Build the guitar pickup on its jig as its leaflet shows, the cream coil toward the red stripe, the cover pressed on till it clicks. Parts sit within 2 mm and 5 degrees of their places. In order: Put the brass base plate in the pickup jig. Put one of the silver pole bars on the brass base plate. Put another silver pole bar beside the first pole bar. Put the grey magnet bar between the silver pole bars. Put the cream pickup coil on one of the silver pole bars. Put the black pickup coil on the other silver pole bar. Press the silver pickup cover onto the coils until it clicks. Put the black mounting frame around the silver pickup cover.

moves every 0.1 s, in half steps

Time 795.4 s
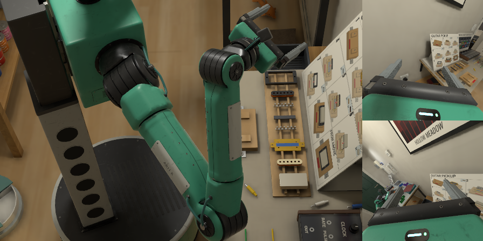C552 R544740501568519571563535431110e502812421 L539786624578521441440502420110e439839691

R496498502 L498498501
R496504502 L496504502
R496518500e501520502 L496518502e499520498
R497534499e500536500 L496534502e500536500
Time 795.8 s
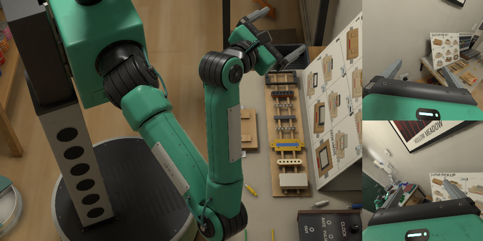C552 R543743501568519571563535431110e502814422 L539789624578521441440502420110e438841691

R498540501e499542498 L498542501e502544499
R498534501e499534498 L498536501e504540500
R496524502e498524496 L497524499e504530500
hold
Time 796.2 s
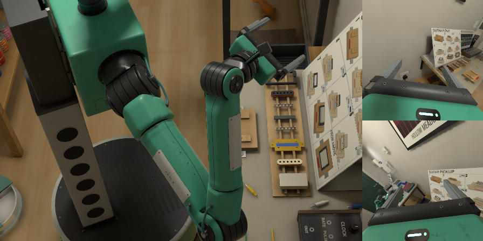C552 R544750501568519571563535431110e502822421 L539796624578521441440502420110e439849691

hold
R496498500
hold
hold
B499499498
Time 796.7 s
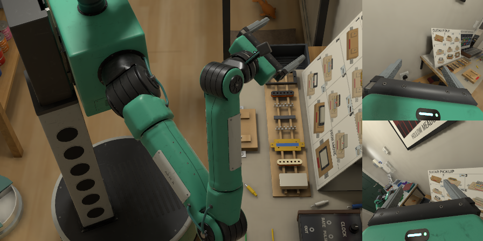C552 R544750501568519571563535431110e502822421 L539796624578521441440502420110e439849691

B495496489
B488491475
B480487460
B474483447
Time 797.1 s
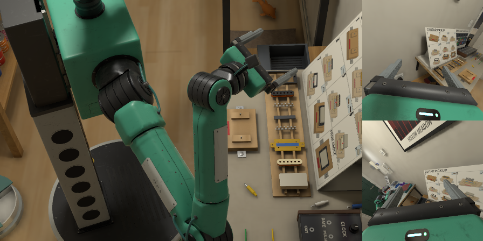C552 R537750488572519566558535427110e489822410 L541796611574521436434502425110e445849683

B470480438
B466477431
B464476428
B465477428
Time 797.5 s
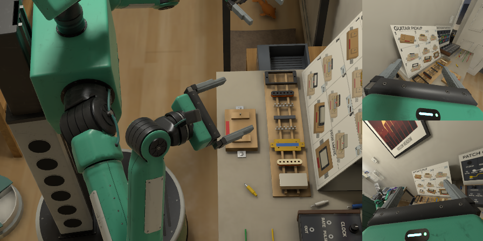C552 R510750449584519551542535416110e448822384 L539796569560521422420502439110e460849660

B467479432
B470480438
B474482447
B481487460
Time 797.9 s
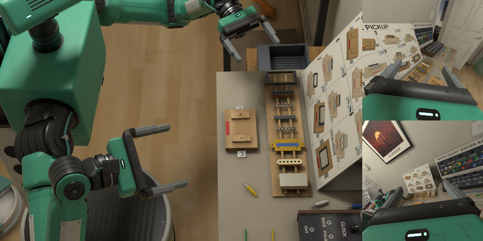C552 R480750420592519534526535410110e407822367 L530796532544521413411502455110e470849636

L499500504 B488492474
B495496488
hold
hold
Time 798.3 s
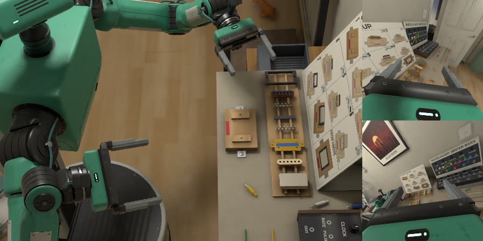C552 R472750413594519530522535409110e396821364 L527796523540521411409502459110e471849630

hold
hold
hold
hold
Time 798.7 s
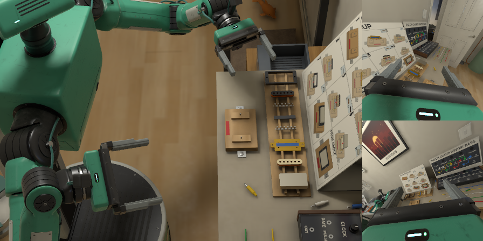C552 R471750413594519530522535409110e396822364 L527796523540521411409502459110e472849630

hold
E508499
E530497
E562494
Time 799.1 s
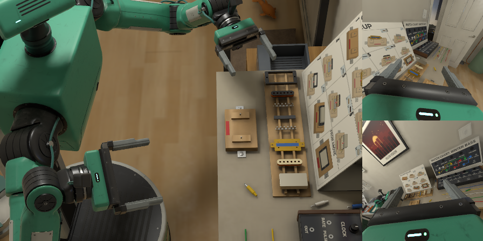C552 R472750413594519530522535409110e396822364 L527796523540521411409502459110e472849630

E595491
E619489
E630488
E625489
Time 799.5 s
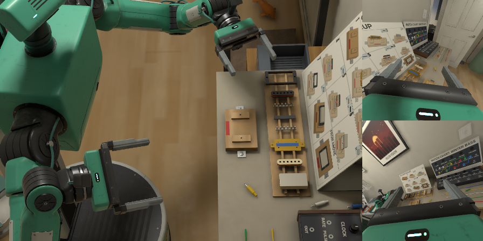C552 R472750413594519530522535409110e396822364 L527796523540521411409502459110e472849630

E604491
E570494
hold
hold
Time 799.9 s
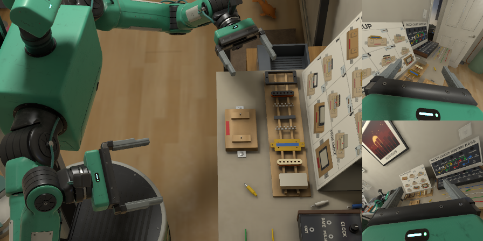C552 R472750413594519530522535409110e396822364 L527796523540521411409502459110e472849630

hold
hold
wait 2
L498498502500500500460
L500498500500498500460
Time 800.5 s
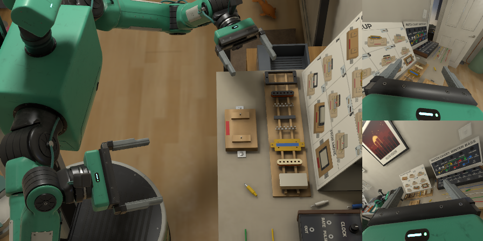C552 R472750413594519530522535409110e396822364 L527796523540521411409502459109e472849630

L504498496500494502460
L511500485502486506465
L520502474505476508500
L529504466507470509500
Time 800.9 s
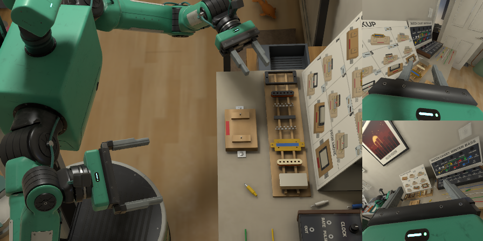C552 R472750413594519530522535409110e396822364 L530796520548524416413500450052e475849626

L533506461507468509500
L535512457507466511500
L535516457507466511500
L533518459507468509500
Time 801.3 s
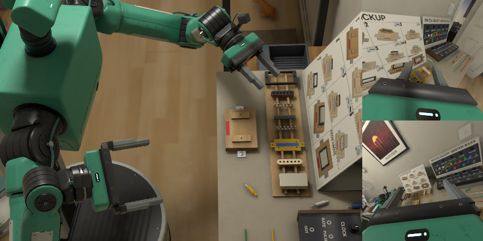C552 R472750413594519530522535409110e396822364 L538799510565533431428496431052e483848610

L531522461507468509500
L531526463507466511500
L529528466507466511500
L526534468505468510500e522478450
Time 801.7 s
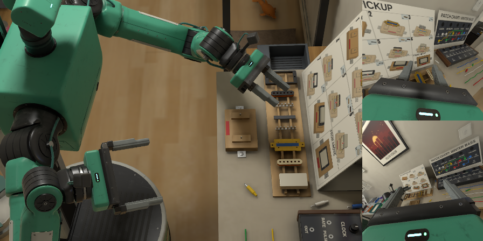C552 R472750413594519530522535409110e396822364 L544804503575541448445495417052e488846594

L524540470505468510500e532452479
L522544476507468511500e542426499
L519546482507468511500e542418497
L515550489507468511500e533432485
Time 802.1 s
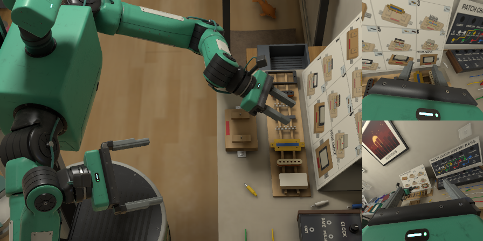C552 R472750413594519530522535409110e396822364 L550815495582550473470496405052e496832592

L509552491507468511500e522452472
L506550496505470510500e513470467
L502544500505474508500e508482469
L500534502502482506500e504492478
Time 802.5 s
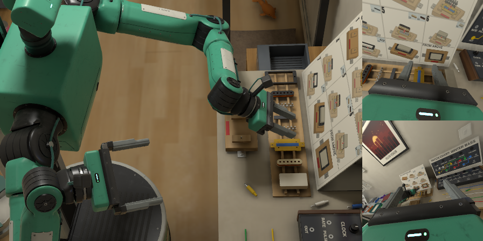C552 R472750413594519530522535409110e396822364 L552825494582556491490499400052e499825586

L498526502502490504500e503494488
L498516502e502494498
L498508502e504488500
Le504486504
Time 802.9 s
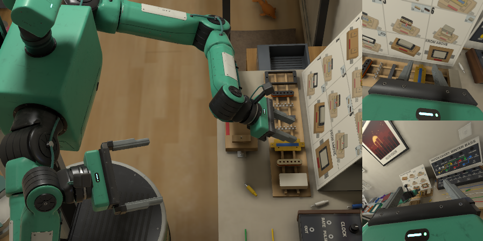C552 R472750413594519530522535409110e396822364 L553830494581558498497500400052e500823585

Le506482504
hold
hold
hold
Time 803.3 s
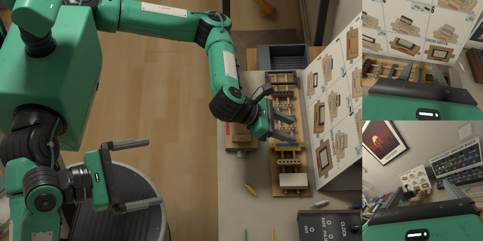C552 R472750413594519530522535409110e396822364 L553831494581558498497500400052e501821586

hold
hold
L496496502
hold
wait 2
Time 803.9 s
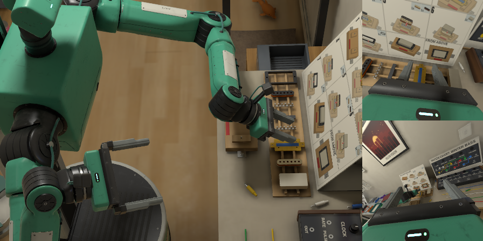C552 R472750413594519530522535409110e396822364 L552830494581558498497500400052e501821586

L494504502498500500500e500498502
L492516503e502492506
L492534503e505482510
L494550502e505478512
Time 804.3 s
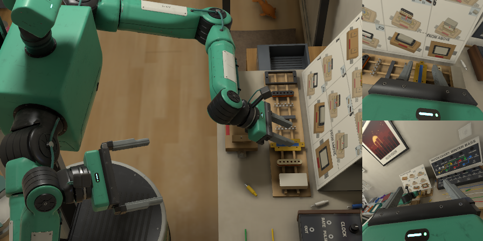C552 R472750413594519530522535409110e396822364 L551836494581558497497500400052e501819587

L496552502e505480510
L498546502e504482504
L498528502498500502500e504484502
L498510502e504484500
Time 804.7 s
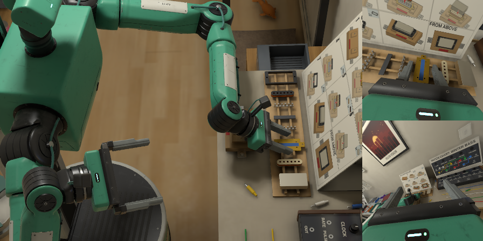C552 R472750413594519530522535409110e396822364 L551845494581559497497499400052e502815589

Le502492500
hold
hold
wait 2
L498500504e502492498
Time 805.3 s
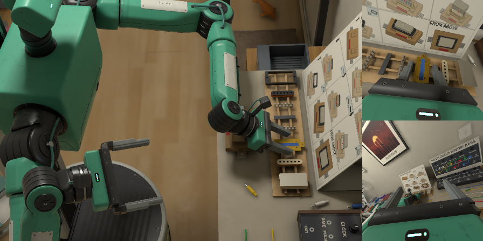C552 R472750413594519530522535409110e396822364 L551845494581559497497499400052e503814589

Le504482498
hold
Le504484496
L498500502
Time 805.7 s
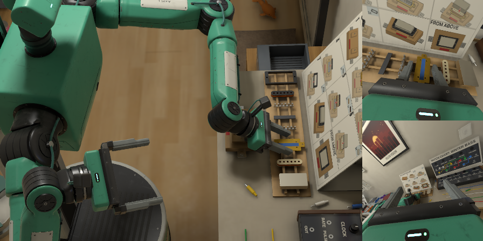C552 R472750413594519530522535409110e396822364 L551845494581559497497499400052e503810589

L500498502500500500476
hold
hold
hold
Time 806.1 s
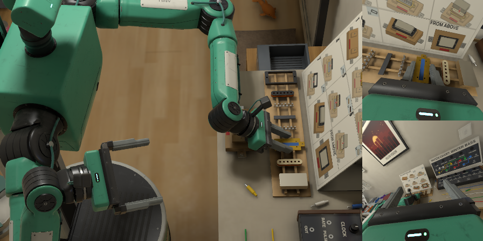C552 R472750413594519530522535409110e396822364 L551845494581559497497499400039e503810589

L498494502e502492496
L498490502e504480496
L498480500e506466496
L498464500e506460498
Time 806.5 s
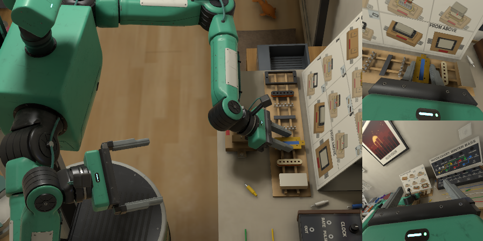C552 R472750413594519530522535409110e396822364 L551843494581559497497499400039e504805589

L496456502500506500500e504464506
L496452504500516500500
L494460504500526500500
L492474505500534500500
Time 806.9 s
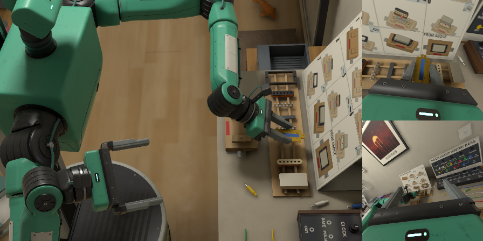C552 R472750413594519530522535409110e396821364 L550834494579559486483500401039e504799594

L488488505500536498500
L483494507498538498500
L475496510498538500500
L469498515500538500500
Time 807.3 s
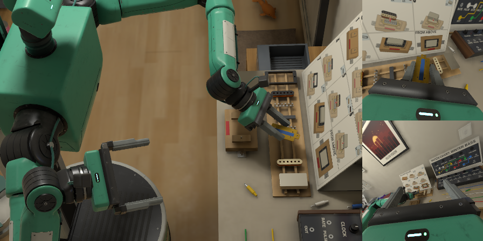C552 R472750413594519530522535409110e396822364 L547833496574559467460499409039e502798607

L465498517500538500500
L459498517500538500500
L455498520500536500500
L454498522500536500500
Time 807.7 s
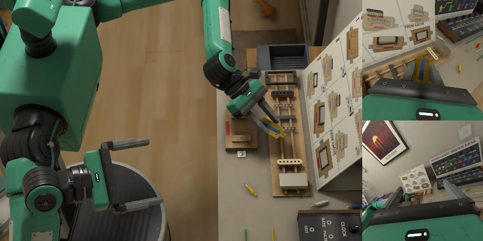C552 R472750413594519530522535409110e396822364 L538833500560559446433500425039e498798621

L452498524500538500500
L452498524498538500500
L452500522498538500500
L455500520500538502500
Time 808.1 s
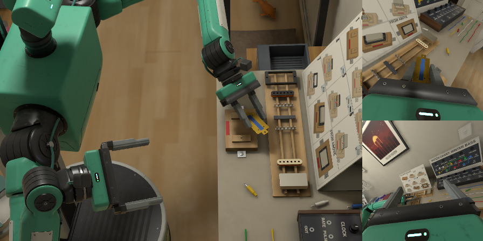C552 R472750413594519530522535409110e396822364 L527833504543558431415500447039e491795634

Re500500502 L459500519502538502500e479460534
Re500500502 L463500517500538500500e482454528
L469500515500536500500e487458515
L477504512500536500500e491474511
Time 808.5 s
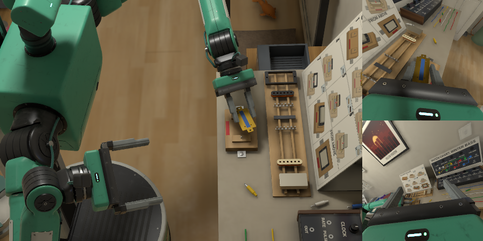C552 R472750413594519530522535409110e396822364 L520834508522558422404500472039e487787640

L483510509500538500500e495504508
L487514507500538500500
L488516505500534500500
L490518503500526500500
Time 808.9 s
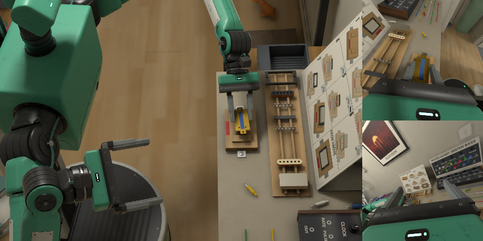C552 R472750413594519530522535409110e396822364 L518837509502559419400499498039e487791641

L494514500500516500500
L496510500
L496506500
hold
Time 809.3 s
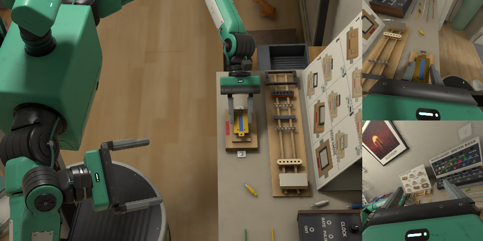C552 R472750413594519530522535409110e396822364 L518839509498558419400499502039e487796640

L498500502
hold
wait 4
L498500502498502500500
L498506502
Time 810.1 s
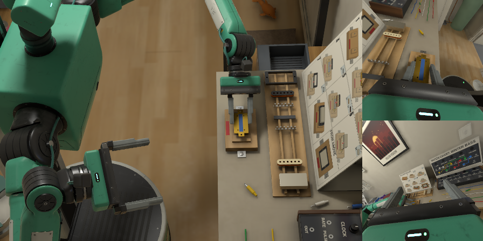C552 R472750413594519530522535409110e396822364 L518840509497558419400499503039e487796640

L498508502
L498506502
L498506502
L498508502
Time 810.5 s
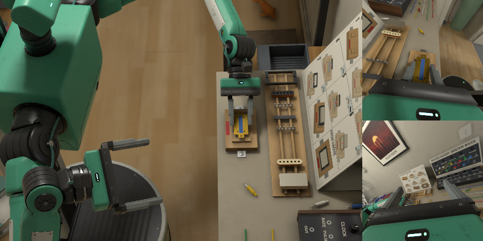C552 R472750413594519530522535409110e396822364 L518841509497558418400499503039e487797640

L498510502
L498508502
hold
L498500502
hold
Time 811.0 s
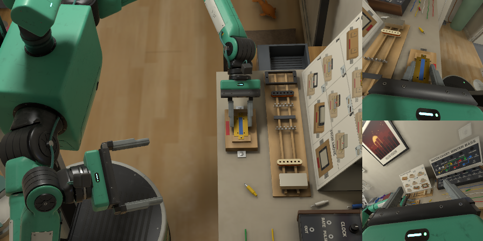C552 R472750413594519530522535409110e396822364 L518843509497558418400499503039e487798640

hold
L498500502500500500510
L498500502500500500507
hold
hold
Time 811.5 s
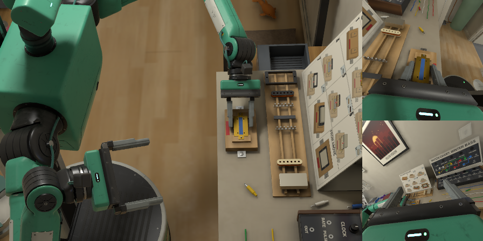C552 R472750413594519530522535409110e396822364 L518843509497558418400499503046e487798640

L498496502
L498492502
L498484502
L498472500500498500500
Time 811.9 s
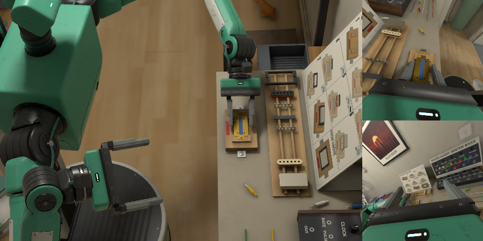C552 R472750413594519530522535409110e396822364 L518841509497558418400499503046e487798640

L498464500500494500500
L500462502500484500500e500456504
L504468504500474500500
L508478505502468500500
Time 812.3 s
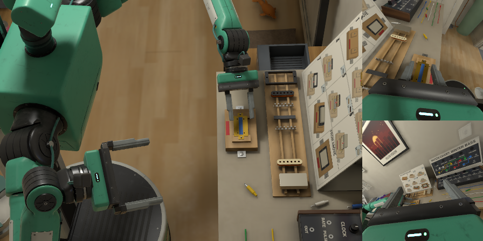C552 R472750413594519530522535409110e396822364 L519834509509558419401499488046e486789641

L511486509502464500480
L515494513500462500500
L521498516500462500500
L528500520500464500500
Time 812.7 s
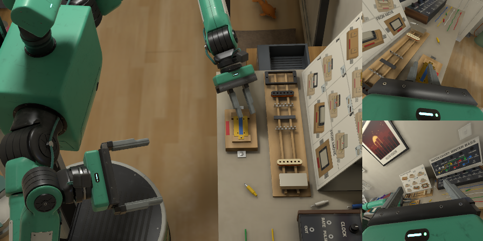C552 R472750413594519530522535409110e396822364 L523833511530559425407499462026e486781641

L534498523500462500500
L538496525498460500500
L542496527498462500500
L545498531500464500500e505514492
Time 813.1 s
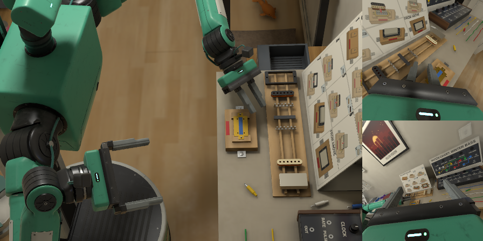C552 R472750413594519530522535409110e396822364 L532833517550559436422499438026e486789642

L547498530502462500500
L547498530500462500500
L543500531500464500500
L541500531500462500500
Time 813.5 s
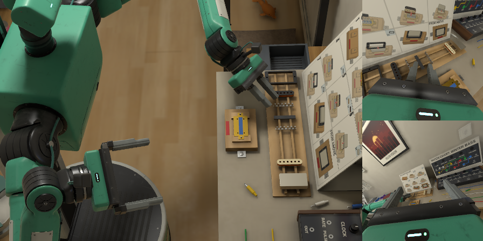C552 R472750413594519530522535409110e396822364 L542833523565559453442499419026e487791640

L536500527500462500500e518502472
L532502522502464500500e520502470
L528504520502464500500e521506466
L521510516500462500500
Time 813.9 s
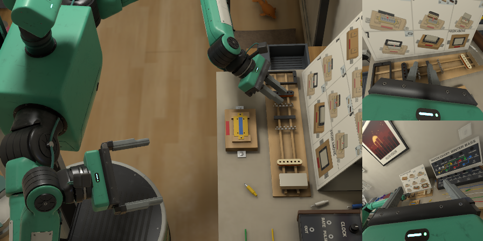C552 R472750413594519530522535409110e396822364 L550835527575560473467499406026e491792635

L515510515500462500500
L509510509500462500500
L505510508502466500500
L500508504502474500500
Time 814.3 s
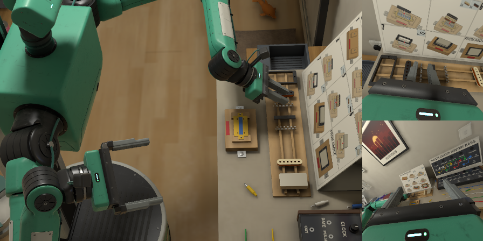C552 R472750413594519530522535409110e396822364 L552837529580560493492500400026e496795626

L498504504500484500500
hold
L498498502500498500500
hold
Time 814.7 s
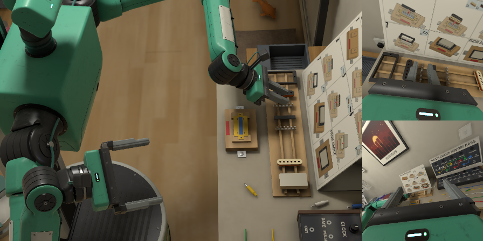C552 R472750413594519530522535409110e396822364 L552838529580560498497500400026e497796623

hold
hold
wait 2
L498506502
L496516502
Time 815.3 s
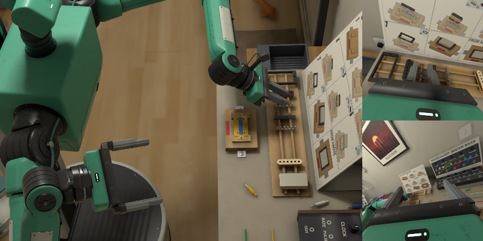C552 R472750413594519530522535409110e396822364 L552839529580560498497500400026e497796622

L496526502e500508500
L498532502
L498524502
L498512502
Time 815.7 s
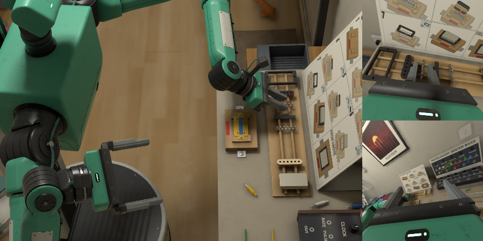C552 R472750413594519530522535409110e396822364 L552844529580560498497500400026e497799622

hold
hold
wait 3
L498498502500500500474
hold
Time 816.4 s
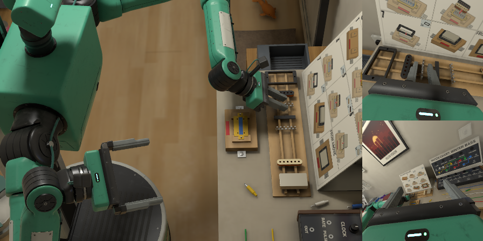C552 R472750413594519530522535409110e396822364 L552845529580560498497500400023e497799622

hold
hold
hold
hold
L498496502
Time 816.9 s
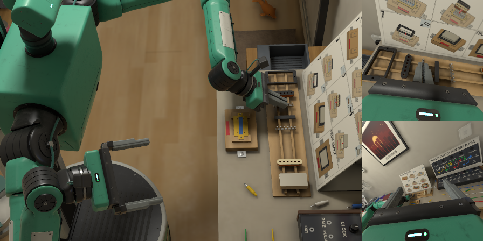C552 R472750413594519530522535409110e396822364 L552845529580560498497500400004e497799622

L498492502
L498482502
L498468502
L498460500500506500500
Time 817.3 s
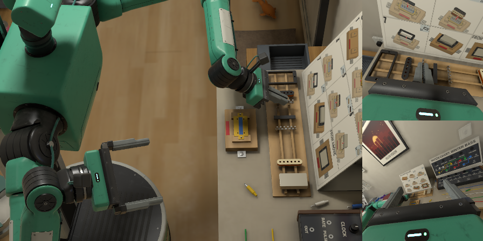C552 R472750413594519530522535409110e396822364 L552840529580560497497500400004e497797622

L496458500500518500500
L494466498498528500500
L492476497498534500500e479480542
L487488493500536500500
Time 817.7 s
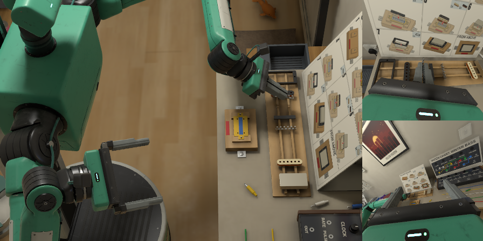C552 R472750413594519530522535409110e396822364 L551834528578560483479499402004e494793629

L481494489500536500500
L475498488498538500500
L467498485498538500500
L462498481500538498500
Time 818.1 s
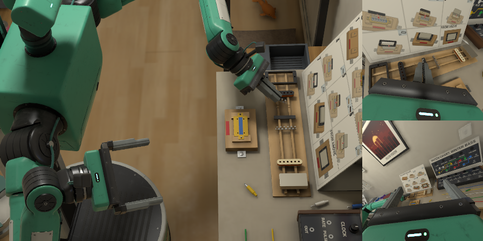C552 R472750413594519530522535409110e396822364 L546834525570560462453499412004e489792637

L456498477500538498500e488490521
L454498476500536500500e485484517
L450498472500538502500
L448500472498538500500
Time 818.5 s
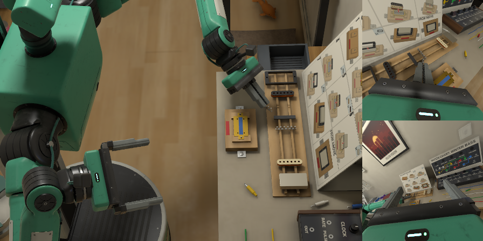C552 R472750413594519530522535409110e396822364 L536834519557560444430500428004e487790641

L448498474498538500500
L448498474500538500500
L452498476500536500500e500470498
L456500477500538500500
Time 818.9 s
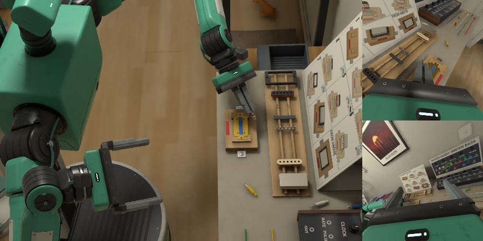C552 R472750413594519530522535409110e396822364 L525834514540560430413499450004e485787643

L460500481500538500500
L467502485500538500500
L473504488500538500500
L481508491500536500500
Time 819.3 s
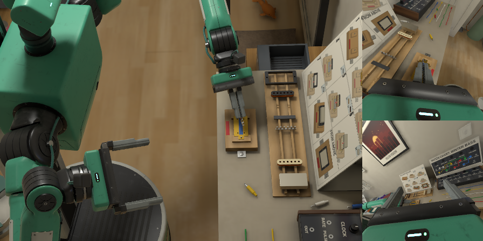C552 R472750413594519530522535409110e397822364 L518835510516560421402500480004e486779641

L486512495500536500500
L488514497500534500500
L490516501498526500500
L492514501498518500500
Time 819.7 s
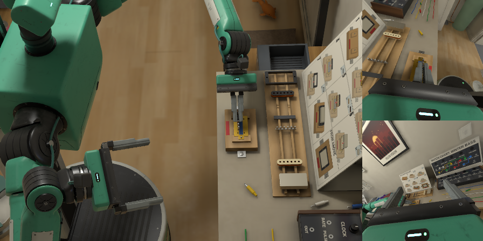C552 R472750413594519530522535409110e397822364 L516838509499559420400499501004e487788641

L496510500
L498506500
hold
hold
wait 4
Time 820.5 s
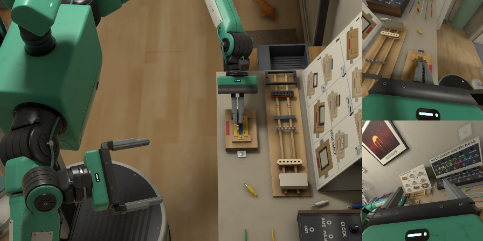C552 R472750413594519530522535409110e397822364 L516839509497559419400499503004e487791640

hold
L496500502
L496502502
L498504502
L498504502
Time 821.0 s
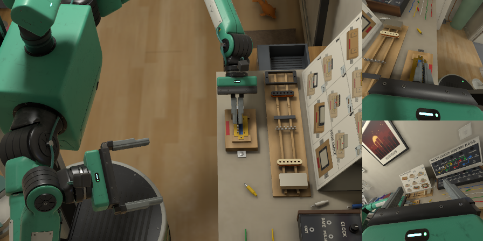C552 R472750413594519530522535409110e397822364 L516840509497559419400499503004e487791640

L498504502
L498506502
L498506502
L498504502
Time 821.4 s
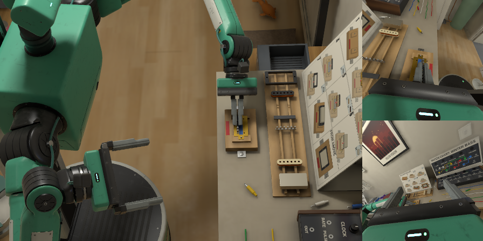C552 R472750413594519530522535409110e397822364 L516841509497559419400499503004e487792640

hold
L498500502
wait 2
L498500502500500500510
L498500502500500500505
hold
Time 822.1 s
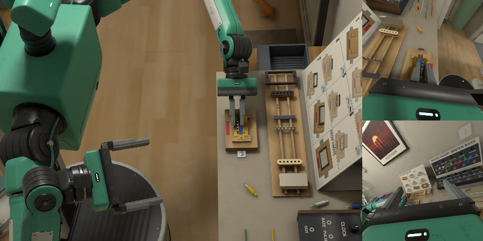C552 R472750413594519530522535409110e397822364 L516842509497559420400499503013e487792640

hold
L498496502
L498492502
L498484502
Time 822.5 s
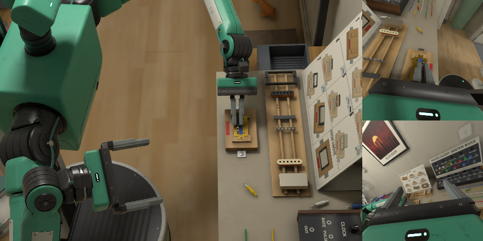C552 R472750413594519530522535409110e397822364 L516841509497559420400499503008e487792640

L498476500
L498470500500494500500
L500468500500482500500
L504472502500472500500
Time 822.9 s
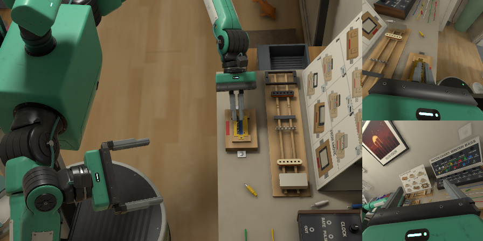C552 R472750413594519530522535409110e397822364 L516836509502559420400499497008e487787641

L508480501500466498500
L512490501500464500518e501444486
L516496501500464500500e504496494
L524498500500464500500
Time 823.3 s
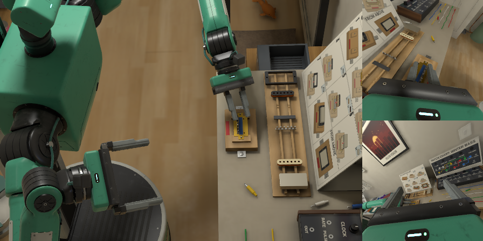C552 R472750413594519530522535409110e396822364 L519834509525560424405500468026e487777639

L532498501500462500500
L536498501500462500500
L540498501498462500500
L546498500498462500500e518528476
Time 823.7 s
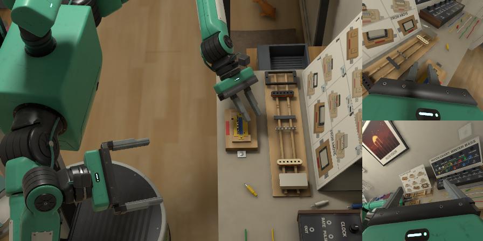C552 R472750413594519530522535409110e396822364 L528834508545560433418499443026e489786637

L548498500500462500500e522520468
L548498500500462498500e523516462
L546498500500462498500
L546496500500462500500
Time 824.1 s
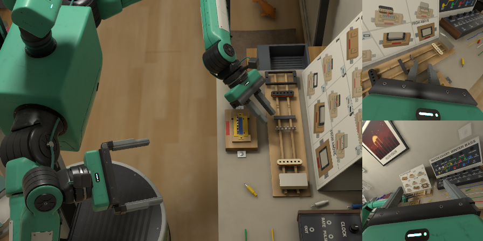C552 R472750413594519530522535409110e396822364 L538833508560560447434499425026e494789629

L544498500500462500500
L538500501500462500500e524496448
L532502501500462498500e524490444
L528504502500462498500e522498444
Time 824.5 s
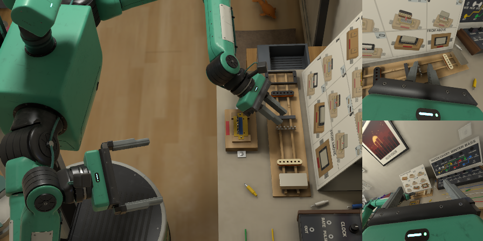C552 R472750413594519530522535409110e396822364 L547834507574559468461499408026e499789619

L520512502500464500500e520510444
L514512503500464500500e518512446
L510510503500462500500
L504510504500466500500
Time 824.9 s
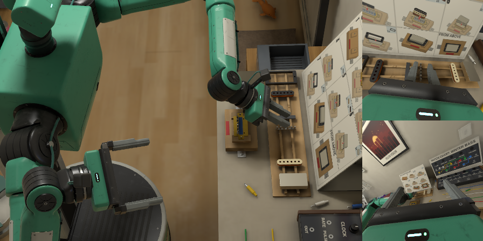C552 R472750413594519530522535409110e396822364 L551837507579560489487499401026e502792607

L500508502500476500500
L500504502500484500500
hold
hold
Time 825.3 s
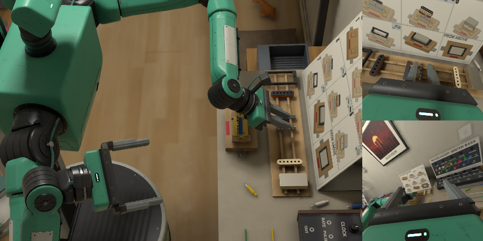C552 R472750413594519530522535409110e396822364 L551838508580560497497499400026e503793602

hold
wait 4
L498506504
L498514504
L498524502
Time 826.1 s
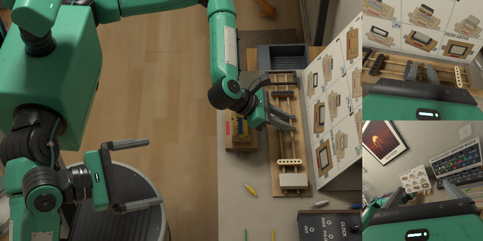C552 R472750413594519530522535409110e396822364 L551839508580560497497499400026e503794602

L498530502
L498524502
L498510502
hold
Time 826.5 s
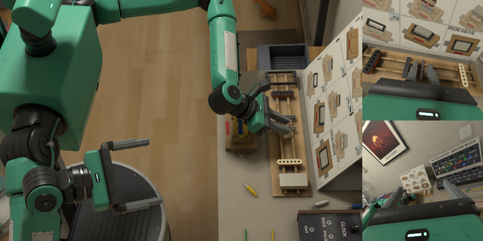C552 R472750413594519530522535409110e396822364 L551844508580560497497499400026e503797601

hold
hold
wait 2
L498498502500500500474
hold
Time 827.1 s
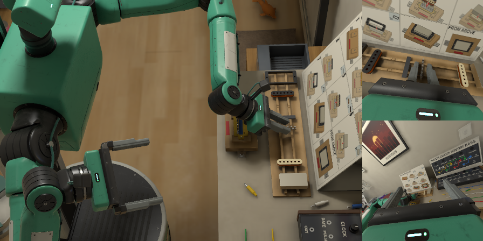C552 R472750413594519530522535409110e396822364 L551844508580560497497499400011e503797601

hold
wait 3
L498496502
L498492502
L498482502
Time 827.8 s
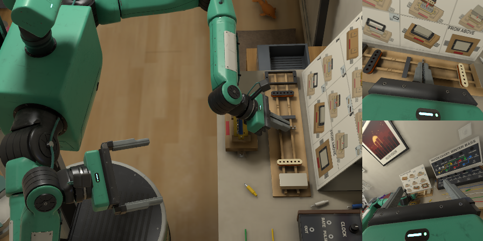C552 R472750413594519530522535409110e396822364 L551844508580560497497499400004e503797602

L498468502e502476496
L498460502500506498500e499474510
L496456500500518500500e496476524
L494466502500526500500e491480539
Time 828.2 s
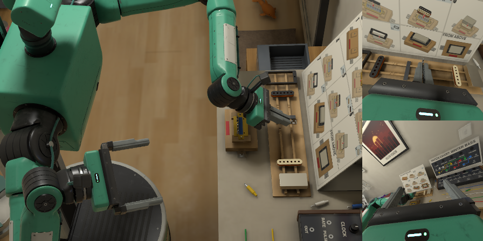C552 R472750413594519530522535409110e396822364 L551837507580560493491499400004e503792604

L492476503500532500500
L488488501500536500500
L484496501500538500500
L478498502498538500500
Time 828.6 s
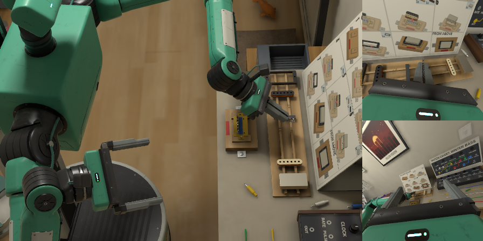C552 R472750413594519530522535409110e396822364 L549834508575560473466500406004e500790615

L472498502498538500500
L466498503500538500500e480494546
L462498503500538500500e479488542
L460498503500538500500e479488540
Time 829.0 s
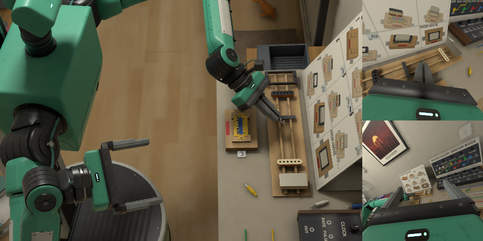C552 R472750413594519530522535409110e396822364 L542834508565560453441500419004e496789626

L456498504498538500500e477488542
L454498504498538500500e477486540
L454498504500536500500e480480532
L456498504500536500500e482472526
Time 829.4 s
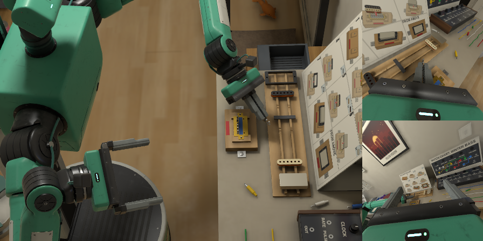C552 R472750413594519530522535409110e396822364 L533834508549559436421499439004e491785634

L458498503500538500500
L460502503500540500500
L466498503500538500500
L472500502500536502500e494452496
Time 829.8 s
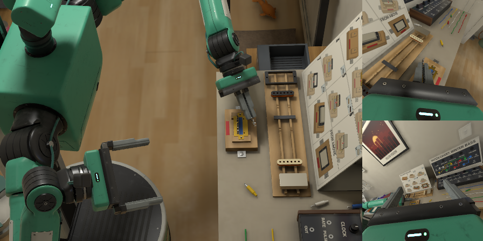C552 R472750413594519530522535409110e396822364 L524834509530559425407500463004e488777638

L478504502500536500500e498492500
L482508501500536500500e501542510
L484514501500538500500e505572508
L488516503500534500500
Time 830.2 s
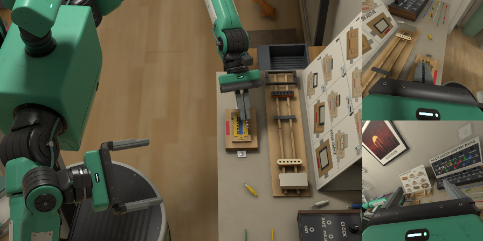C552 R472750413594519530522535409110e396822364 L521835509511560420401499485004e487782639

L492516503498526500500
L494514500498518500500
L494510500
L496506502
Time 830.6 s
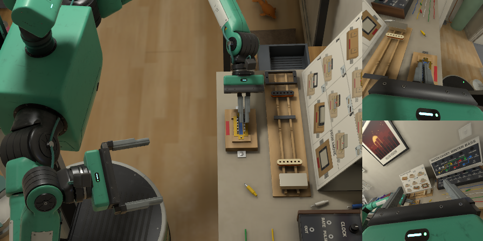C552 R472750413594519530522535409110e396822364 L520839509497559419400499503004e488791639

hold
hold
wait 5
L498500500
hold
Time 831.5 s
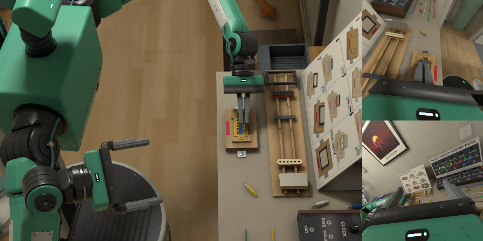C552 R472750413594519530522535409110e396822364 L520839509497559419400499503004e488791639

L500502502
L500504502
L498506502
L498506502
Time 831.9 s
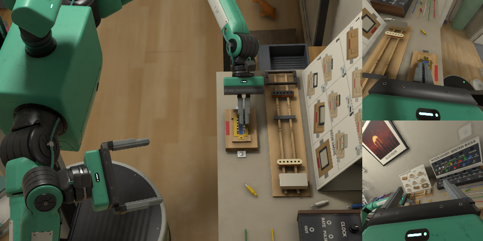C552 R472750413594519530522535409110e396822364 L520840509497559419400499503004e488792639

L498506502
L498504502
hold
hold
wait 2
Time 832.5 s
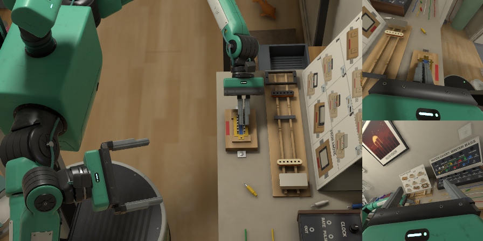C552 R472750413594519530522535409110e396822364 L520841509497559419400499503004e488792639

L498502502500500500510
L498502502500500500505
L498500500
hold
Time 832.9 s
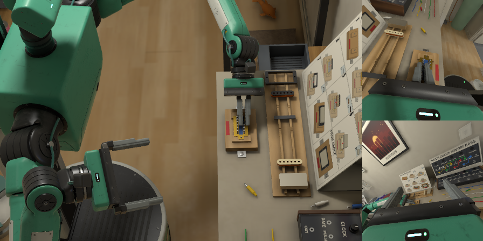C552 R472750413594519530522535409110e396822364 L520842509497559419400499503008e488792639

L498496502
L498492502
L498486502
L498476502
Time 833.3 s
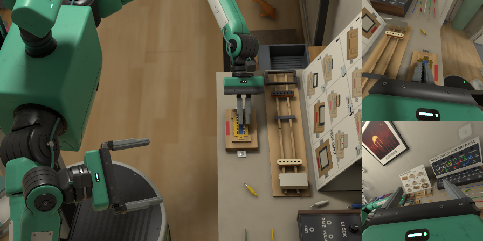C552 R472750413594519530522535409110e396822364 L520840509497559419400499503008e488792639

L502470504
L512468505
L531474512
L554486518
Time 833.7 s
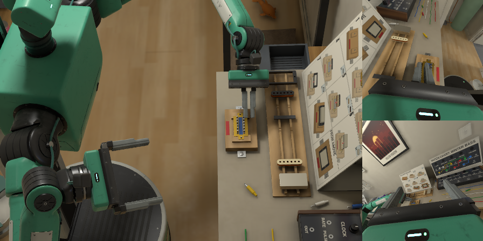C552 R471750413594519530522535409110e396822364 L525834511497559419400499503008e488790639

L572498524500500500540
L583508530500500500540
L583512530500500498540e513518481
L572514526500500498540
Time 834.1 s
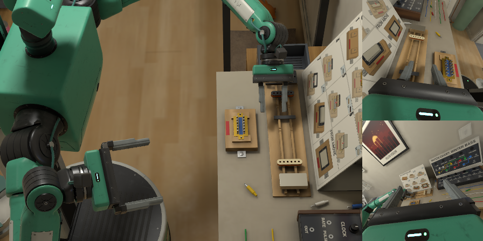C552 R472750413594519530522535409110e396822364 L543836516497559419400499503059e490795636

L554510520500500500525
L533508513
L514504505
L504502502
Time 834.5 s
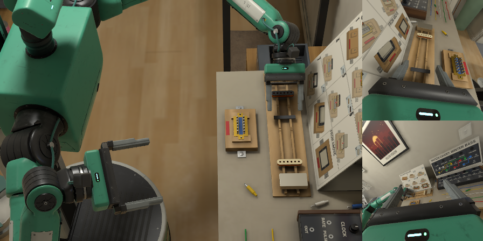C552 R472750413594519530522535409110e396821364 L550838518497559419400499503074e491797634

L500500502
hold
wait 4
L498504502
L498514502502498498500
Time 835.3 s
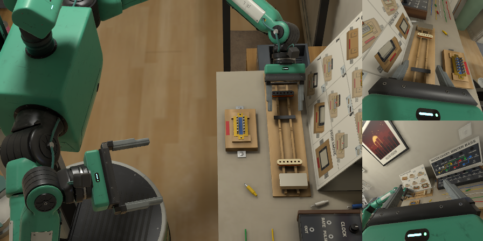C552 R472750413594519530522535409110e396822364 L550838518497559419400499503074e491798633

L498526502
L498530502500500500500
L500522502
L500510502
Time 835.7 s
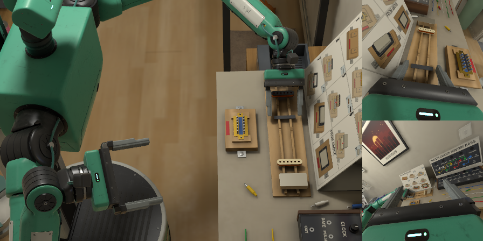C552 R472750413594519530522535409110e396822364 L550845518498560420400500502074e491800633

hold
hold
hold
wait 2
L498498502500500500482
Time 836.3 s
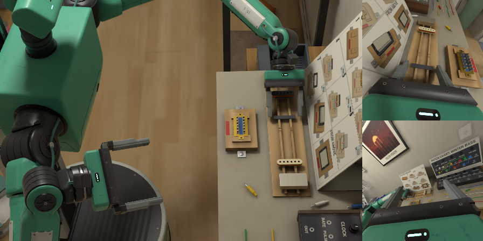C552 R472750413594519530522535409110e396822364 L550845518498560420400500502074e491801633

hold
hold
hold
L498496502
L498490502500500500494
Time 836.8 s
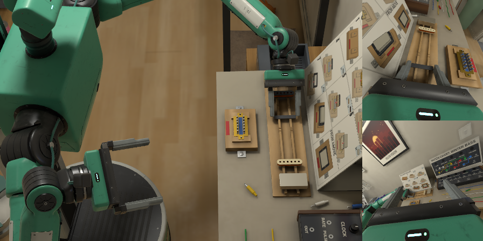C552 R472750413594519530522535409110e396822364 L550845518498560420400499502061e491801633

L496480500
L496468500
L498460502500494500500
L498456502498484500500
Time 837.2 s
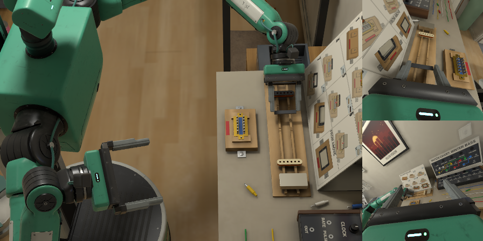C552 R472750413594519530522535409110e396822364 L550838518501560420400499499061e491797634

L496462500500474500500
L494476498500466500500
L490486499500464498500e489436513
L484494497500464498500e492416501
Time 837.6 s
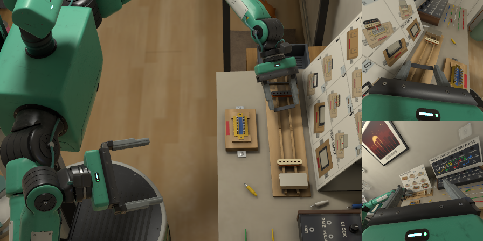C552 R472750413594519530522535409110e396822364 L549834517521559422403500474061e489787638

L480496496500466500500e495410488
L477496494500472500500e496414480
L480498496502478500500e498424474
L480500498500480502500e498442476
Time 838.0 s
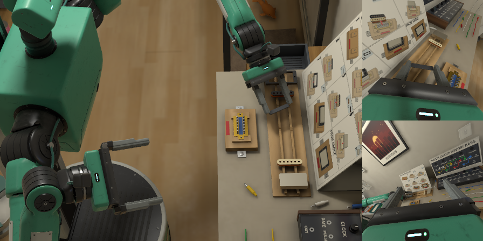C552 R472750413594519530522535409110e396821363 L545834516534560427409500457061e487768635

L472500496500476502500e501490492
L467500493500472502500e505540514
L465498493500468500500e509564515
L461498493498464500500e514560499
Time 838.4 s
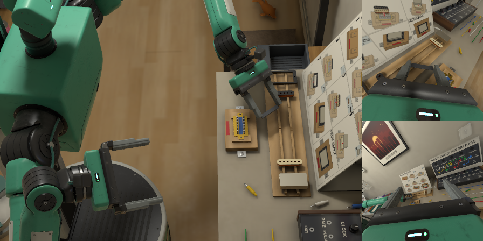C552 R472750414594519530522535409110e396822364 L537834515549561438422500438061e488772636

L455496490498462498500
L453496488500462498500
L453498488500464500500
L455498490500464500500e530508447
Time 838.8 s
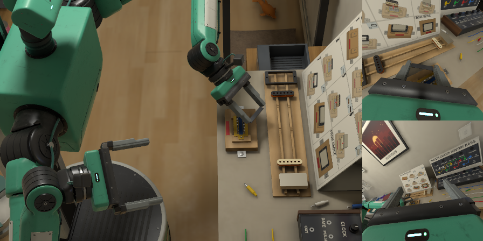C552 R472750413594519530522535409110e396822364 L528834512565560453442499419061e492780630

L461498491500462500500e533502435
L465498493500462500500e532496429
L469500494500462500500e530488425
L474504498500462500500e526490424
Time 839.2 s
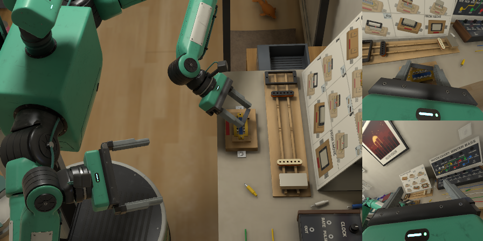C552 R472750413594519530522535409110e396822364 L521834511575560473467499406061e499779616

L480506500500462500500e522498424
L488510501502462500500
L492512501502468502500
L494514502500474502500
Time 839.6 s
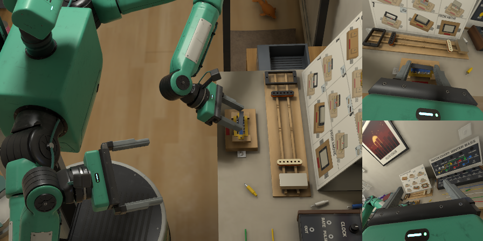C552 R472750413594519530522535409110e396821363 L518836510579561493492500400061e503780601

L496510504500484500500
L496508502
L498504502500498500500
L498502502
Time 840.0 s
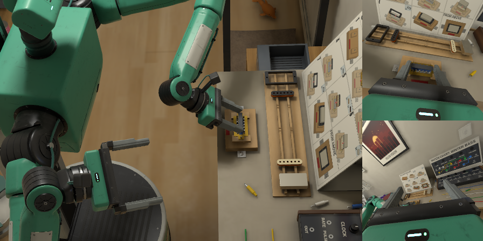C552 R472750413594519530522535409110e396821363 L518838510580561497497500400061e504782598

hold
hold
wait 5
L498502504
L498504504
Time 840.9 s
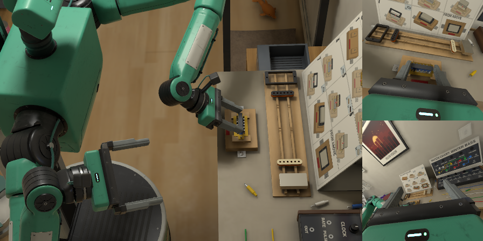C552 R472750413594519530522535409110e396821363 L518838511579561497497500400061e504783598

L498506502
L498506502
L498508502
L498508502
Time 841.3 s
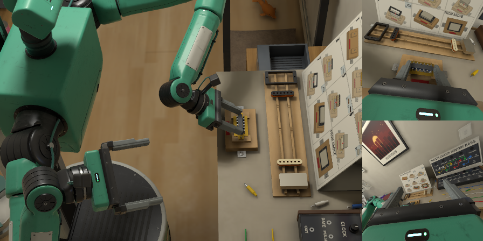C552 R472750413594519530522535409110e396821363 L518840511579561497497500400061e504784597

L498510502
L498508502
L498506502
hold
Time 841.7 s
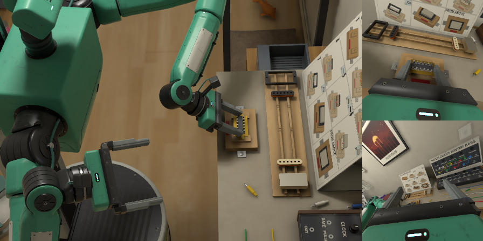C552 R472750413594519530522535409110e396821363 L518842511579561497497500400061e504785597

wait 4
L500498502
hold
L500498502500500498510
L498498502500500498504
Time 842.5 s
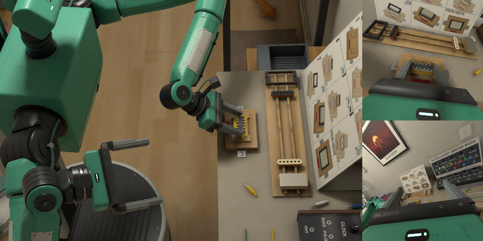C552 R472750413594519530522535409110e396821363 L518842511580560497497500400070e504785597

hold
L498496502
L498490502
L498480500
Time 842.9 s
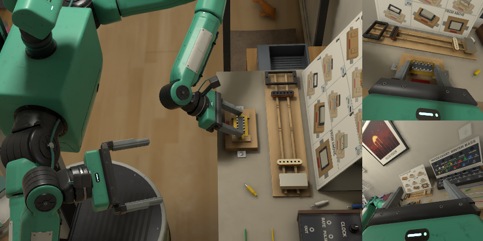C552 R472750413594519530522535409110e396821363 L518841511580560498497500400065e504785597

L498472500500502500500
L500468500500512500500e493472517
L502468500500522500500
L504476498498530500500
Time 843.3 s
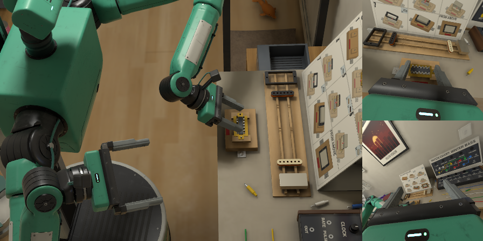C552 R472750413594519530522535409110e396821363 L519835510579560491489500401065e503780601

L507486493498534500515
L513494487498536498500
L517498481500538498500
L524500474500538500500e489498535
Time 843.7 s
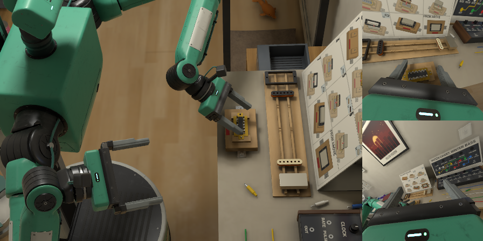C552 R472750413594519530522535409110e396821363 L521834507574560470463500407080e500779612

L530498470498538500500e489492533
L535496467498538498500
L537498463498538498500
L543498458498538500500
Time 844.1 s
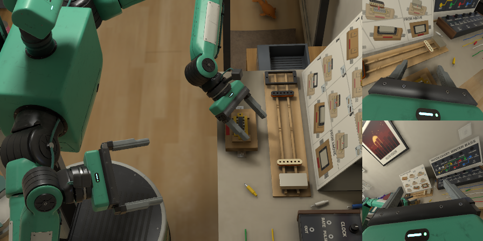C552 R472750413594519530522535409110e396821363 L528834500565559452441499419080e498778617

L545500456500536500500e501484492
L544498454500538498500e504476478
L543496454498538500500e504468474
L541498457498538500500e505454457
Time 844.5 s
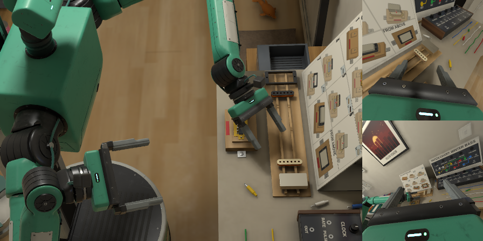C552 R472750413594519530522535409110e396821363 L538834489547559434419499442080e499774613

L535498461498536500500e499426442
L524496472498530498500
L510500477498522500500
L513498485498518498500e465370364
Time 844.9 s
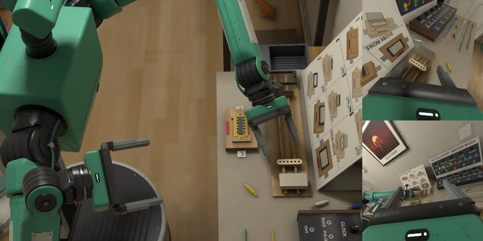C552 R472750413594519530522535409110e396822364 L544835482530558425408498461080e497756599

L519490490500516496500e466400378
L515494491500522498500e483460419
L511508489500530500500e504508452
L511512491500536500500e516532471
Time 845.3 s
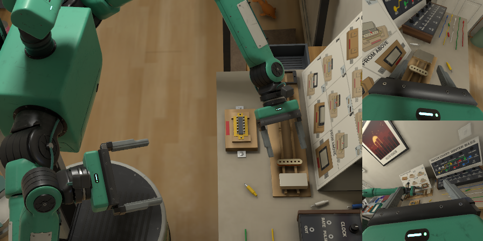C552 R471750413594519530522535409110e396821363 L548835479518557420403500478080e493745580

L507510491500536500500e521542482
L502506496500530500500e517536487
L498504498500524498500
L496502500500514498500
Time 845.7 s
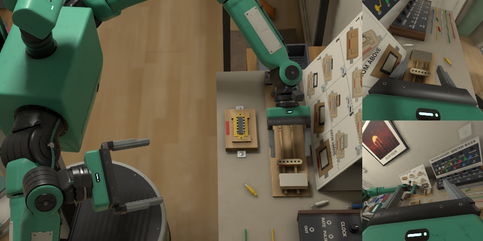C552 R472750413594519530522535409110e396821363 L549837477499557418400500501080e496751577

hold
hold
hold
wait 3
L500506506
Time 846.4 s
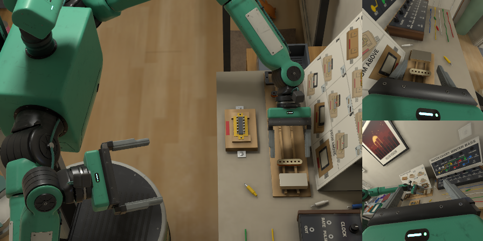C552 R472750413594519530522535409110e396821363 L549837477498557418400500503080e496751577

L501514508500500502500
L500526506
L498534504
L496526502
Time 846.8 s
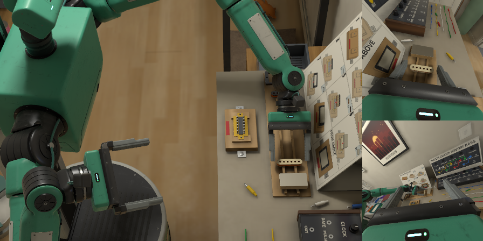C552 R472750413594519530522535409110e396821363 L549843478497557418400499503080e498755577

L498510502
hold
hold
hold
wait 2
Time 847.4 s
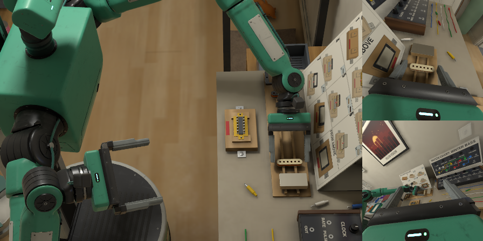C552 R472750413594519530522535409110e396821363 L549844478497557418400499503080e498756577

L498498502500500500476
hold
hold
hold
L498496502
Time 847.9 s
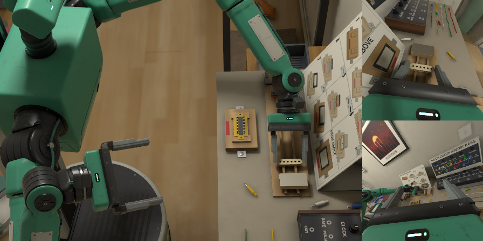C552 R472750413594519530522535409110e396821363 L549844478497558418400499503067e498756577

L498492502
L498482502
L498470502
L496462502500494500500e491478507
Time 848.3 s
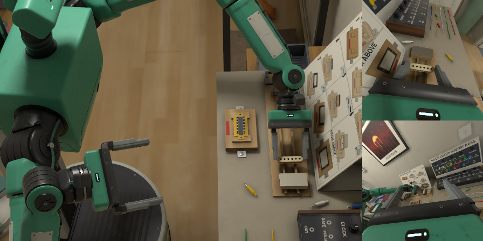C552 R472750413594519530522535409110e396821363 L549840478498558418400499502067e497754577

L496460504500482500500
L496466506500474498500
L493476509500468498500
L487488513500464500500
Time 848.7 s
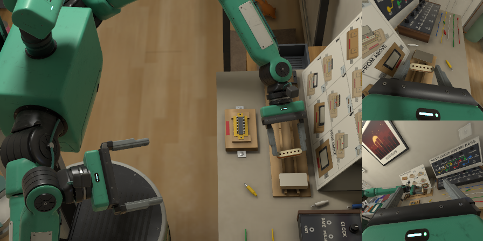C552 R472750413594519530522535409110e396821363 L548834479515558420402500481067e494747582

L483496519500462500500
L476498526498462500500
L470500530498464502500
L465500537500464502500e515574585
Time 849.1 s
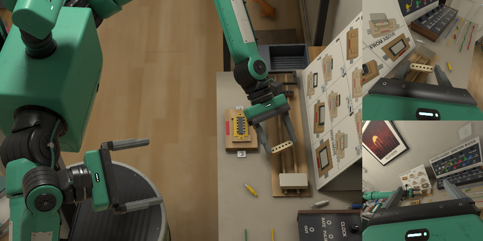C552 R472750413594519530522535409110e396821363 L544834483534558426409499458067e496754599

L459500541500464500500e510570571
L455498544500464498500
L454498546500464498500
L452498546500462500500
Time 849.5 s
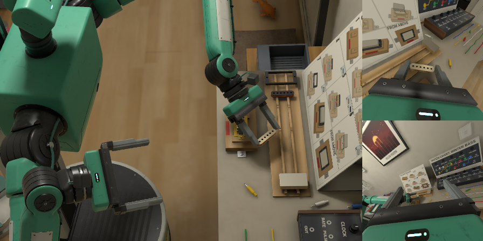C552 R472750413594519530522535409110e396822364 L535834493553558438424499435067e497767613

L450498546500462500500e501514508
L452500546500462500500e502504496
L455500542500464500500e505504486
L459500539502464500500e508502475
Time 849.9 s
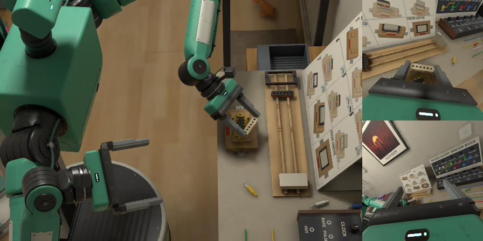C552 R472750413594519530522535409110e396822364 L525834502568557455445499417067e498769614

L465500535502462500500e511500465
L470502528500462500500e512500455
L474502524500462500500
L481504520502462500500
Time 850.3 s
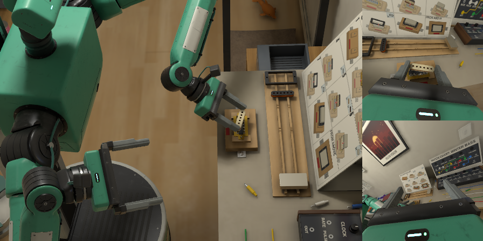C552 R472750413594519530522535409110e396821364 L518834509579557478473499404067e500770606

L487510513502462502500
L491512509500466502500
L494510506500474500500e508508455
L496506504500484500500
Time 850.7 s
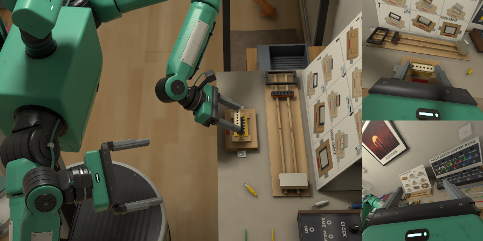C552 R472750413594519530522535409110e396821363 L517836511581558496495500400067e502772596

L498504502
hold
hold
hold
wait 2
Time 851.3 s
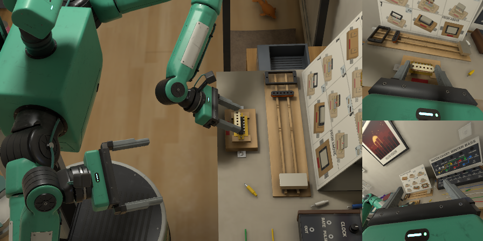C552 R472750413594519530522535409110e396821363 L517837511581558497497500400067e503772594

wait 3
L498500502
L498502502
L498504502
L498506502
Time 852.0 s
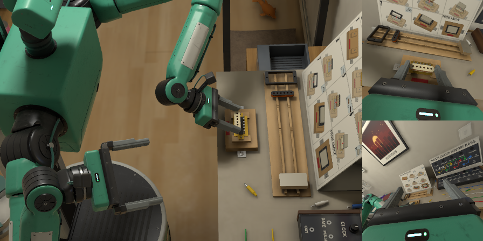C552 R472750413594519530522535409110e396821363 L517838511581558497497500400067e503773594

L498506502
L498506502
L498506502
L498508502
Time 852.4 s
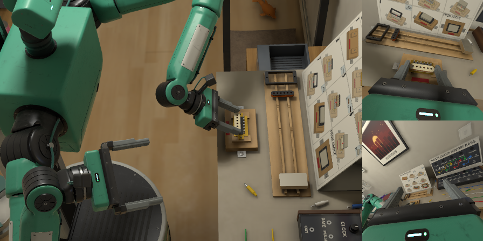C552 R472750413594519530522535409110e396821363 L517840511581558497497500400067e503774594

L498506502
L498504502
hold
L498500502502500500500
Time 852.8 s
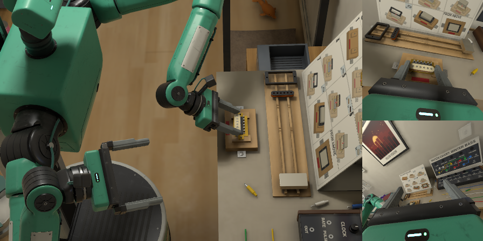C552 R472750413594519530522535409110e396821363 L517840511581558497497499400067e503775594

hold
L498500502500500500500
hold
hold
L498500502500500500510
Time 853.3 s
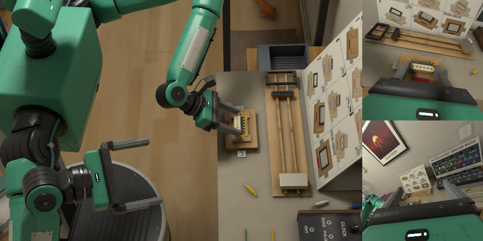C552 R472750413594519530522535409110e396821363 L517840511582558497497500400067e503775593

L498500502500500500505
hold
hold
L498496502
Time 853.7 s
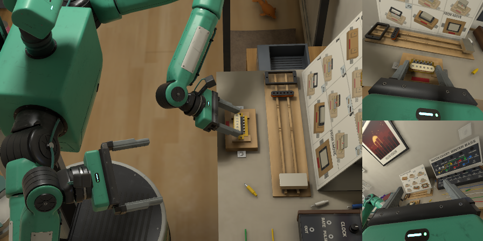C552 R472750413594519530522535409110e396821363 L517841511582558497497500400072e503775593

L498494502
L498488502
L498480502
L498474502500506500500
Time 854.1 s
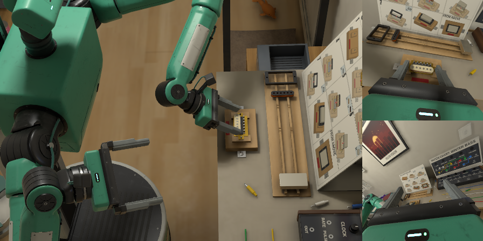C552 R472750413594519530522535409110e396821363 L517838511581558497496500400072e503774594

L500472502500518500500
L504478506500526500500e486474547
L507486509500532500500
L507490507500528500500e489512563
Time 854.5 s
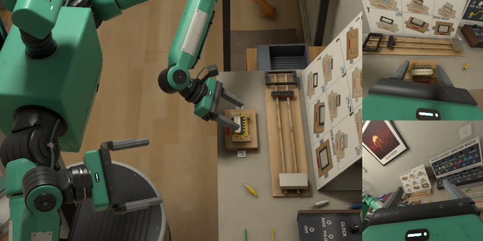C552 R472750413594519530522535409110e396821363 L518834512579558481477500403072e500769603

Le500550546
L500500502500504500500e506574528
Le506582520
Le503580516
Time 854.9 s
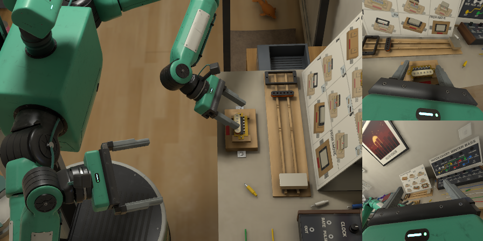C552 R472750413594519530522535409110e396822364 L518834511578558478473500404072e501783611

L498500504e499586510
Le497582508
L498500502500500500500e494584506
L498498502e492580505
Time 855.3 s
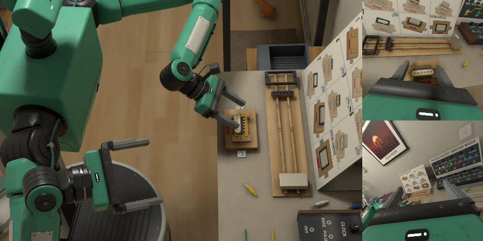C552 R472750413594519530522535409110e396821363 L518834511578559478473500404072e500800613

Le490578499
L502500506500506500508e485564511
L511500511500520500500e477528544
L520500520500530500500e470498575
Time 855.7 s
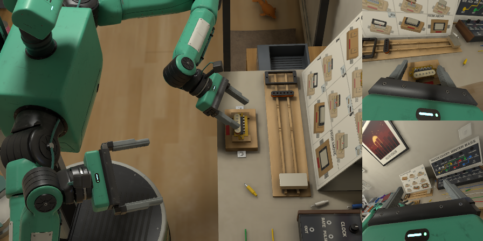C552 R472750413594519530522535409110e396821363 L520834513575559471464501407080e497812617

L526498526500536500500
L532498530500538500500
L539498535500538500500
L543498539500538500500
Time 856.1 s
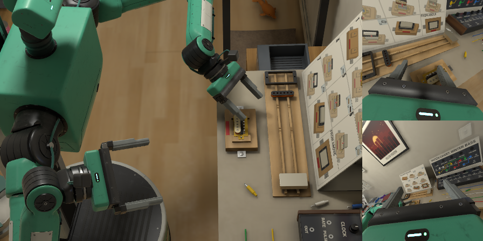C552 R472750413594519530522535409110e396821363 L528834519565559452440501420080e488809636

L544498543498538500500
L546498544498538500500e457464560
L546498544500538502500
L546498543500538502500
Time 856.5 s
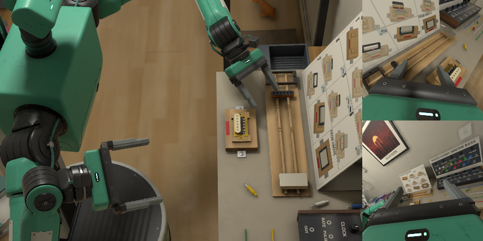C552 R472750413594519530522535409110e396822364 L538834528548560436420500440080e479802649

L543498539500538500500
L539498537500536500500
L535500531500536500500
L526502526500538500500
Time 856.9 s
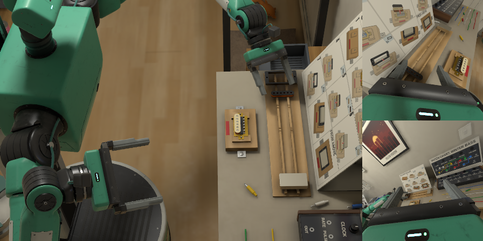C552 R472750413594519530522535409110e396822364 L546834534532560426408500461080e477799652

L520506520500538500500
L513508515500538500500
L507508509500538500500
L502506506500534500500
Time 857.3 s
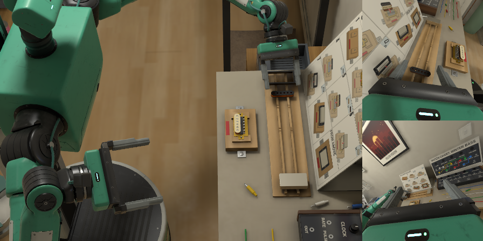C552 R472750413594519530522535409110e396822364 L550836538507560420400500491080e480805648

L500504504500526500500
L498504502500518500500
hold
hold
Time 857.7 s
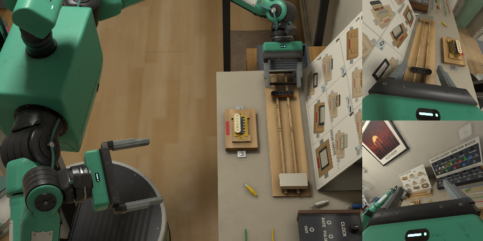C552 R472750413594519530522535409110e396822364 L551837538498560420400500502080e482807645

hold
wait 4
L498504500
L498514502
L498524502
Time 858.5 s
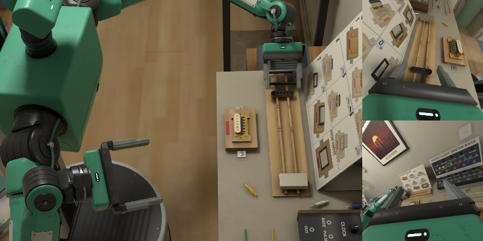C552 R472750413594519530522535409110e396822364 L550839538498560420400500502080e482808645

L498530502
L498524500
L498510500
L498502500
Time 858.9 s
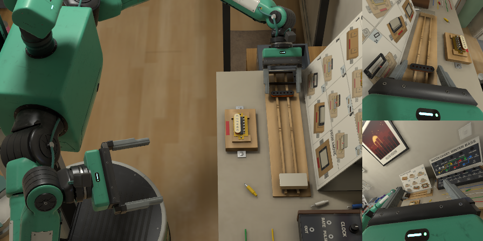C552 R472750413594519530522535409110e396822364 L551843538498560420400500502080e482810645

hold
hold
hold
L498498502
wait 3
L498498500500500500476
hold
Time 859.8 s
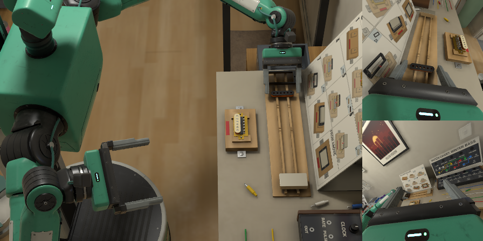C552 R472750413594519530522535409110e396822364 L551844538498560420400500502077e482810645

hold
L498498502
L498496502
L498492502
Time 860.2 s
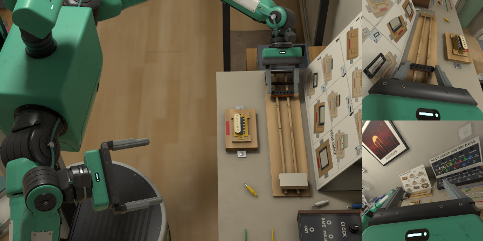C552 R472750413594519530522535409110e396822364 L551844538498560420400500502067e482810645

L498482500
L498470500e504482500
L498462500500494500500
L498460500500484500500
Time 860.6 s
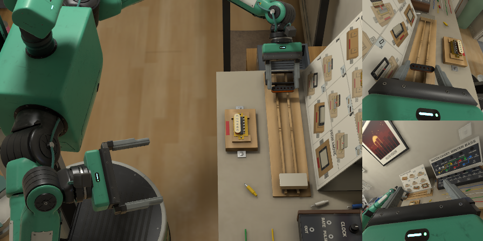C552 R472750413594519530522535409110e396822364 L551837538501560420400499499067e482807646

L496468498500474500500
L494478496500466500500
L489488491500464498500
L485494487500464498500
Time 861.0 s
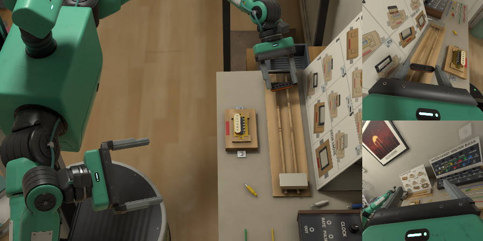C552 R472750414594519530522535409110e396822364 L549834537518560422403500477067e479802650

L480498481500464500500
L474498476500462500500
L467498469500462500500
L463498465500464500500
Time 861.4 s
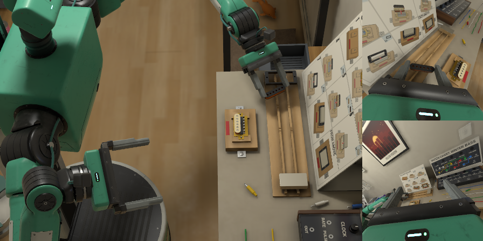C552 R472750413594519530522535409110e396822364 L544834532538561430412500452067e478795652

L459498463500462500500
L459498463500462500500
L459496459498462500500e537518455
L459496459498462500500
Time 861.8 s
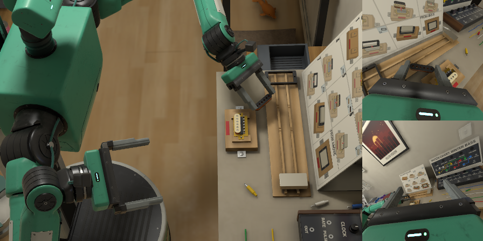C552 R472750413594519530522535409110e396821364 L534834522558561445431500427067e483798645

L459496461500462500500
L461498465500462500500
L463498467500462500500
L468500470500462500500e545512414
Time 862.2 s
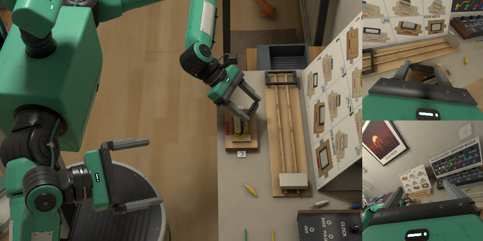C552 R472750413594519530522535409110e396822364 L526833514571561464454500411067e493802630

L472500478500462500500e539508413
L479502484500462500500e534508417
L483506489500462500500e528512420
L487508493502464500500e524502426
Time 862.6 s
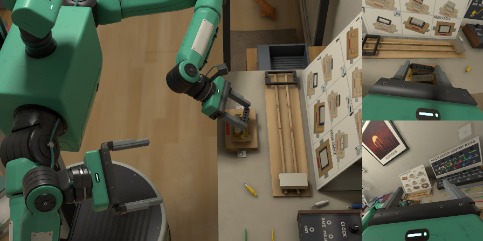C552 R472750413594519530522535409110e396822364 L522835511578561485481499402067e500804612

L492510497502468500500e519490438
L494508500500474500500e512486453
L496508502500484500500e508484473
L498506502e505480490
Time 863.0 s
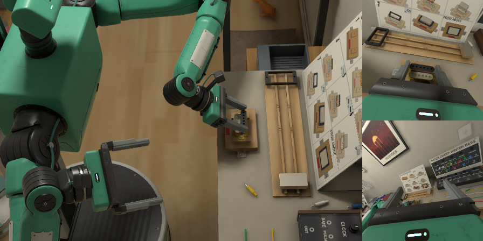C552 R472750413594519530522535409110e396821364 L521837510580560498497500400067e503801602

L498502502e502482494
Le502478500
hold
hold
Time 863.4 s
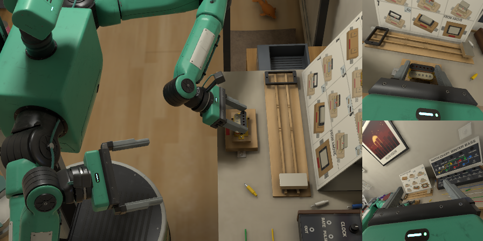C552 R472750413594519530522535409110e396821363 L521837510579561498497500400067e504798601

hold
hold
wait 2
Le500494496
L498500502e502482500
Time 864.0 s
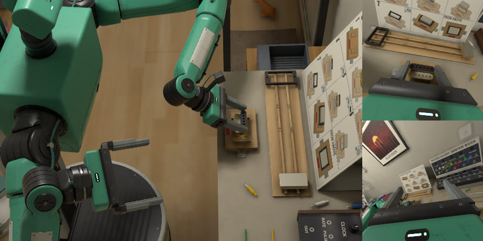C552 R472749413594519530522535409110e396821363 L521837510579561498497500400067e504797601

Re502502502 L498502502e502480496
L498504502e502482496
L500502502e502480496
L498508502e502488498
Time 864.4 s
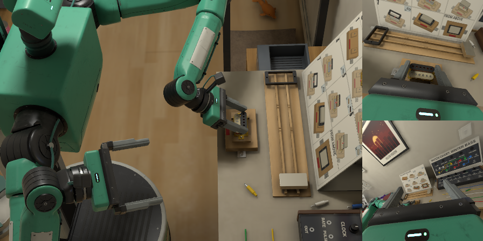C552 R472750413594519530522535409110e396822363 L522838511580561498497500400067e504792600

L498506500e502482496
Re496500498 L498510502e502482494
L498506502e500488496
Re498498498 L498504502e500496498
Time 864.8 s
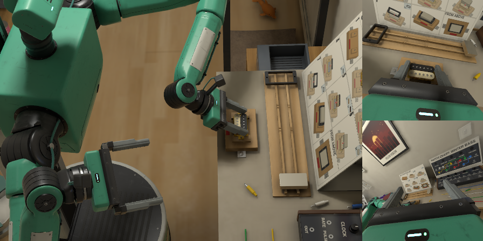C552 R472750413594519530522535409110e395821363 L522840511580561498497500400067e504789599

hold
hold
hold
hold
hold
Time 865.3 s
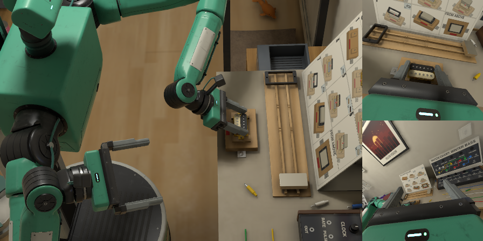C552 R472750413594519530522535409110e396821364 L522840511580561498497500400067e504789599

L498500502500500500510
L498500502500500500505
L498498502
L498494502
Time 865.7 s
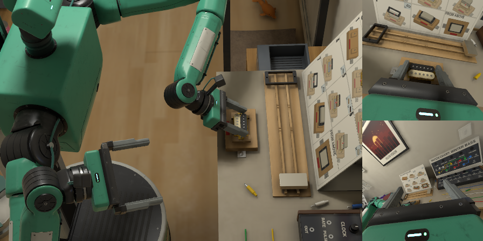C552 R472750413594519530522535409110e396821364 L522841511579561498497500400072e504789599

L498490502
L498484502
L498478500
L502474496
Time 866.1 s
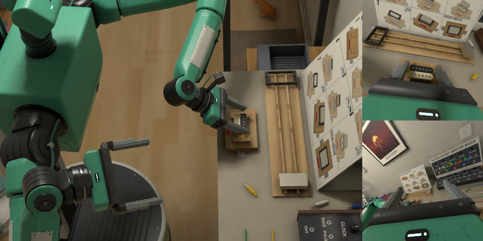C552 R472750413594519530522535409110e396821364 L522837510579561498497500400072e504788600

L509474487
L518482472500500498500
L529488456500500498480
L539494441
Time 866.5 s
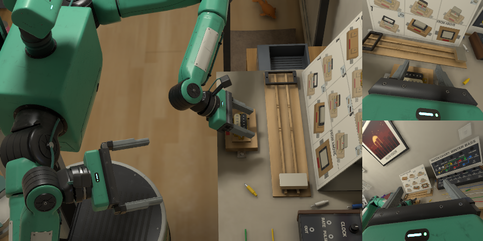C552 R472750413594519530522535409110e396821364 L526834504580560498497500400072e504786594

L545498430498500498500e505498433
L548498424498500496500e505502431
L550498424e500506428
L550500422500500498500
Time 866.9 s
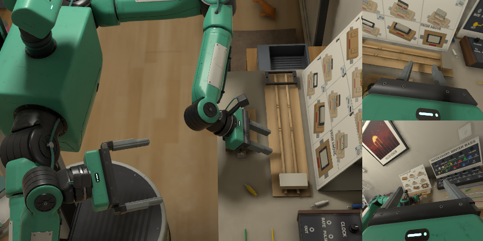C552 R472750413594519530522535409110e396821364 L536834488581559498498500400052e505786580

L550502422500500498500
L548502424500502496500
L545508430
L538508443
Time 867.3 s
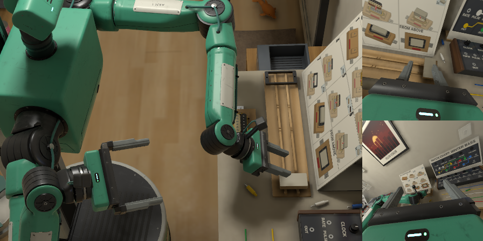C552 R472750413594519530522535409110e395821363 L548836469581558498498501400052e503789564

L527506458498500496500
L516506475
L507504489
hold
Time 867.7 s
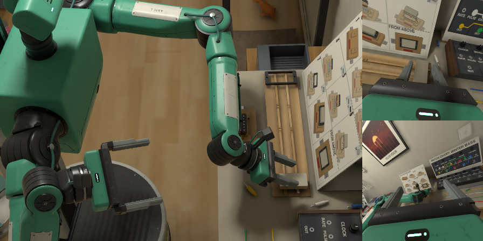C552 R472750413594519530522535409110e395821363 L551837463582557498498500400052e502791557

L500498502
hold
hold
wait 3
L498506502
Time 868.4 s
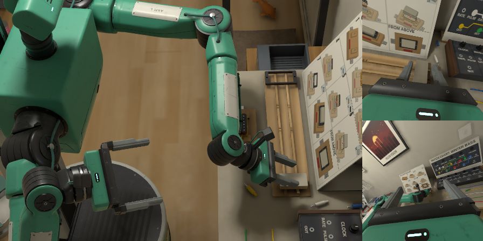C552 R472750413594519530522535409110e395821363 L551837463582557498498500400052e502791557

L498514502
L498524502
L498528502
L498522502
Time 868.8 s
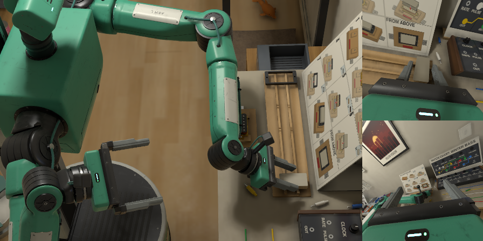C552 R472750413594519530522535409110e395821363 L551843463582557498498500400052e502794557

L498510502
L496502502
hold
L498498502
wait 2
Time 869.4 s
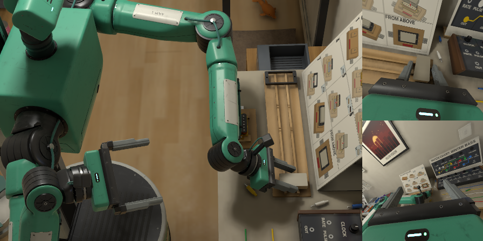C552 R472750413594519530522535409110e395821363 L551844463582557498498500400052e502795557

hold
L498498502500500500476
hold
hold
hold
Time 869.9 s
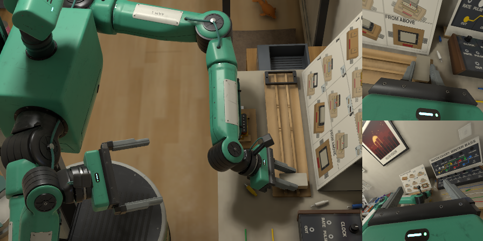C552 R472750413594519530522535409110e395821363 L551844463582557498498500400039e502795556

L498494502
L498490502
L498482502
L498472502
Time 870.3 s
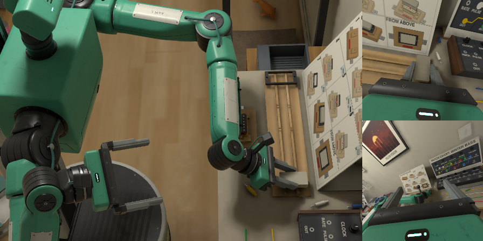C552 R472750413594519530522535409110e395821363 L551841463582557498497500400039e502794557

L498464502500506500500
L496460504502518500500
L494466506502528500500
L491478511500532502500
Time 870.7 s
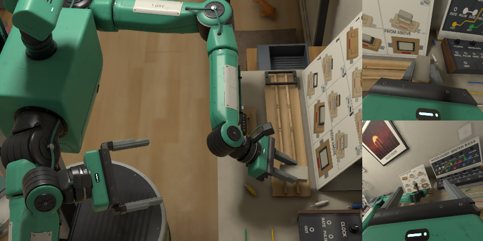C552 R472750413594519530522535409110e395821363 L550835464581557486483501402039e503789562

L487488517500536502500
L484494523500538502500
L476498532502538502500e505488582
L469498541502538502500
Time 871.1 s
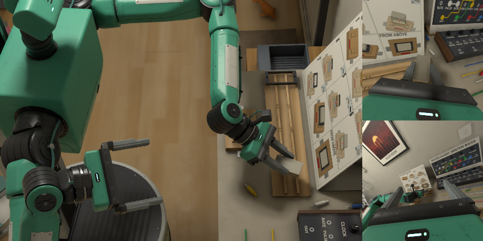C552 R472750413594519530522535409110e395821363 L546834470573558465456502410039e505787579

L464498547500536502500
L460498555500536502500
L455498562502538502500
L453498564502538502500e480486600
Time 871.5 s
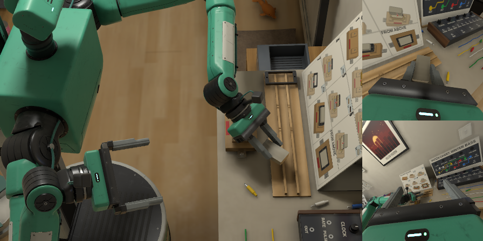C552 R472750413594519530522535409110e395821363 L538834482560560447433502426039e504786600

L451498566500538502500e474484596
L449500566500538502500e467480595
L451502564502538502500
L455500560502538502500
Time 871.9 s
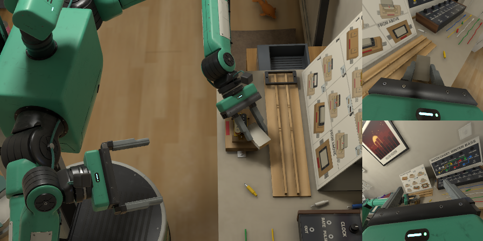C552 R472750413594519530522535409110e395821363 L527834495543561433415502447039e497782621

L460498555502538504500
L464500549502538504500e465438543
L469500539502536502500
L478500530502532502500e480464520
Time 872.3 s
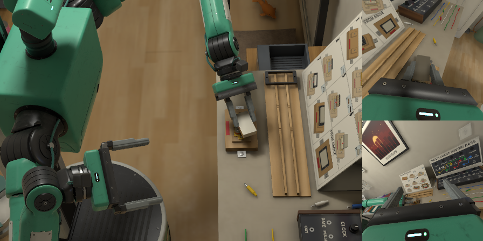C552 R472750413594519530522535409110e395821363 L520834505523562425404501472039e490771632

L484500523502532502500e488522527
L487502517502534502500
L487504515500536502500
L491504509500530502500
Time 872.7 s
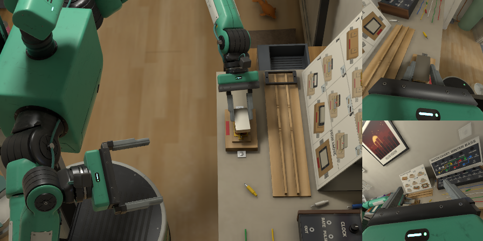C552 R472750413594519530522535409110e395821363 L518835508505563423400500493039e488780637

L492504505500520500500
L494502500500510500500
L498500500500504500500
hold
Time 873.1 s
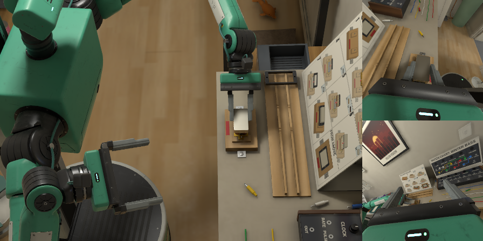C552 R472750413594519530522535409110e395821363 L518835508497563423400499503039e489785638

L498500502
hold
hold
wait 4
L498504502
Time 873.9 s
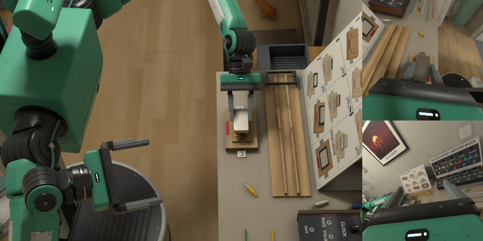C552 R472750413594519530522535409110e395821363 L518836508497563423400499503039e489785638

L498508502
L498508502
L498504502
L498502504
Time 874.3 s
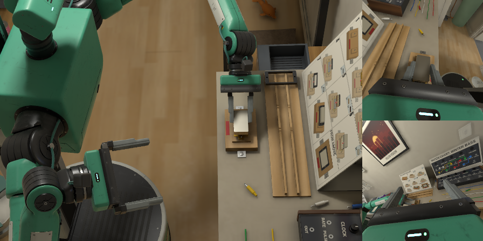C552 R472750413594519530522535409110e395821363 L518837508497563423400499503039e489786638

L496502506
L496502506496500498500
L498504506492500499500
L500506504490500501500
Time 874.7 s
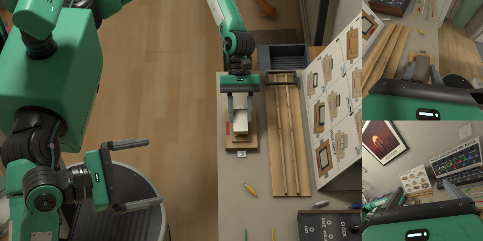C552 R472750413594519530522535409110e395821363 L518838509498560420400500503039e488788639

L498510502490500501500
L498514500492500501500
L498514498494500500500
L498498500502500500500
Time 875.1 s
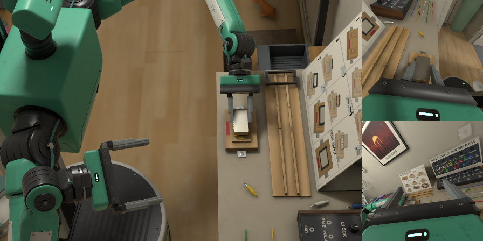C552 R471750413594519530522535409110e395821363 L518839509498557418400500503039e487792641

hold
hold
hold
L498496502
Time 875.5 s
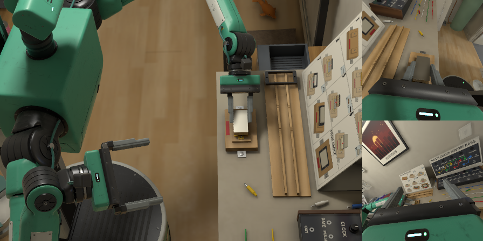C552 R472750413594519530522535409110e395821363 L518838509498558418400500503039e487791640

hold
L498494500498500500500
L498490500
L498488498502500502500
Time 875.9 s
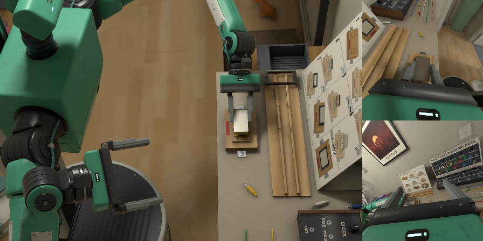C552 R472750413594519530522535409110e395821363 L518837509497557418400499503039e487791640

L498484496510500501500
L498486494512500501500
L498492498508500499500
hold
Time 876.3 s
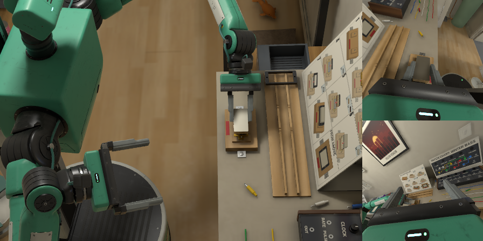C552 R472750413594519530522535409110e395821363 L518835508497563422400499503039e489786638

hold
hold
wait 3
L498502502
L498506502
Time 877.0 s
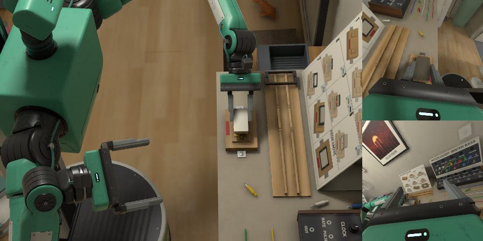C552 R472750413594519530522535409110e395821363 L518836508497563422400499503039e489786638

L498508502502500500500
L498506504
L498504504
L498502506
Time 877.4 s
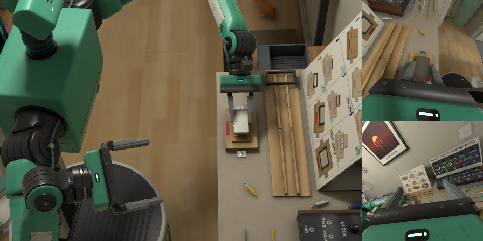C552 R472750413594519530522535409110e395821363 L518837508497563423400499503039e489786638

L498502506496500500500
L498504506492500499500
L498506504490500499500
L498506502490500501500
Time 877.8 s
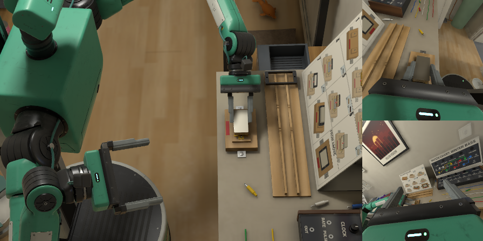C552 R472750413594519530522535409110e395821363 L518839509497560420400499503039e488790640

L498506500492500501500
L498506500494500500500
L498506500
hold
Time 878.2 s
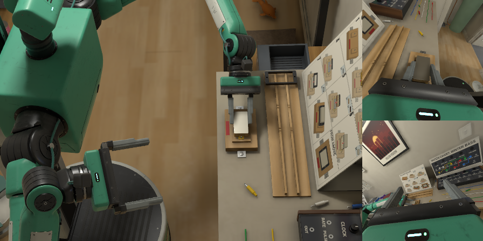C552 R472750413594519530522535409110e395821363 L518840509497556417400499503039e487794641

hold
hold
hold
L498508502
L498512500
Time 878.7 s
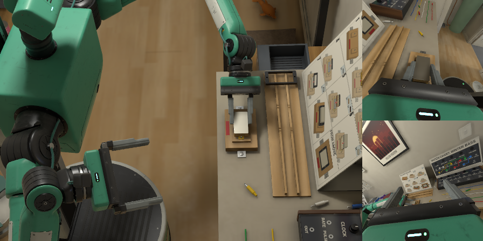C552 R472750413594519530522535409110e395821363 L518840509497555417400499503039e487794641

L498516500
L498520500
L498522500
L498522500
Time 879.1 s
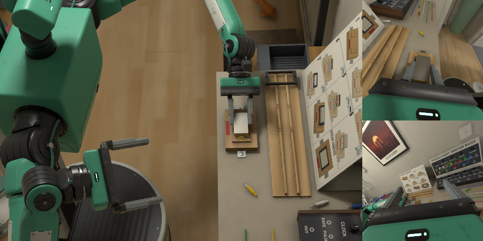C552 R471750414594519530522535409110e395821363 L518841509497555416400499503039e487796641

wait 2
L498514498
L498508498
L498504498
L498502498504500500510
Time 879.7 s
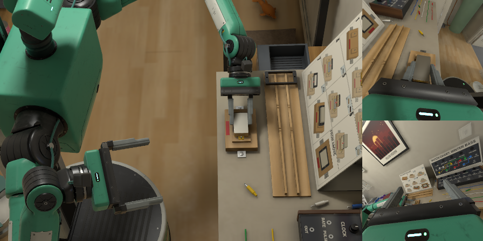C552 R472750414594519530522535409110e395821363 L518841509497555417400499503039e487796641

L498502498504500500507
L498500498
hold
hold
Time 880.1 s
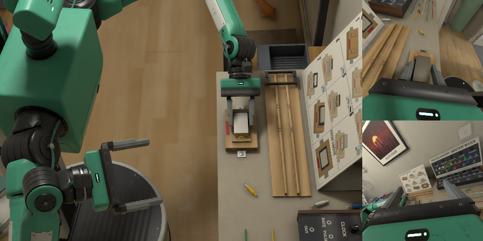C552 R472750413594519530522535409110e395821363 L518841508497556417400499503046e487794640

L498496502
L498492502
L498482502
L498472502498498500500
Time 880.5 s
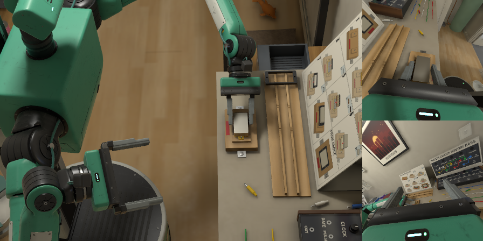C552 R472750413594519530522535409110e395821363 L518840509497557418400499503046e487794640

L500468502498488500500e498464500
L502470506500478500500
L505478510502470500500
L509488513502466500517
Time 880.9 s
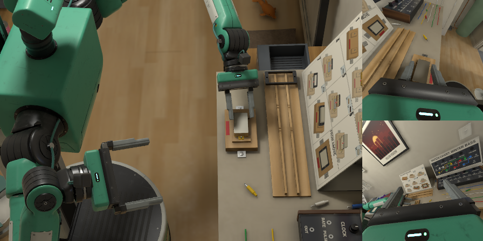C552 R472750413594519530522535409110e395821363 L519834510509557418401499488046e486782641

L514492519502466500500e489410489
L514496525500468502500e488460501
L519500533500466502500e488520523
L530500544500464502500
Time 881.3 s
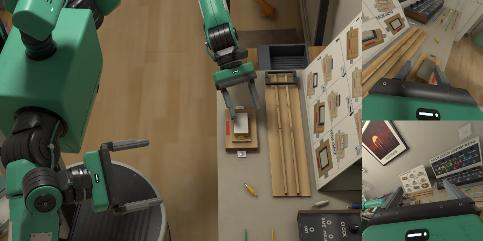C552 R472750413594519530522535409110e395821363 L522834514528558423407498464063e483773642

L538498553500462500500
L541498559500462500500
L541498563502462502500e480524528
L545498567502462502500e482516524
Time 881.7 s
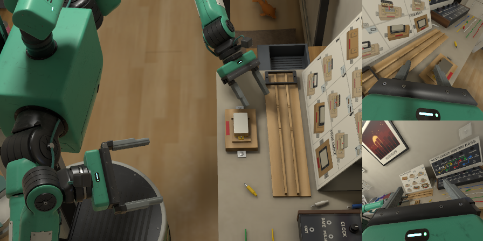C552 R472750413594519530522535409110e395821363 L531834526548559434420498440063e479782650

L548498570502462500500e482514522
L548500570500462500500e483512519
L546500569500462500500
L541498563502462500500
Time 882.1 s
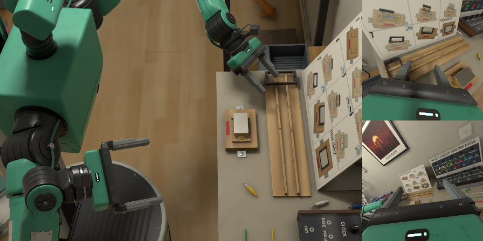C552 R472750413594519530522535409110e395821363 L542834541564559451440498420063e475785654

L537500555502462500500
L532502548502464502500
L525506542502462502500e513502489
L519510535502462500500e520502480
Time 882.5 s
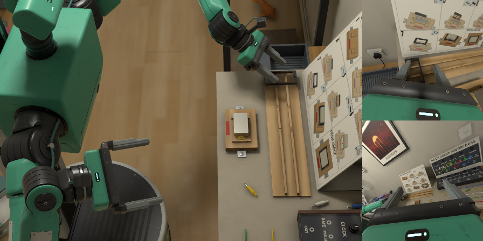C552 R472750413594519530522535409110e395821363 L550835551574561471465498406063e476786653

L514514525502462500500e526506476
L509514517500462500500e531506467
L505512510500468500500
L500506506502476500500
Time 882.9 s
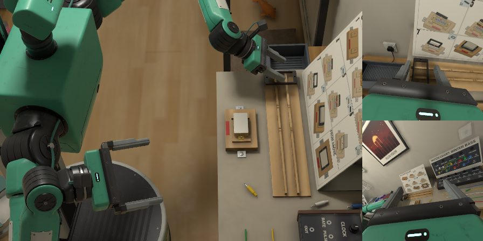C552 R472750413594519530522535409110e395821363 L553838555579561492491499400063e481787647

L498504504502486500500
L498502502500494500500
hold
hold
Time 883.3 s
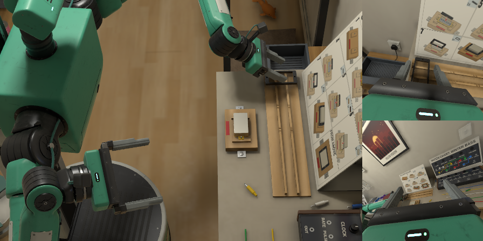C552 R472750413594519530522535409110e395821363 L553838556579561497497499400063e483788645

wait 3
L498504502
L498514502
L498524502
L498528500
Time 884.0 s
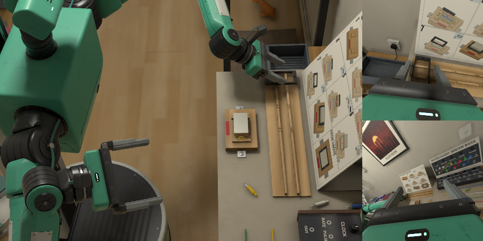C552 R472750413594519530522535409110e395821363 L553841556579561497497499400063e484790645

L498522500
L496512502
L498502502500500500500
hold
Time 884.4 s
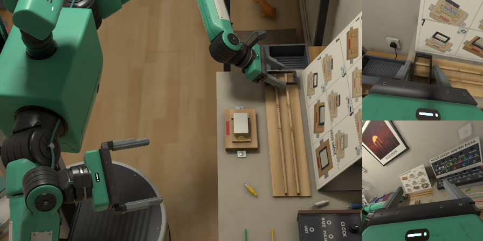C552 R472750413594519530522535409110e395821363 L553845556579561497497499400063e484792645

L498498500
hold
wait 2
L498498502500500500476
hold
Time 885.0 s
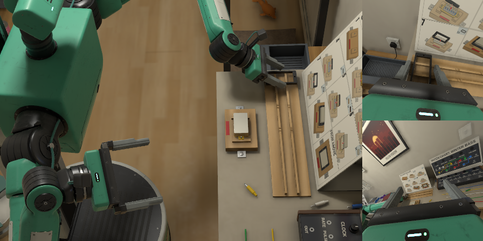C552 R472750413594519530522535409110e395821363 L553845555579561497497499400063e484792645

hold
hold
L498496502
L498492502
L498482500
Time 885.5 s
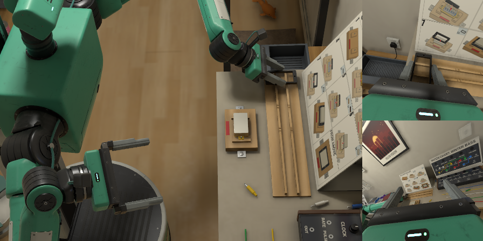C552 R472750413594519530522535409110e395821363 L553844556579561497497499400050e484791645

L498468500e500480498
L498460500502506500500
L496458498502516500500
L494464494502526500500
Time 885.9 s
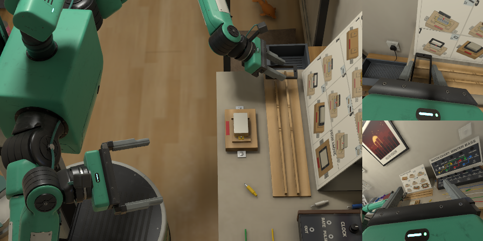C552 R472750413594519530522535409110e395821363 L552838555579561495494500400050e482787647

L491476491504534498500
L487488483504536498500e480494522
L482496475504536500500e483494519
L475498466504538500500e489492511
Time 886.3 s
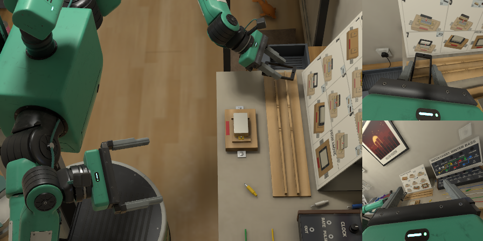C552 R472749413594519530522535409110e395821363 L550834551575561475466504406050e478785652

L469500458504538498500e494494504
L464498451504538498500e500494500
L459498445504536500500e507494491
L453498438504538500500e513486483
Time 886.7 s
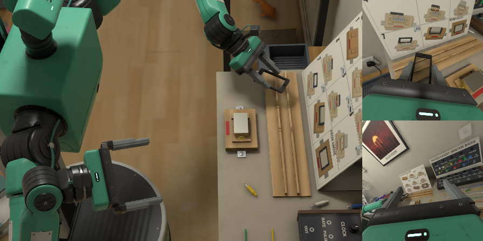C552 R472750413594519530522535409110e395821363 L544834543568561459445507417050e477784652

L450498432504538498500e517486481
L450498432502538498500e518486478
L448500432504536500500e522482474
L451498436504536500500e522480472
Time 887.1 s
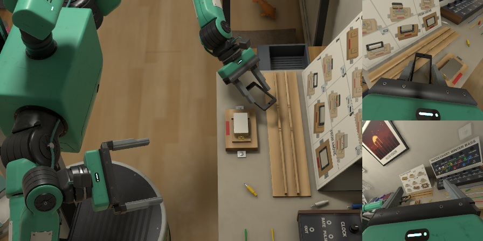C552 R472750413594519530522535409110e395821363 L532834526553562442422510438050e481780647

L453498438504538500500e522476468
L458498445504538498500e519470466
L462498453504536498500
L467500461504538500500
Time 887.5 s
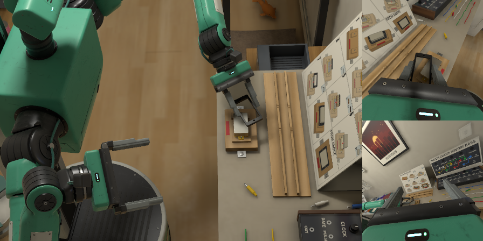C552 R472750413594519530522535409110e395821363 L522834514536563432408513463050e485774640

L474500470504538500500
L480500480504536498500
L485502485504536498500
L489504491504534500500
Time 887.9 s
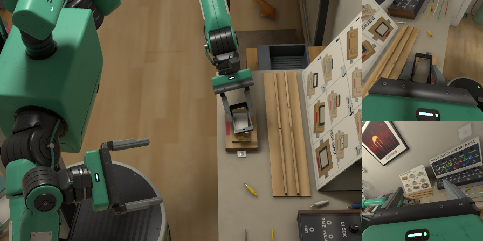C552 R472750413594519530522535409110e395821363 L518834509520565427402514486050e487767634

L494504496502526500500
L494502502500516500500
L496500502
L496500500500502498500
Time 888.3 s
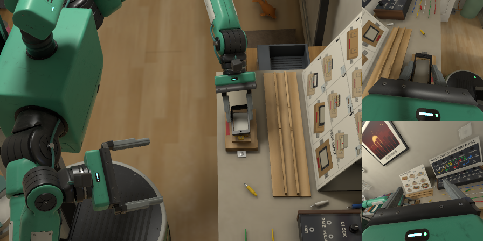C552 R472750413594519530522535409110e395821363 L517835508508566425401514503050e488774635

hold
hold
hold
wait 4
L498500502
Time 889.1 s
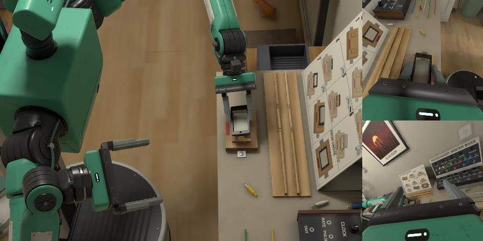C552 R472750413594519530522535409110e395821363 L517836508508566425401515503050e488773635

L498506502
L498508502
L498506504
L500502504
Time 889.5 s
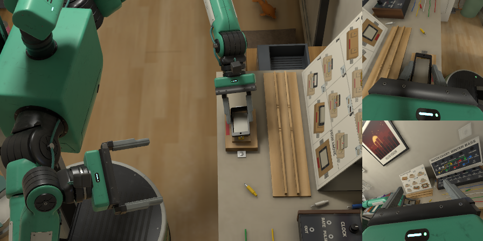C552 R472750413594519530522535409110e395821363 L517837508508566425401515503050e488774635

L502502506500500502500
L503502508498500506500
L502504506495500510500
L500506504491500515500
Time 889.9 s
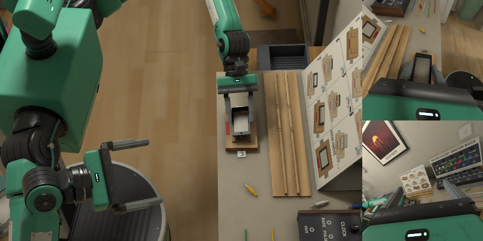C552 R472750413594519530522535409110e395821363 L518838509503565424400509503050e488778636

L500508502489500517500
L498510500491498515500
L498508500495500508500
L496506500496500504500
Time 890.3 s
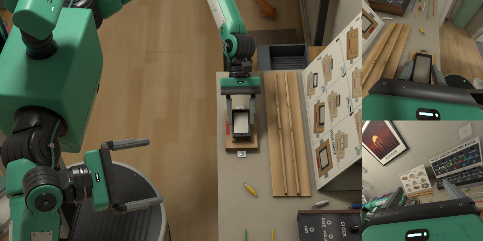C552 R472750413594519530522535409110e395821363 L518840509498561421400500503050e488786638

L496508502
L498506502
L498506502
L498504500
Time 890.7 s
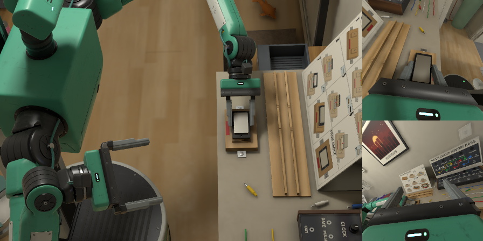C552 R472750413594519530522535409110e395821363 L518842509498560420400499502050e488788638

hold
hold
L498502502500500500510
L498502502500500500507
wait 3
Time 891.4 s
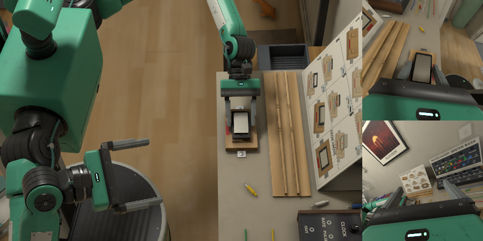C552 R472750413594519530522535409110e395821363 L518842509498561420400499502057e489788638

L498498500
hold
hold
L498494502
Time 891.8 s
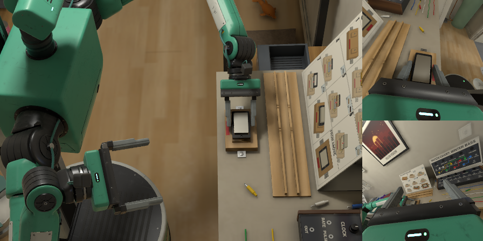C552 R472750413594519530522535409110e395821363 L518842508498560420400499502057e489788638

L498486502
L498478504
L497468510
L498458520
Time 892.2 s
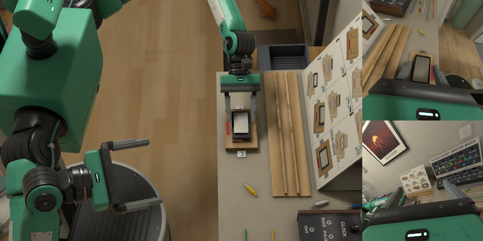C552 R472750413594519530522535409110e395821363 L518837510498561420400499502057e488786639

L499450538e476482530
L498446556500500500540
L500444570500500500540
L498446574500500500540
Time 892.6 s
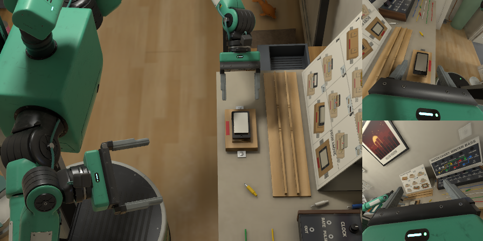C552 R472750413594519530522535409110e396821363 L518826522498561420400499502091e480783648

L500452572500500500530
L499460564
L500472550
L499480534
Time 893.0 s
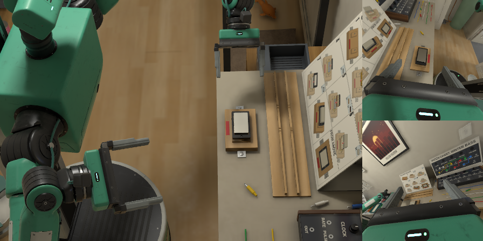C552 R472750414594519530522535409110e395821363 L519818534498561420400500502110e471783657

L499490518
hold
hold
L498498500
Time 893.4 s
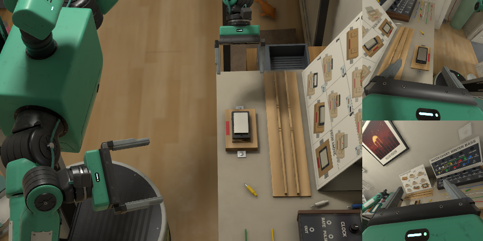C552 R472750413594519530522535409110e395821363 L519817536498561421400499502110e470783659

hold
hold
hold
hold
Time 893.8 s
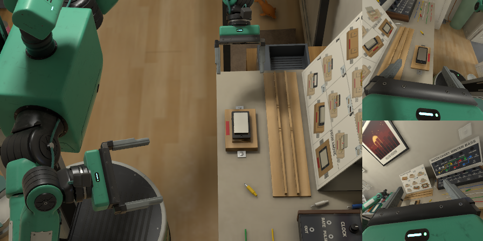C552 R472750413594519530522535409110e395821363 L519817536498561421400499502110e470783659

hold
hold
hold
hold
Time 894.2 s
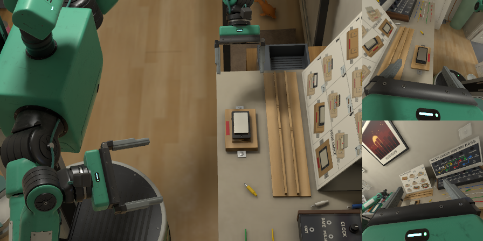C552 R472750413594519530522535409110e395821363 L519817536498561421400499502110e470783659

done
